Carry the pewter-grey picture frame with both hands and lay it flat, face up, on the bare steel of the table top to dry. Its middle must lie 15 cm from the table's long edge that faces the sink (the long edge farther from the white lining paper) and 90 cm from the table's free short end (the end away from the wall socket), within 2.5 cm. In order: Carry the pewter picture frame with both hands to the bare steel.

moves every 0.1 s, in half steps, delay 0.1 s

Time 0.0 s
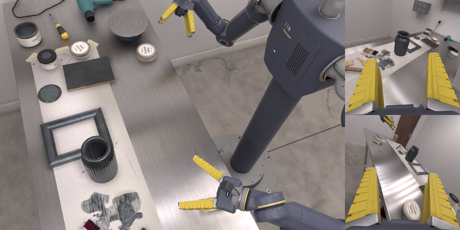C557 R521726507477516404408465516110e593779559 L524716333412527539531472591110e658728297

hold
Le502492496
Le505480490
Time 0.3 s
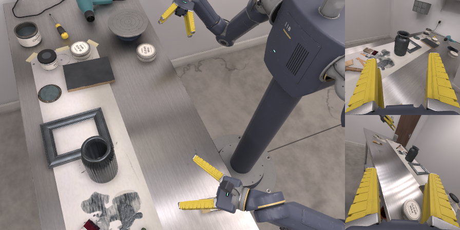C557 R521726507477516404408465516110e593779559 L524717333412527539531472591110e658727297

Le507470487
Le505470488
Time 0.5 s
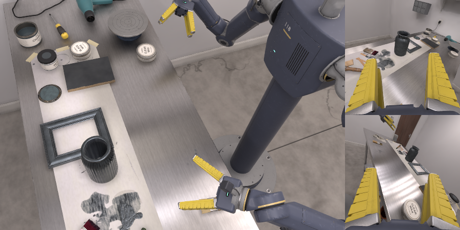C557 R521726507477516404408465516110e593779559 L524716333412527539531472591110e658724296

Re515488528
Re529474555
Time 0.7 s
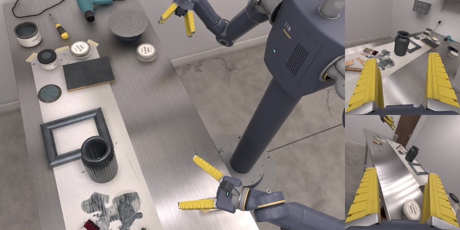C557 R521726507477516404408465516110e594778561 L524716333412527539531472591110e659722295

Re535464570
Re533460570
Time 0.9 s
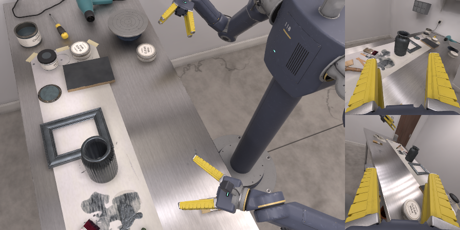C557 R521726507478516404408465516110e598775568 L524716333412527539531472591110e659722295

Re533456568
Re531450568
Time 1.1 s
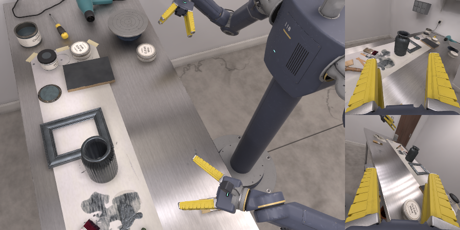C557 R521726507478516404408465516110e601770575 L524716333412527539531472591110e659722295

Re527446567
Re524444565
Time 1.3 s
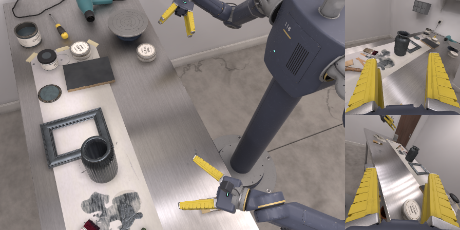C557 R521726507478516404408465516110e604764582 L524716333412527539531472591110e659722295

Re522440563
Re518436560
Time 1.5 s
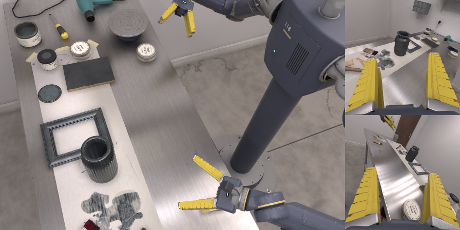C557 R521726507478516404408465516110e606758589 L524716333412527539531472591110e659722295

Re514434556
Re511432553
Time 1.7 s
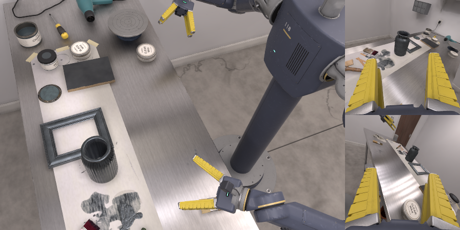C557 R521726507477516404408465516110e607751595 L524716333412527539531472591110e659722295

Re507430551
Re503428547
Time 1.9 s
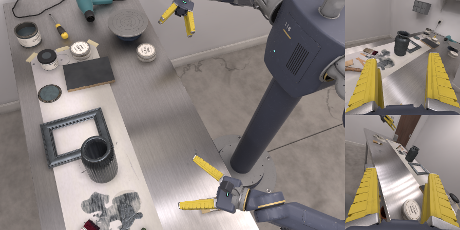C557 R521726507478516404408465516110e608743600 L524716333412527539531472591110e659722295

Re502428542
Re498428540
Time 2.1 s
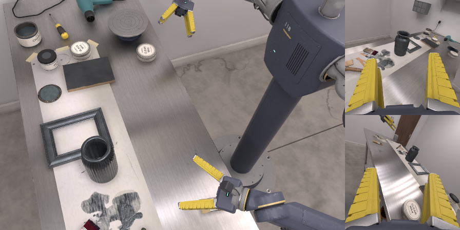C557 R521726507477516404408465516110e608736605 L524716333412527539531472591110e659722295

Re494430536
Re493432531
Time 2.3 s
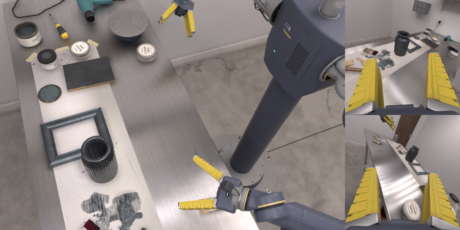C557 R521726507477516404408465516110e607728609 L524716333412527539531472591110e659722295

R500500500498500500462e491440525 L500500500500500500460
R494496495496504502500e497474510 L498500504502504502460
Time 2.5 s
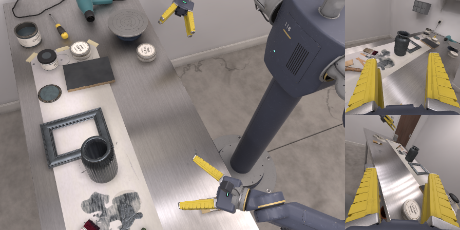C557 R521726507478515404408466516110e606722611 L524716333412527539531472591110e659722295

R489490489489510505500e503512494 L497502506505506507460
R480482478479516508500 L495504512513512515500
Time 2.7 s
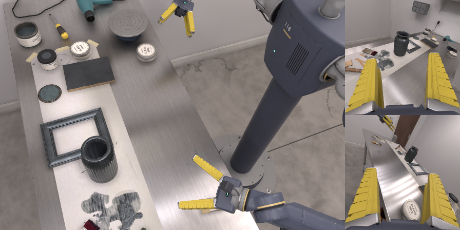C557 R520725506474512404409465520110e606722611 L524717334412525541534471589110e659723296

R471476471471524511500 L492504515518516522500
R461472464464530514500 L488504519522518524460
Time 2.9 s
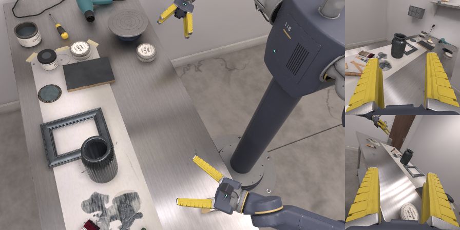C557 R517723503467502406412464530094e607730608 L523717335413516547541468586092e658729298

R458468462460532516500 L487506525525520527468
R458466460458534518500 L485508531529516527500e465604565
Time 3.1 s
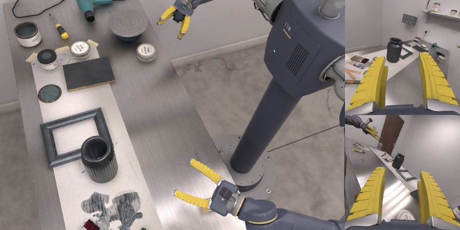C557 R513719499457487411418464545073e607742601 L522717338416504554550465579066e655739303

R456466461458534518500 L480510534534510526500e462602575
R458466462458534518500 L478510538538500520500e468596577
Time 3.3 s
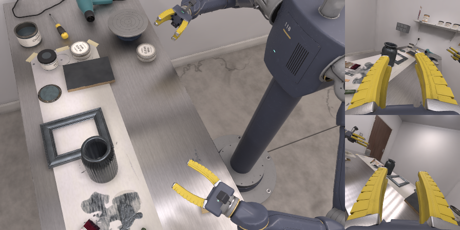C557 R507715494446467422429468563073e607756590 L520719342419486557557460571061e651749311

R458468462458532518500 L476514542539492512500e478586578
R462470462460532516500 L476514540534482503500
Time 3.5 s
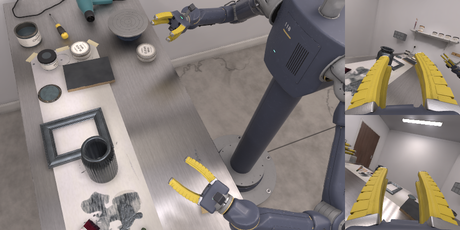C557 R504712491442456431436473572073e606771575 L518720345418478553557454568061e648758319

R463474464462532514500 L474514538530474497500
R465476468464532514500 L476512534522472496500
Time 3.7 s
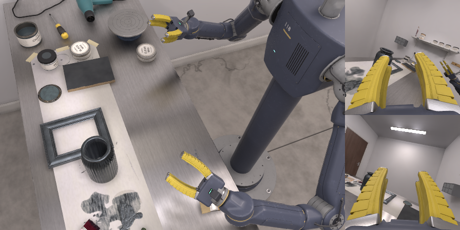C557 R500710488437445445446480582073e605782555 L515721349414473543551446567061e648763323

R467478470465530512500e499572271 L481510530516474498500
R467482472465530510500e499544273 L481510524508480499500
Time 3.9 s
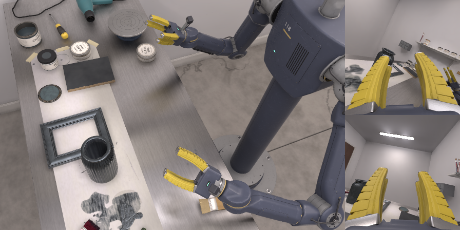C557 R496707484435435460456489589073e605790531 L513723352410472533544441568061e648763323

R469486473467530507500e500518283 L483508524502484498500
R461498466476522496500 L473514531492488497500
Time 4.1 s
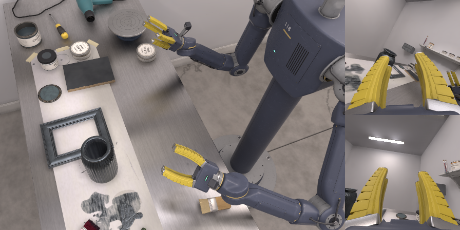C557 R492705481433429478468501595073e604793508 L510724356408472526538441571061e647759319

R452512457488510483500 L464518543484490498500
R444524456502496476500 L457522546479492494500
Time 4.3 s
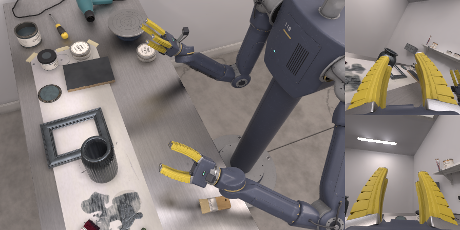C557 R486707476428433482471506595073e602792498 L506726361407474525536445575061e642753315

R446530454515484473500 L462520540477494488500
R444536454523476470500e405476687 L465518533478494484500
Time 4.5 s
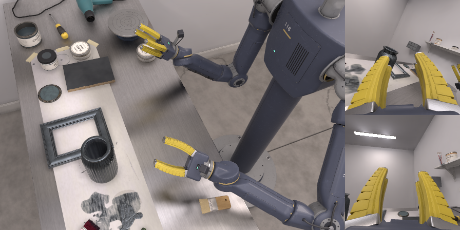C557 R481710471423441474465503594073e596792509 L502728364405480525531450581061e636745310

R437544447528474467500e386454687 L466520537480494480500
R430550439530474463500e369432666 L464522535480492476500
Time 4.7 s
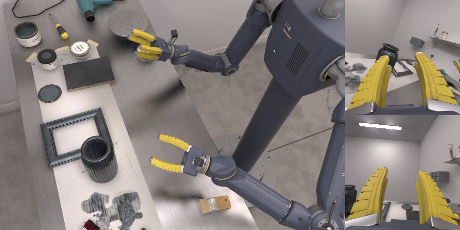C557 R476713467421450465459501591073e585788526 L499729367404486524527453584061e629737307

R422556434532476459500e355412642 L462522538481490474500
R417560431533480457500 L458524542479488470500
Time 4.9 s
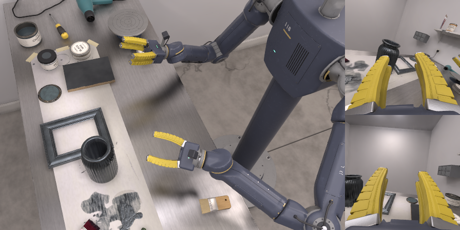C557 R468718459419465454451497587073e571781539 L495731371402496521520457588061e621729306

R413564431531484455500 L455528546479486468500
R412566433529488455500 L455528548479484466500
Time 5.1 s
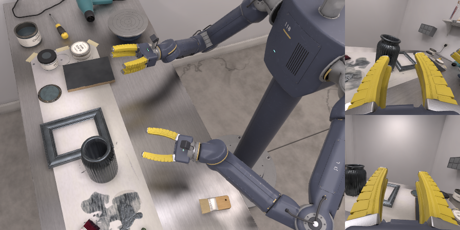C557 R457726450417486445445496584073e557771545 L490735377402511514509463592061e611723307

R412566435529494455500e378410498 L453530549480482464500
R412566435527500454500 L451528549480478464500
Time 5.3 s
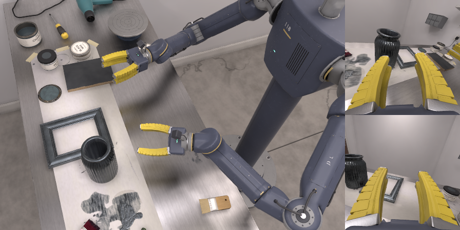C557 R448733443417504444444497583073e544763544 L484738381403523506499469595061e600718311

R414566433525506454500 L450530553481478466500
R414566437523512454500 L452532555481476466500
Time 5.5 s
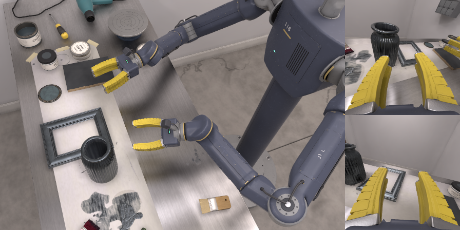C557 R441738437417516446445498584073e535757537 L481740386405532499491475596061e589715318

R414566437523516454500e427452388 L450532557481476466500
R418564439520520458500 L448530557481476468500
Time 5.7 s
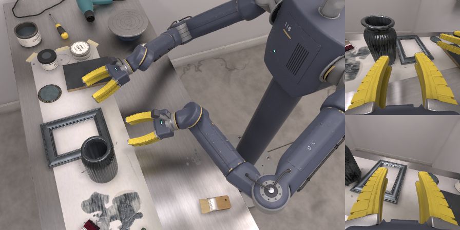C557 R430746429419537454451500587073e527752526 L474745393412545486478486596061e579713328

R425558444518522462500 L450528555483476472500
R438548456515520467500 L459524548484480478500
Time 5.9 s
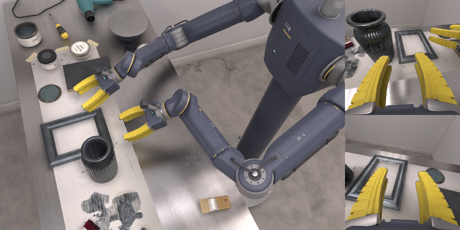C557 R424751424421546460456501590073e522748513 L470747397416550479471492595061e570712339

R457534471512516477500 L472518535489486485500
R475524485508512485500 L484512520495490491500
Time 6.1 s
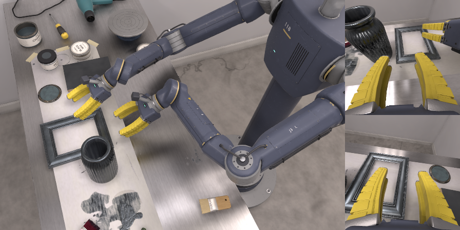C557 R419754420423554467461500592073e519743503 L467749401420554472466498594061e564711348

R488512497 L493504509
L498502504
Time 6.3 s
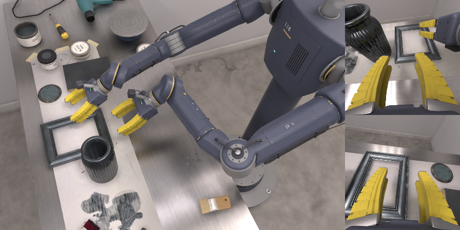C557 R418755419424557469463501593073e518742500 L466749402422555470464500593061e563712351

L500500500500500500500
hold
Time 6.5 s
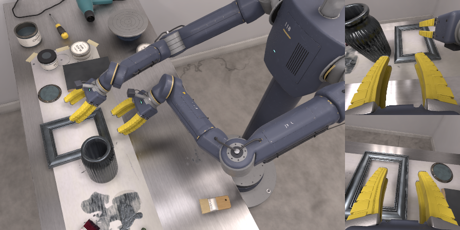C557 R418755419424557470463501593073e518742500 L466749402422555470464500593061e563712351

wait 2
R500502502
hold
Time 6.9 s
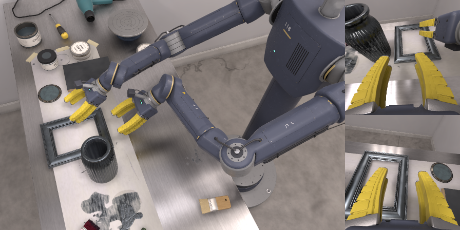C557 R418756419424557470463500593073e518742501 L466749402422555470464500593061e563712351

hold
hold
R494512499
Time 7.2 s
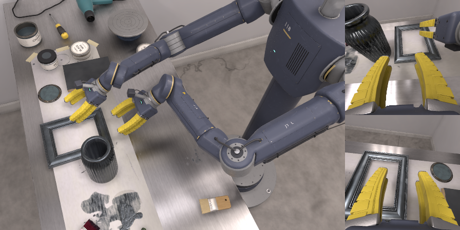C557 R418756419424557470463500593073e518742501 L466749402422555470464500593061e563712351

R488528499502502500500
R482546496
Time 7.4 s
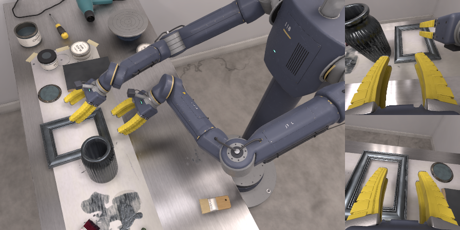C557 R417758419424557470464500593073e518742500 L466749402422555470464500593061e563712351

R480556496500500500487
R482554496500500500500
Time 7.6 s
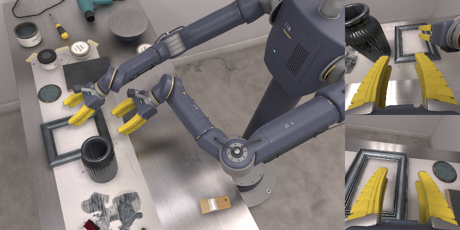C557 R414766419424558471464500593073e518742498 L466749402422555470464500593061e563712351

R486544497
R490528495
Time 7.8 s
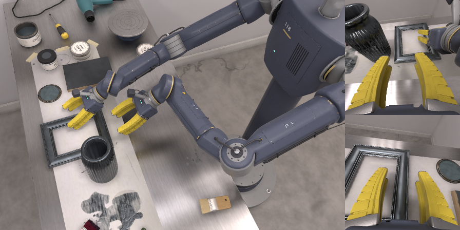C557 R413770418424558471464500593062e519742497 L466749402422555470464500593061e563712351

R494518497500500500467
hold
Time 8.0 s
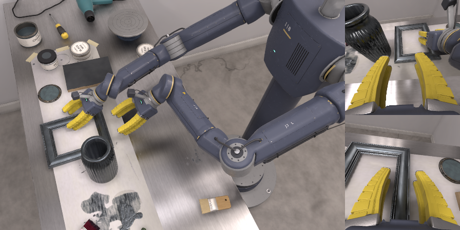C557 R412770418424557470464500593056e519742496 L466749402422554470464500593061e563712351

R498510502
hold
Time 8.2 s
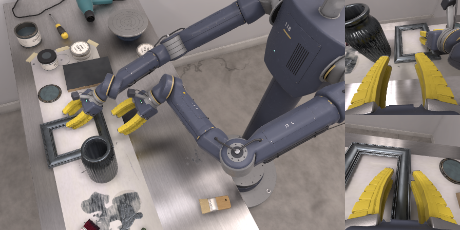C557 R412770418424557470464500593040e519742496 L466749402422554470464500593061e563712351

hold
R500506504 L484502498
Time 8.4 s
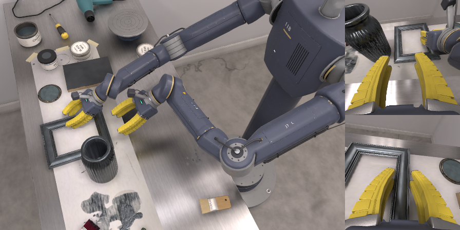C557 R412770418424557470464500593039e519742496 L466749402422555470464500593061e563712351

R501500508502500500494 L466504495
R502500518 L439506490
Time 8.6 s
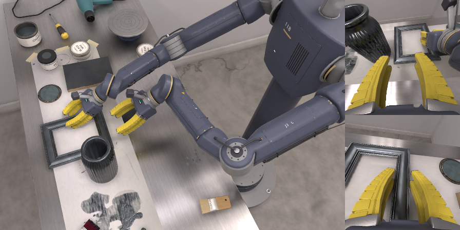C557 R412770418424557470464500593039e519742496 L463750402422555470464500593061e562711352

R503500528 L415510481
R504500537 L404514478
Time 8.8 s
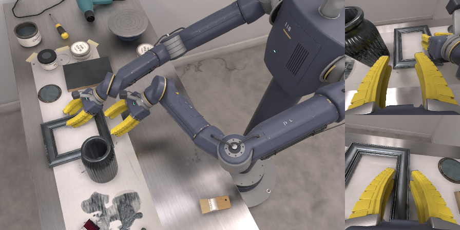C557 R413770421423557471464500593039e519743499 L452751399422555469463500593061e560710356

R506500541e509516535 L406518474
R506500537 L420518476
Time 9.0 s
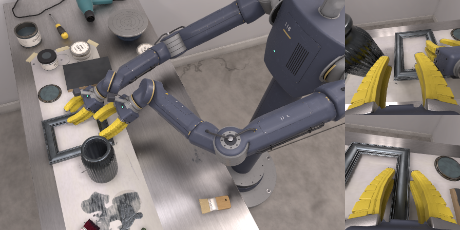C557 R414770425424557471464500593039e520745502 L442753396422555469463500593061e557709362

R503500530 L436516477
R502500520 L457510484
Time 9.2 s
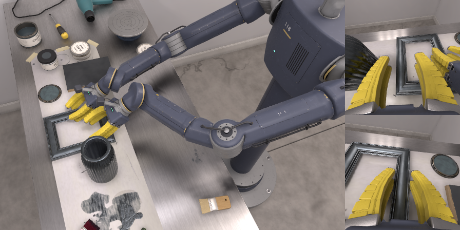C557 R414770427423557471464500593039e520746505 L437754395422555469463500593061e555708367

R501500512 L473506489
R499500508 L486502497
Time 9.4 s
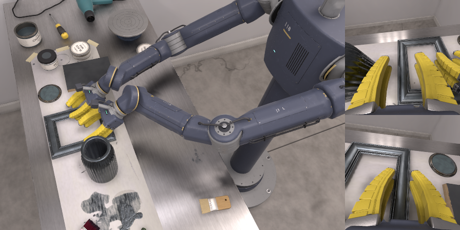C557 R414770428424557470464500593039e520746506 L434755393422555469463500593061e555708370

hold
hold
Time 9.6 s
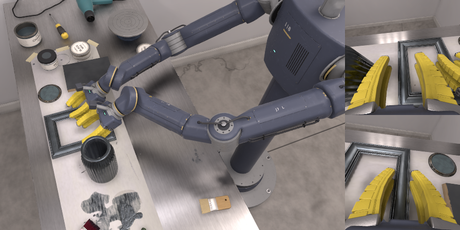C557 R414770428424557471464500593039e520746506 L434755393422555470464500593061e554708371

hold
hold
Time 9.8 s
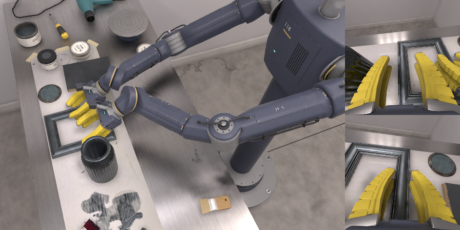C557 R414770428424557471464500593039e520746506 L434755393422555470464500593061e554708371

hold
hold
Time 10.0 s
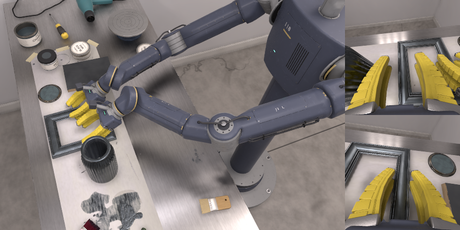C557 R414770428424557471464500593039e520746506 L434755393422554470464500593061e554708371

hold
hold
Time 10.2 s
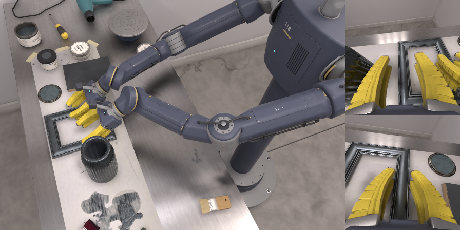C557 R414770428424557471464500593039e520746506 L434755393422554470464500593061e554708371

hold
hold
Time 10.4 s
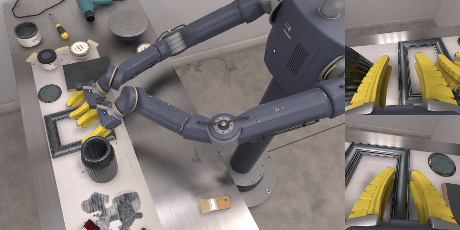C557 R414770428424557471464500593039e520746506 L434755393422555470464500593061e554708371

hold
hold
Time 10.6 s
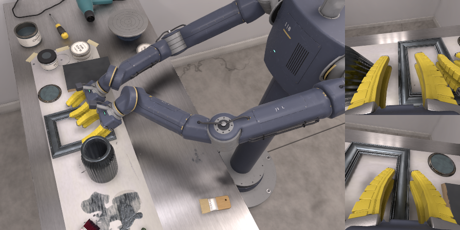C557 R414770429424557471464500593039e520746506 L434755393422555470464500593061e554708371

hold
hold
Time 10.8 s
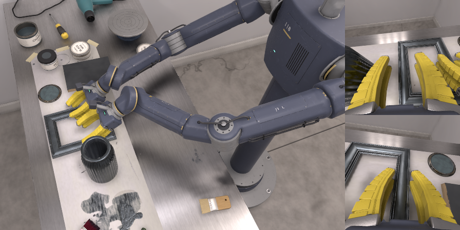C557 R414770429424557471464499593039e520746506 L434755393422555470464500593061e554708371

hold
hold
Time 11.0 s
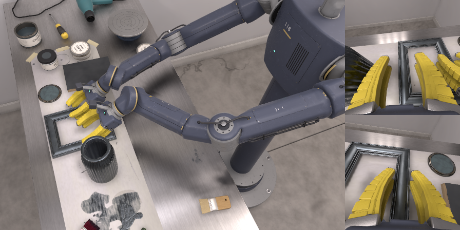C557 R414770429424557471464499593039e520746506 L434755393422555470464500593061e554708371

hold
hold
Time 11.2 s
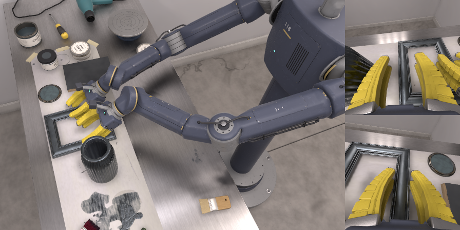C557 R414770429424557471464499593039e520746506 L434755393422555470464500593061e554708371

hold
hold
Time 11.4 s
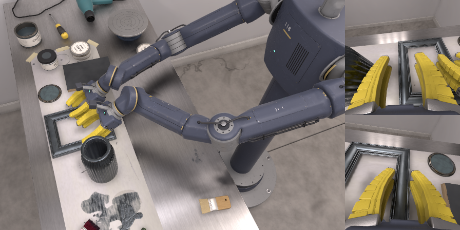C557 R414770429424557471464499593039e520746506 L434755393422555470464500593061e554708371

hold
hold
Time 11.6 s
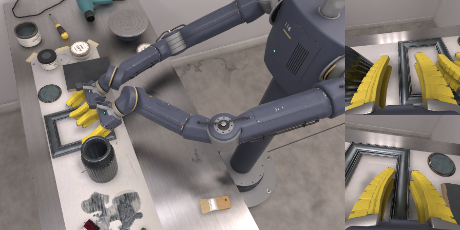C557 R414770429424557471464499593039e520746506 L434755393422555470464500593061e554708371

hold
hold
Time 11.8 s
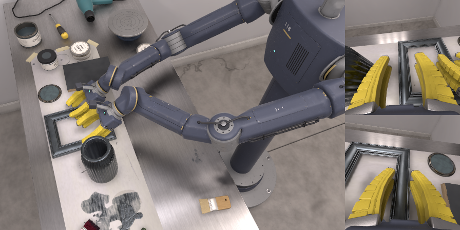C557 R414770429424557471464499593039e520746506 L434755393422555470464500593061e554708371

R500500500
hold
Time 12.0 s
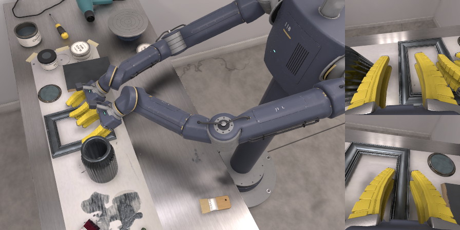C557 R414770429424557471464499593039e520746506 L434755393422555470464500593061e554708371

hold
hold
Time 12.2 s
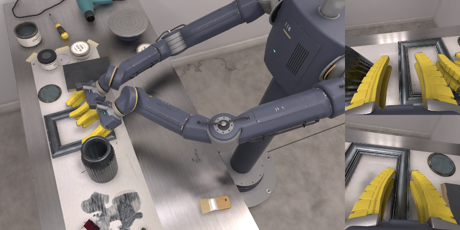C557 R414770429424557471464499593039e520746506 L434755393422555470464500593061e554708370

hold
hold
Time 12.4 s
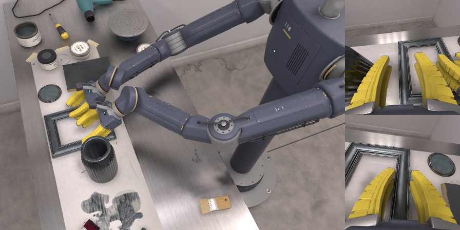C557 R414770429424557471464499593039e520746506 L434755393422555470464500593061e554708370

hold
hold
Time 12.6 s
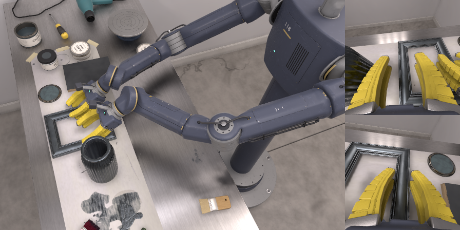C557 R414770429424557471464499593039e520746506 L434755393422555470464500593061e554708370

hold
hold
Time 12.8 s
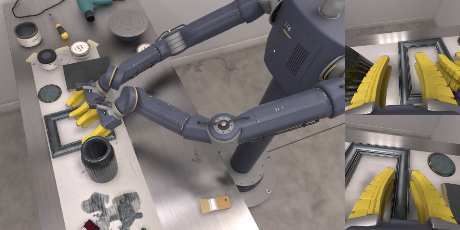C557 R414770429424557471464499593039e520746506 L434755393422555470464500593061e554708370

hold
hold
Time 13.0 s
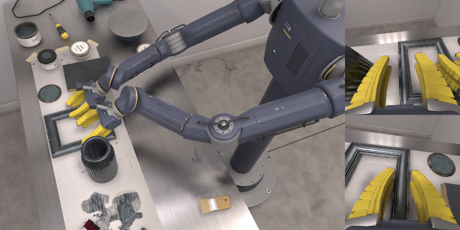C557 R414770429424557471464499593039e520746506 L434755393422555470464500593061e554708370

hold
hold
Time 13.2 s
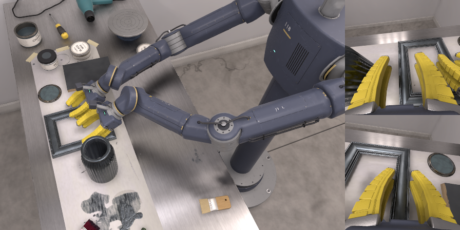C557 R414770429424557471464499593039e520746506 L434755393422555470464500593061e554708370

hold
hold
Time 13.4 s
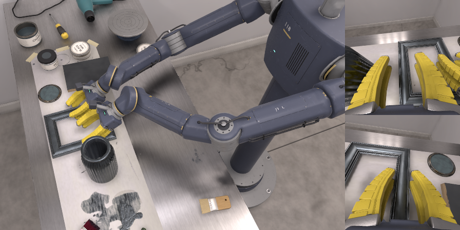C557 R414770429424557471464499593039e520746506 L434755393422555470464500593061e554708370

hold
hold
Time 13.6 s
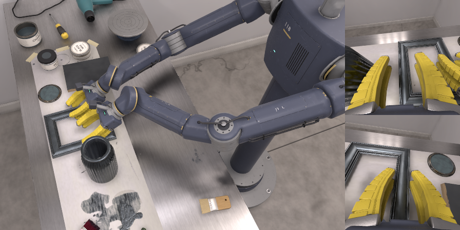C557 R414770429424557471464499593039e520746506 L434755393422555470464500593061e554708370

hold
hold
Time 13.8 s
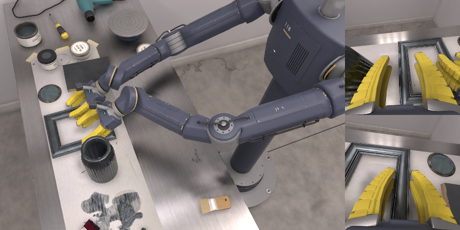C557 R414770429424557471464499593039e520746506 L434755393422555470464500593061e554708370

hold
hold
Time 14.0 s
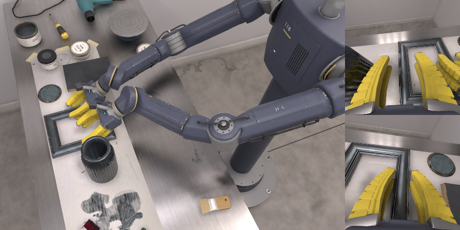C557 R414770429424557471464499593039e520746506 L434755393422555470464500593061e554708370

hold
hold
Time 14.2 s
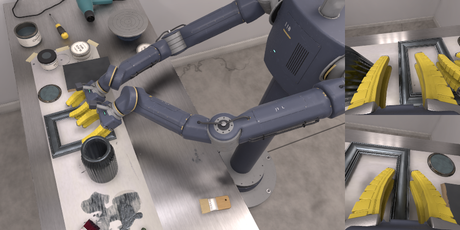C557 R414770429424557471464499593039e520746506 L434755393422555470464500593061e554708370

L496514500
L492530497
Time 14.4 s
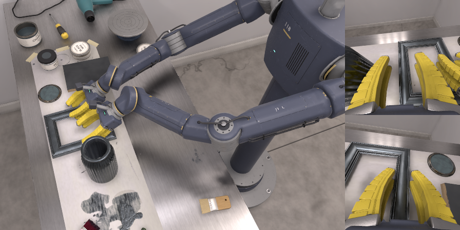C557 R414770429424557471464499593039e520746506 L433756393422554470464500593061e554708371

L486550497
L482558494
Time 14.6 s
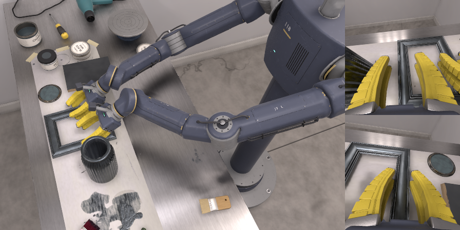C557 R414770429424557471464499593039e520746506 L432762393422555470464500593061e554711374

L482554496500502500500
L486542495
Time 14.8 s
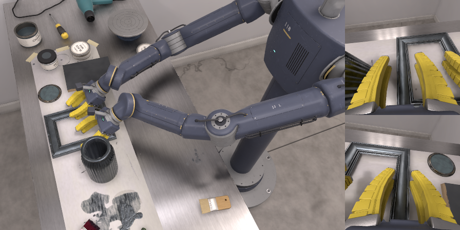C557 R414770429424557471464499593039e520746506 L430767392422555470464500593061e554713379

L490528495
L492516497500500500473
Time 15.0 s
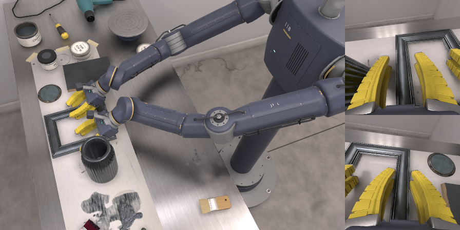C557 R414770429424557471464499593039e520746506 L429770392422555470464500593061e554715382

L496508500
L498508498
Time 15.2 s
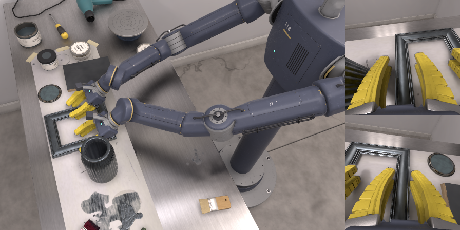C557 R414770429424557471464499593039e520746506 L429770392422555470464500593061e554715383

hold
hold
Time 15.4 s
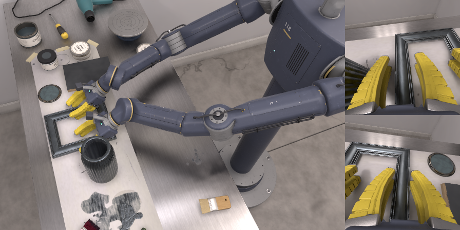C557 R414770429424557471464499593039e520746506 L429770392422555470464500593058e554715384

hold
hold
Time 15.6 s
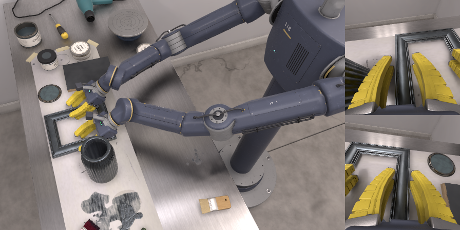C557 R414770429423557471464499593039e520746506 L428770391422555470464500593039e554715383

hold
hold
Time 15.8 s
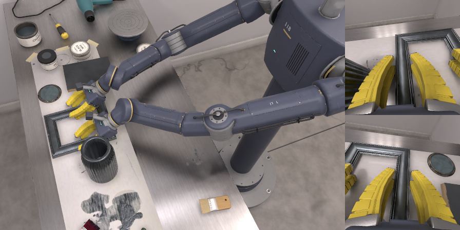C557 R414770429423557471464499593039e520746506 L428770391422555470464500593039e554715383

L502508500500500500494
R500498500 L502506500
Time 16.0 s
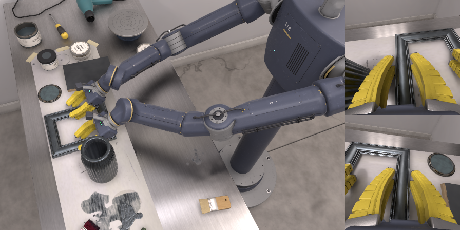C557 R414770429424557471464499593039e520746506 L428770392422554470464500593039e554715383

R500492500 L500496500
R500484500 L502484502
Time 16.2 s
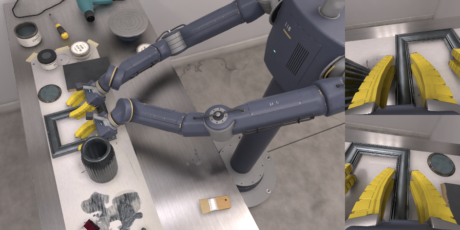C557 R414770429424557471464499593039e520746507 L428770392422554470464500593039e554715383

R502470500 L504470502
R506462503 L506462503e497474474
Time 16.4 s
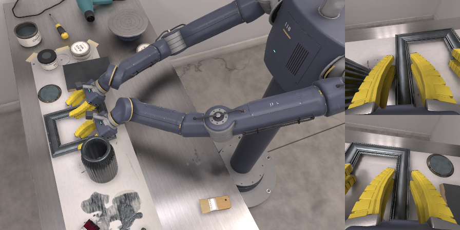C557 R415766429424557471464499593039e520745507 L429766392422554470464500593039e554714381

R508464503 L508464505
R510474503 L510472505
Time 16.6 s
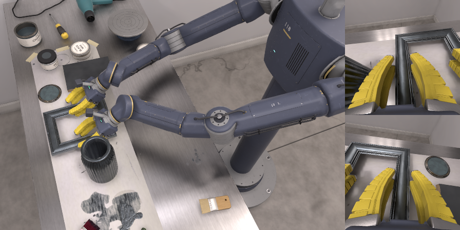C557 R415763429423557471464499593039e519744508 L429763392422554470464500593039e553711378

R506486501 L508486503
hold
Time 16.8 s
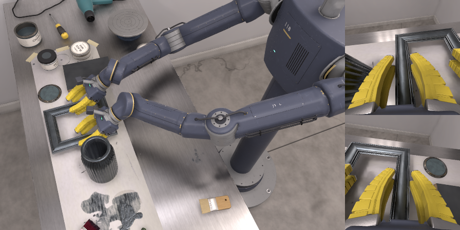C557 R416761429424557471464499593039e519744508 L430762392422555470464500593039e554710376

R500500500
hold
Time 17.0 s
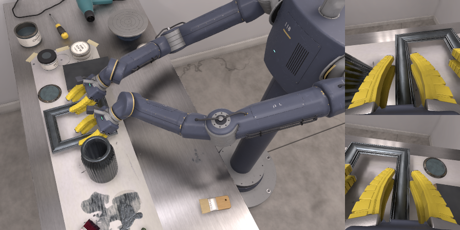C557 R416761429424557471464499593039e519744508 L430762392422555470464500593039e554710376

hold
hold
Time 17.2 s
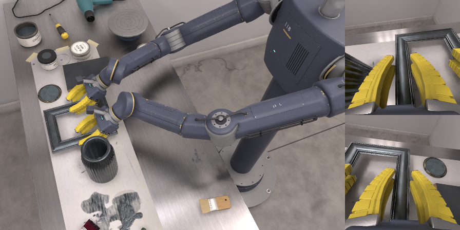C557 R416761430424557471464499593039e519744509 L430762392422555470464500593039e554710376

hold
hold
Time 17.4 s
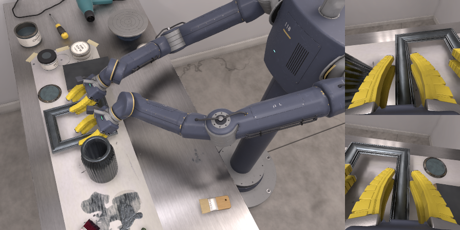C557 R416761430424557471464499593039e519744509 L430762392422555470464500593039e554710376

hold
hold
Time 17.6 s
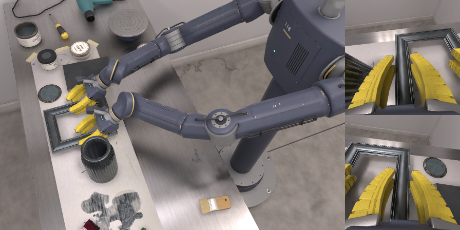C557 R416761430424557471464499593039e519744509 L430762392422555470464500593039e554710376

hold
hold
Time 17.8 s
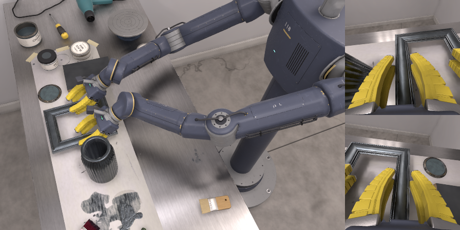C557 R416761430424557471464499593039e519744509 L430762392422555470464500593039e554710376

hold
hold
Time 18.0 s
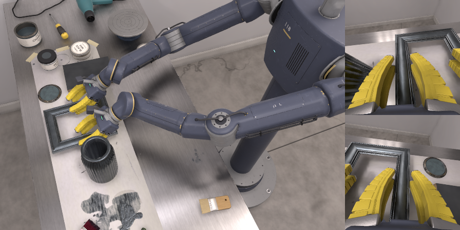C557 R416761430424557471464499593039e519744509 L430762392422555470464500593039e554710376

hold
hold
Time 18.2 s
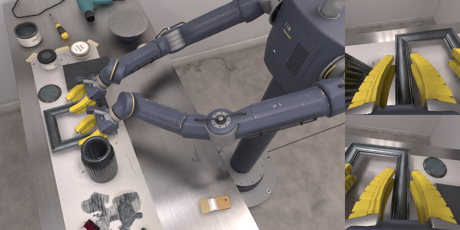C557 R416761430424557471464499593039e519744509 L430762392422555470464500593039e554710376

hold
hold
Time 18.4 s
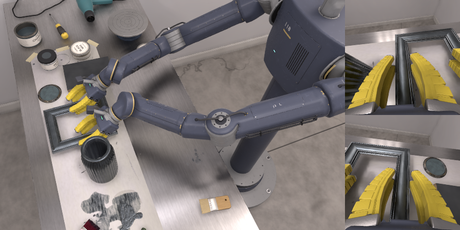C557 R416761430424557471464499593039e519744509 L430762392422555470464500593039e554710376

hold
hold
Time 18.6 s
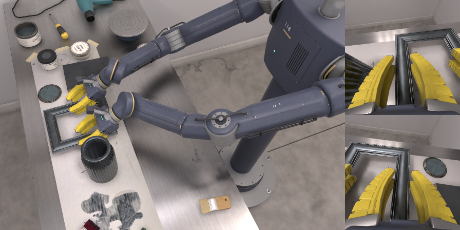C557 R416761430424557471464499593039e519744509 L430762392422555470464500593039e554710376

hold
hold
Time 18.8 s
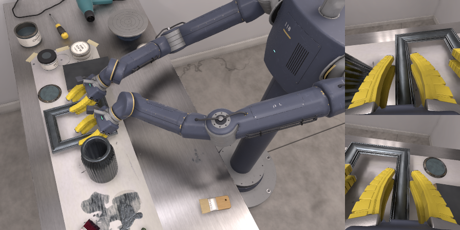C557 R416761430424557471464499593039e519744509 L430762392422555470464500593039e554710376

hold
hold
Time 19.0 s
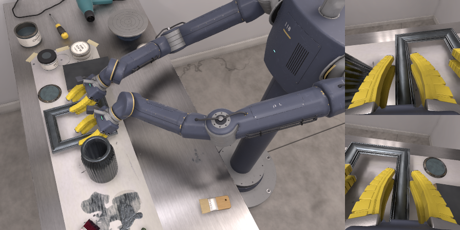C557 R416761430424557471464499593039e519744509 L430762392422555470464500593039e554710376

hold
hold
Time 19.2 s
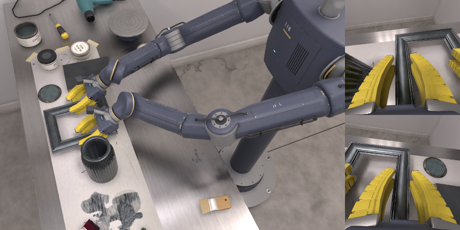C557 R416761430424557471464499593039e519744509 L430762392422555470464500593039e554710376

hold
hold
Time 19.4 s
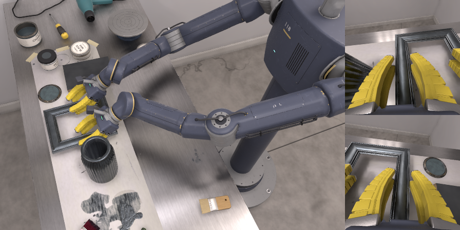C557 R416761430424557471464499593039e519744509 L430762392422555470464500593039e554710376

hold
hold
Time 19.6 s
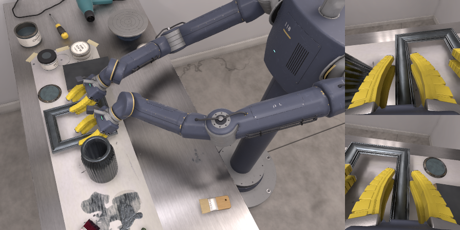C557 R416761430424557471464499593039e519744509 L430762392422555470464500593039e554710376

hold
hold
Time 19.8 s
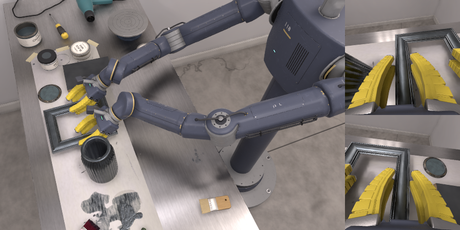C557 R416761430424557471464499593039e519744509 L430762392422555470464500593039e554710376

hold
hold
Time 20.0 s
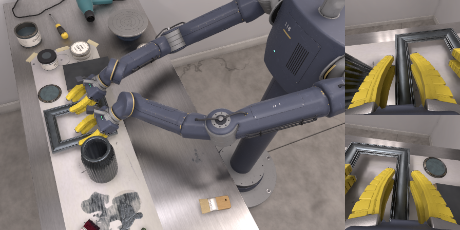C557 R416761430424557471464499593039e519744509 L430762392422555470464500593039e554710376

hold
hold
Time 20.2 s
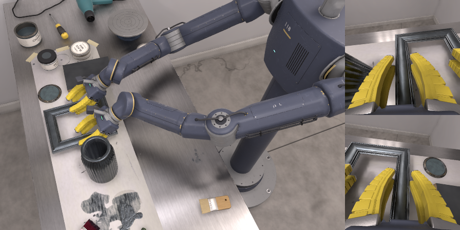C557 R416761430424557471464499593039e519744509 L430762392422555470464500593039e554710376

hold
hold
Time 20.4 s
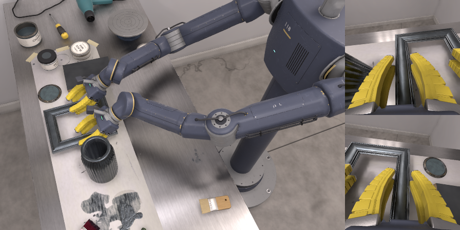C557 R416761430424557471464499593039e519744509 L430762392422555470464500593039e554710376

hold
hold
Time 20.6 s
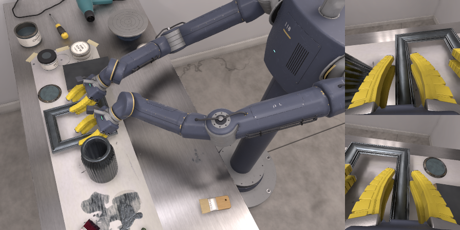C557 R416761430424557471464499593039e519744509 L430762392422555470464500593039e554710376

hold
hold
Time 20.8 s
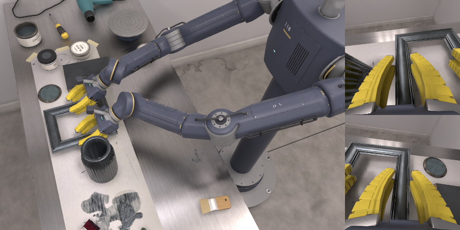C557 R416761430424557471464499593039e519744509 L430762392422555470464500593039e554710376

hold
hold
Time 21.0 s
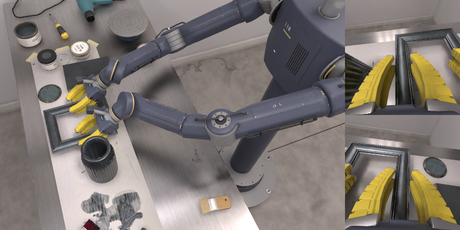C557 R416761430424557471464499593039e519744509 L430762392422555470464500593039e554710376

hold
hold
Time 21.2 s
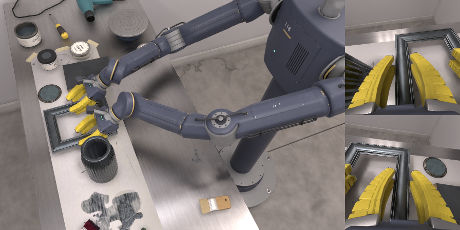C557 R416761430424557471464499593039e519744509 L430762392422555470464500593039e554710376

hold
hold
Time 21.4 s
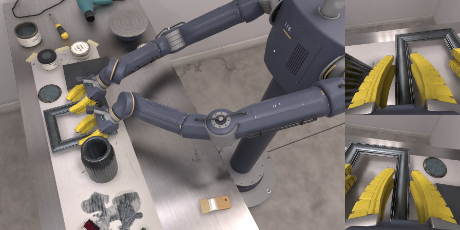C557 R416761430424557471464499593039e519744509 L430762392422555470464500593039e554710376

hold
hold
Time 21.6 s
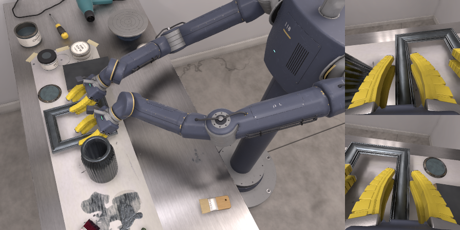C557 R416761430424557471464499593039e519744509 L430762392422555470464500593039e554710376

R508498503 L508500505
R519498508 L519500510
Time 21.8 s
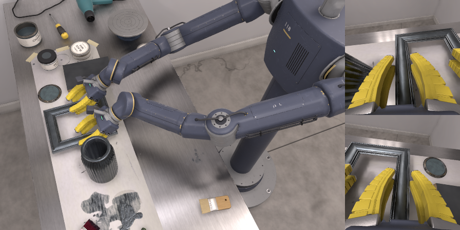C557 R417761430424558471464499593039e519744509 L431762393422555470464500593039e554710375

R537498514 L537498516
R552498519 L552498521
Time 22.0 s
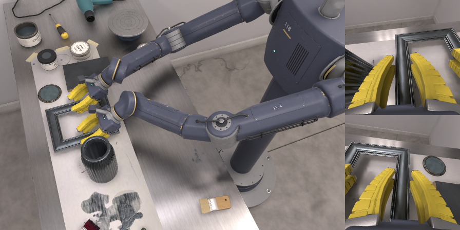C557 R420761431423557471464499593039e521746512 L434761394422554470464500593039e555711372

R572498525 L572498527
R589498531e541544554 L589498533
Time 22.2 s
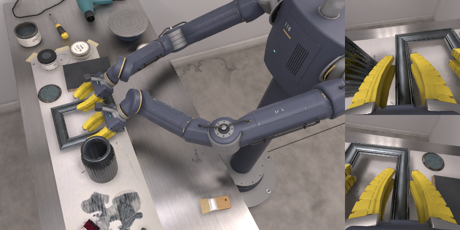C557 R427761434423557471464499593039e523750516 L441761397422554470464500593039e557712366

R599498532e547546553 L599498534
R603498531 L603500533
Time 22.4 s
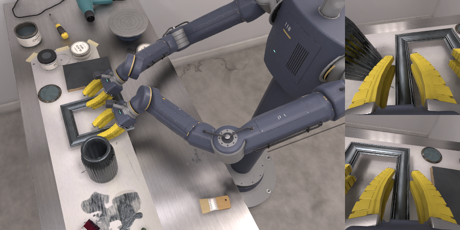C557 R439761438423557471464499593039e528755522 L454761401421554470464500593039e560715360

R604500527 L604500529
R606500525 L606500527
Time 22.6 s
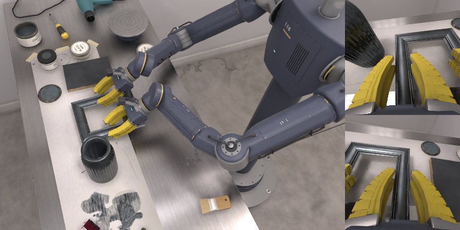C557 R450760441423557471464499593039e533758527 L465761404421554470464500593038e563718355

R606500521e549538533 L606500523e527528469
R607502519e552538527 L606502521e527532473
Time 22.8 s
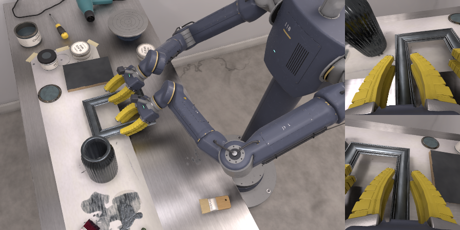C557 R459760443423557471464499593039e538762531 L473761406421554470464500593038e566721351

R607504515e552538521 L607504515498498500500e531538475
R607506511e553536515 L607508513
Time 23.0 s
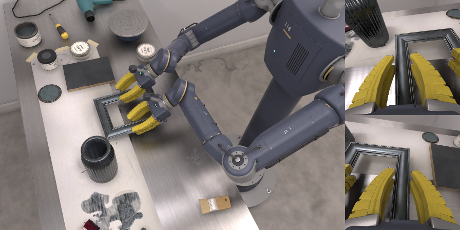C557 R469761445423557471464499593039e543766533 L484761408421554470464500593039e569725349

R604510507e553538509 L604510509
R596514504e554536503 L596514504
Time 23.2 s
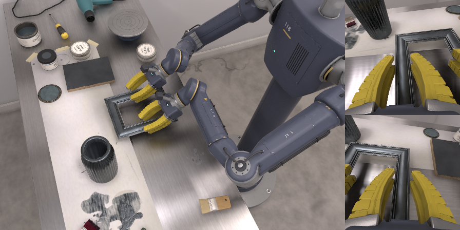C557 R480761446423557471464499593039e549770535 L495762409421554470464500593039e573730347

R584520501e550532501 L582518502
R571524497e546528503 L570524499
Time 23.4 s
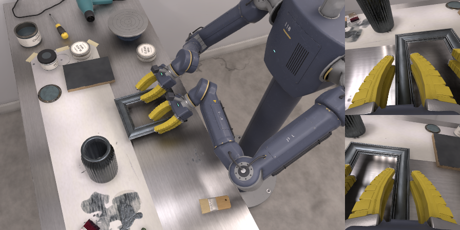C557 R491764446423557471464499593039e554773535 L506764409421554469464500593039e577735345

R551528497e538520506 L550528499500500498500
R535530495e529514509 L534530497
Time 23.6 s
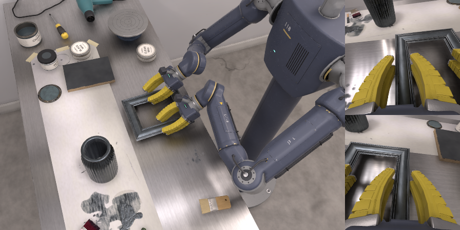C557 R496767446423557471464499593039e558776535 L510767409422554470464499593038e580738344

R518526498e519508508 L518526498
R510520499500498500533 L508520499498500500533
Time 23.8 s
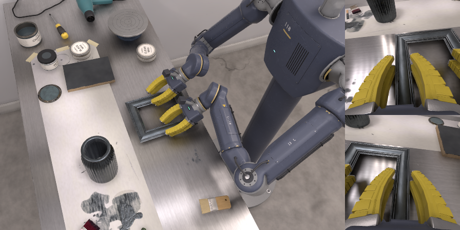C557 R497769446423557471464500593039e561777536 L512769408422554470464499593038e582740344

R504512500 L502512500
R502506500 L502506502
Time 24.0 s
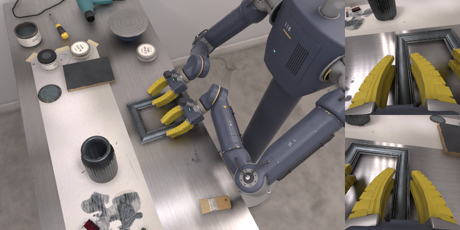C557 R497770446423557470463500593039e561777537 L512770408422554469464500593039e582740344

hold
hold
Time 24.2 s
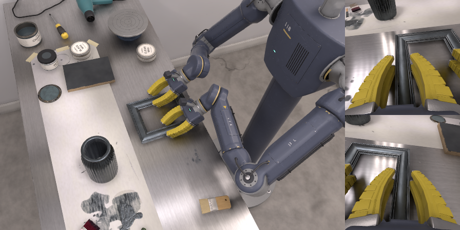C557 R497770446424557470463500593039e561777537 L512770409422554469464500593054e582741344

hold
hold
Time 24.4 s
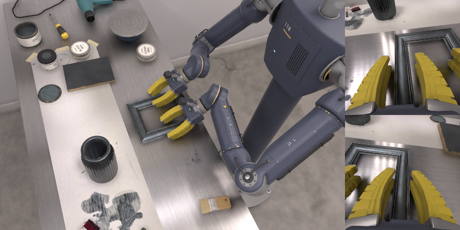C557 R498770446424557470463500593047e561777537 L512770409422554469464500593072e582741344

hold
hold
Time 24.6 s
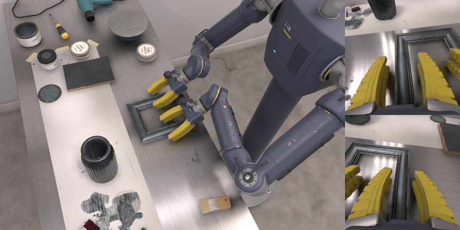C557 R498770446424557470463500593067e561777538 L512770409422554469464500593072e582741344

hold
hold
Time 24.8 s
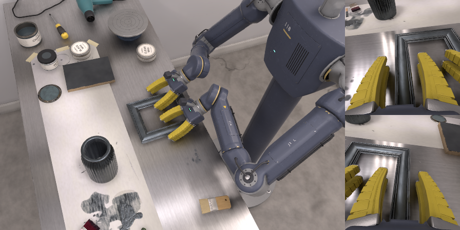C557 R498770445424557470463500593072e561777537 L512770409422554469464500593072e582741344

hold
hold
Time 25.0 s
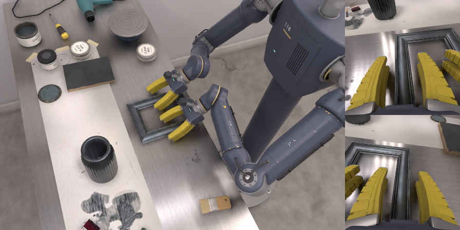C557 R498770446424557470463500593072e561777537 L512770409422554469464500593072e582741344

hold
hold
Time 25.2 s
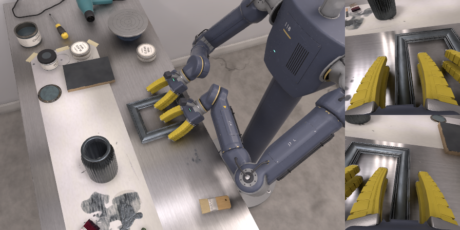C557 R498770446424557470463500593072e561777537 L512770409422554469464500593072e582741344

hold
hold
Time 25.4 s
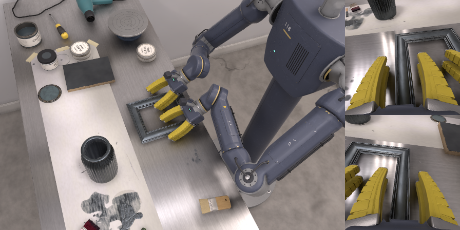C557 R498770446424557470463500593072e561777537 L512770409422554469464500593072e582741344

hold
hold
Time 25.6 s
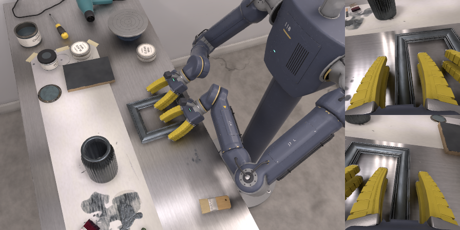C557 R498770446424557470463500593072e561777537 L512770409422554469464500593072e582741344

hold
hold
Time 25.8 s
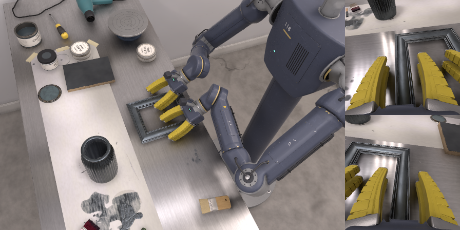C557 R498770446424557470463500593072e561777537 L512770409422554469464500593072e582741344

hold
hold
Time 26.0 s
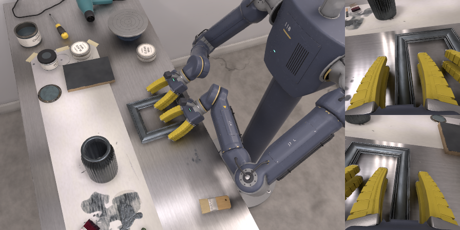C557 R498770446424557470463500593072e561777537 L512770409422554469464500593072e582741344

hold
hold
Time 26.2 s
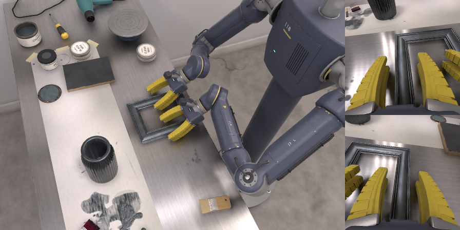C557 R498770446424557470463500593072e561777537 L512770409422554469464500593072e582741344

hold
hold
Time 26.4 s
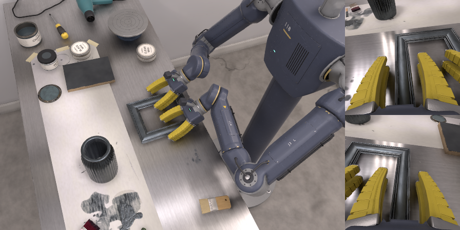C557 R498770446424557470463500593072e561777537 L512770409422554469464500593072e582741344

hold
hold
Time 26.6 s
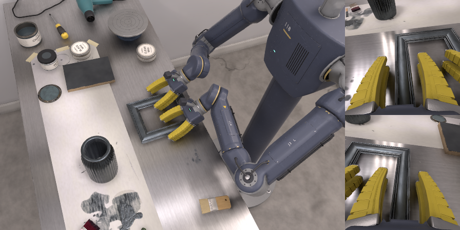C557 R498770446424557470463500593072e561777537 L512770409422554469464500593072e582741344

hold
hold
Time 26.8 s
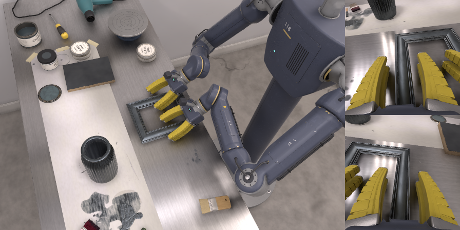C557 R498770446424557470463500593072e561777537 L512770409422554469464500593072e582741344

hold
hold
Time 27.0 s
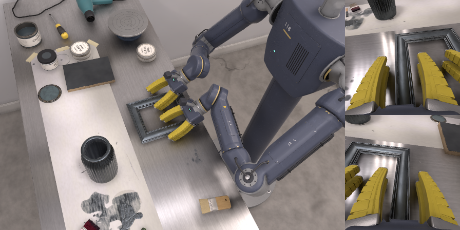C557 R498770446424557470463500593072e561777537 L512770409422554469464500593072e582741344

hold
hold
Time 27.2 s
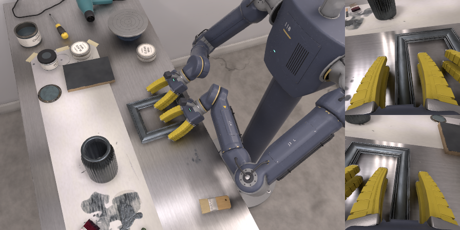C557 R498770446424557470463500593072e561777537 L512770409422554469464500593072e582741344

hold
hold
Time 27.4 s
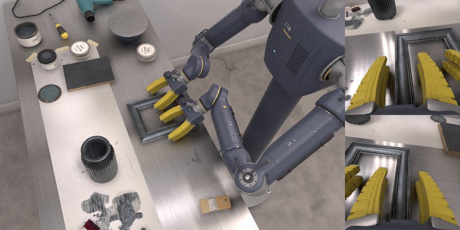C557 R498770446424557470463500593072e561777537 L512770409422554469464500593072e582741344

hold
hold
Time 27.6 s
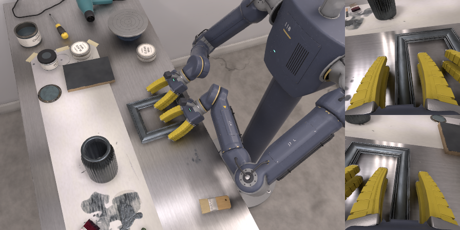C557 R498770446424557470463500593072e561777537 L512770409422554469464500593072e582741344

hold
hold
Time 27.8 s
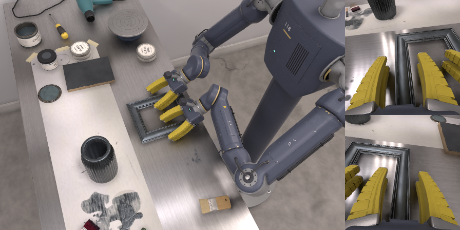C557 R498770446424557470463500593072e561777537 L512770409422554469464500593072e582741344

hold
hold
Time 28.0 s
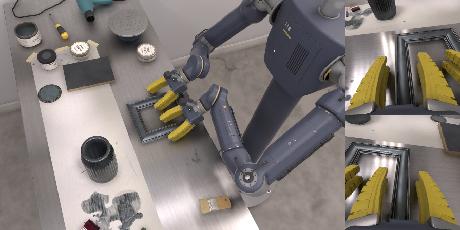C557 R498770446424557470463500593072e561777537 L512770409422554469464500593072e582741344

hold
hold
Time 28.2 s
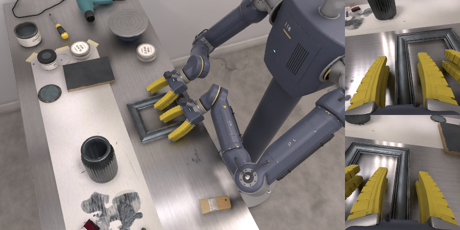C557 R498770446424557470463500593072e561777537 L512770409422554469464500593072e582741344

hold
hold
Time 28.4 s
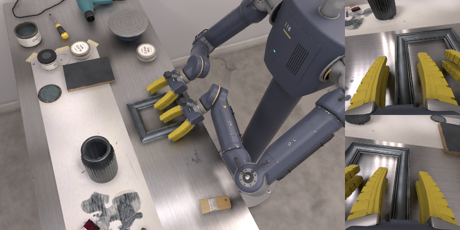C557 R498770446424557470463500593072e561777537 L512770409422554469464500593072e582741344

hold
hold
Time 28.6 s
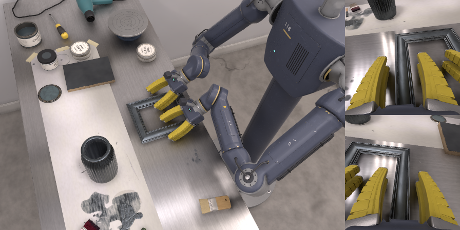C557 R498770446424557470463500593072e561777537 L512770409422554469464500593072e582741344

hold
hold
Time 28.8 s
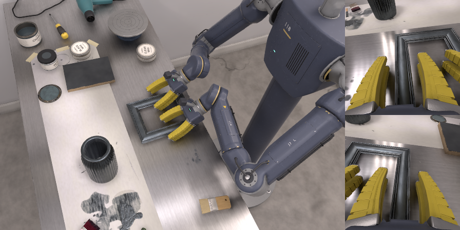C557 R498770446424557470463500593072e561777537 L512770409422554469464500593072e582741344

hold
hold
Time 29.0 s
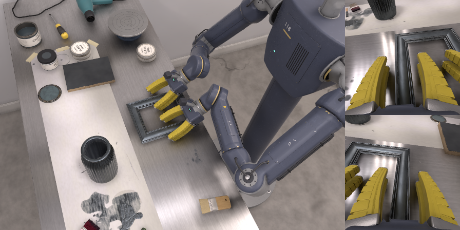C557 R498770446424557470463500593072e561777537 L512770409422554469464500593072e582741344

hold
hold
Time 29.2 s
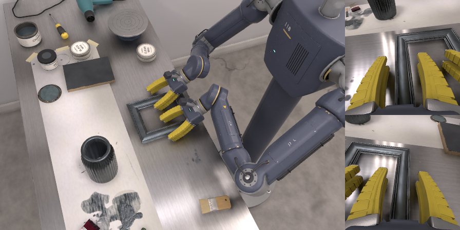C557 R498770446424557470463500593072e561777537 L512770409422554469464500593072e582741344

hold
R502492500 L502492500
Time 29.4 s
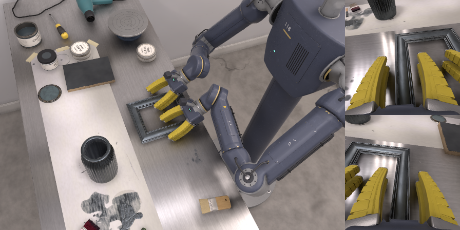C557 R498770446424557470463500593072e561777537 L512770409422554469464500593072e582741344

R504480502 L506480501
R505464507 L514464499
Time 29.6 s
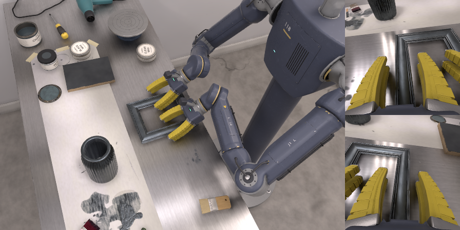C557 R498768446424557470463500593072e561777537 L513768409422554469464500593072e582741344

R505450511 L522452498
R503440512 L527440495
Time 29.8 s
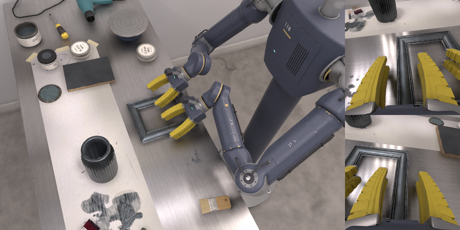C557 R499762447424557470463500593072e560776536 L516762409422554470464500593072e582741344

R498434516 L529434491
R496432518e480498462 L529434489
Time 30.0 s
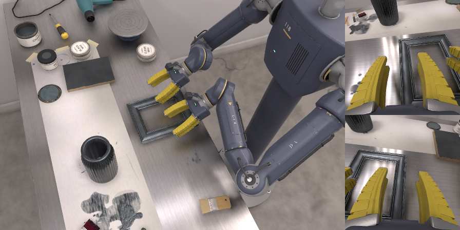C557 R498755449424557470463500593072e557776533 L519755408422555470464500593072e583742344

R496436516 L529438489e507518509
R497450512 L523452492
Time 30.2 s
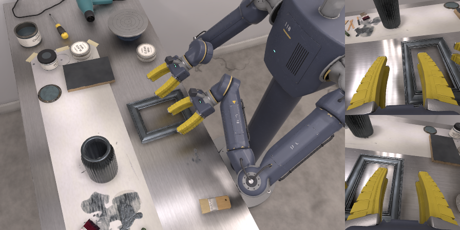C557 R498750450424557470463500593072e556776529 L521750407422555470464500593072e584744344

R497470508 L513468495
R500484504 L506486499
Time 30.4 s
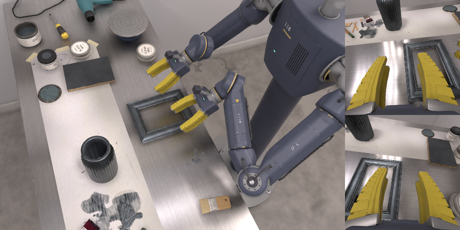C557 R498746451424557470463500593072e554775527 L523747406422555470464500593072e585746345

hold
L500500500
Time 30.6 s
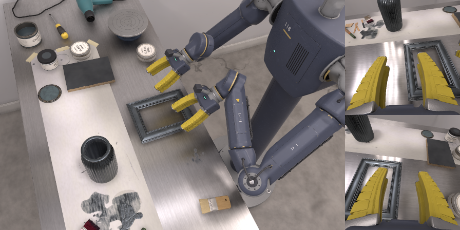C557 R498745451424557470463500593072e554775526 L523746406422554470464500593072e585746346

hold
hold
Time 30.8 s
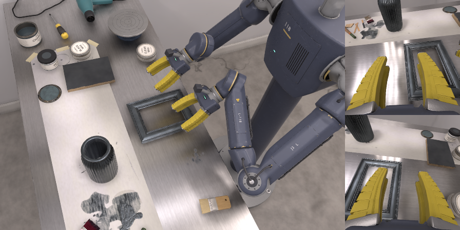C557 R498746451424557470463500593072e554775526 L523746406422554469464500593072e585746346

hold
hold
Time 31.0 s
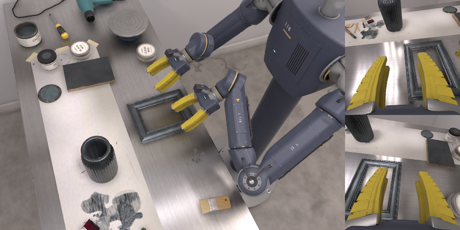C557 R498746451424557470463500593072e554775526 L523746406422554469464500593072e585747346

hold
hold
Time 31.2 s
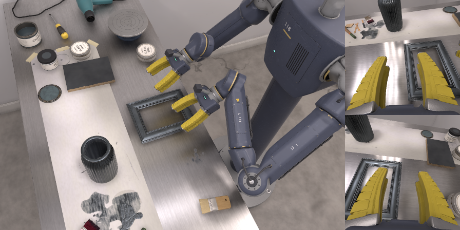C557 R498746451424557470463500593072e554775526 L523746406422554469464500593072e585747346

hold
hold
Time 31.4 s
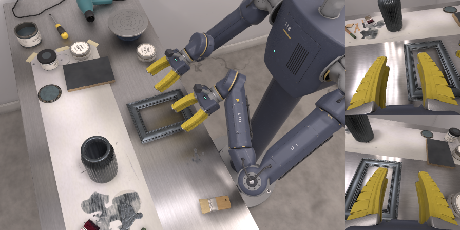C557 R498746451424557470463500593072e554775526 L523746406422554469464500593072e585747346

hold
hold
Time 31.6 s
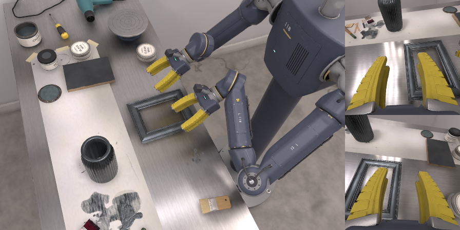C557 R498746451424557470463500593072e554775526 L523746406422554469464500593072e585747346

hold
hold
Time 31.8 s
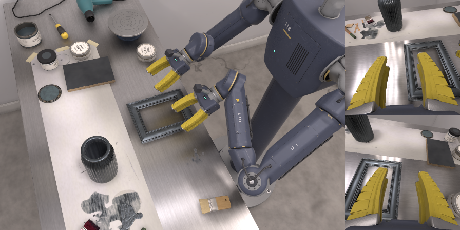C557 R498746451424557470463500593072e554775526 L523746406422554469464500593072e585747346

hold
hold
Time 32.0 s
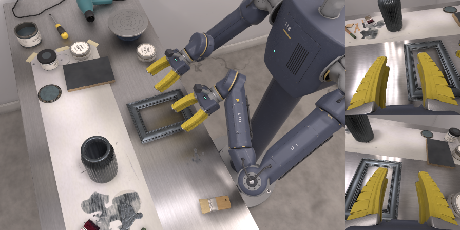C557 R498746451424557470463500593072e554775526 L523746406422554469464500593072e585747346

hold
hold
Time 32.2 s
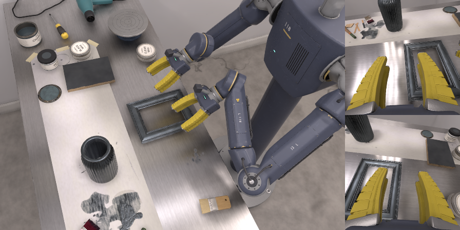C557 R498746451424557470463500593072e554775526 L523746406422554469464500593072e585747346

hold
hold
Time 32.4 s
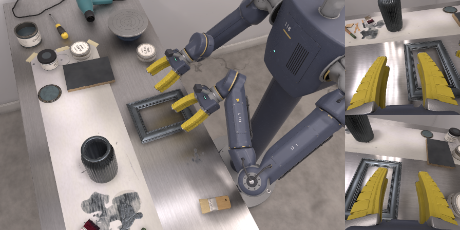C557 R498746451424557470463500593072e554775526 L523746406422554469464500593072e585747346

hold
hold
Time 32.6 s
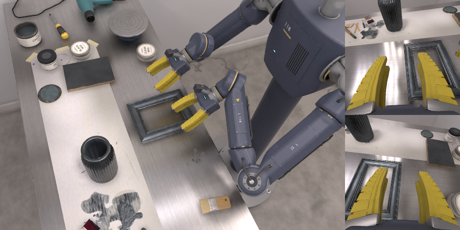C557 R498746451424557470463500593072e554775526 L523746406422554469464500593072e585747346

hold
hold
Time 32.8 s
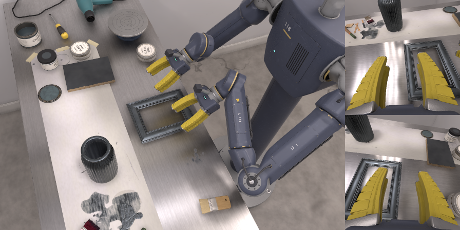C557 R498746451424557470463500593072e554775526 L523746406422554469464500593072e585747346

hold
hold
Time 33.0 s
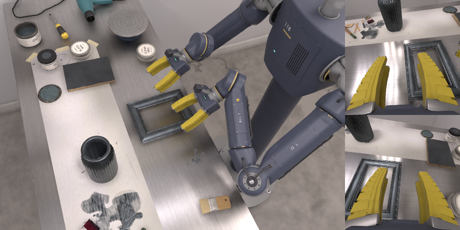C557 R498746451424557470463500593072e554775526 L523746406422554469464500593072e585747346

hold
hold
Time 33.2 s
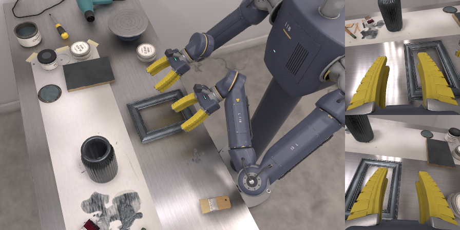C557 R498746451424557470463500593072e554775526 L523746406422554469464500593072e585747346

done
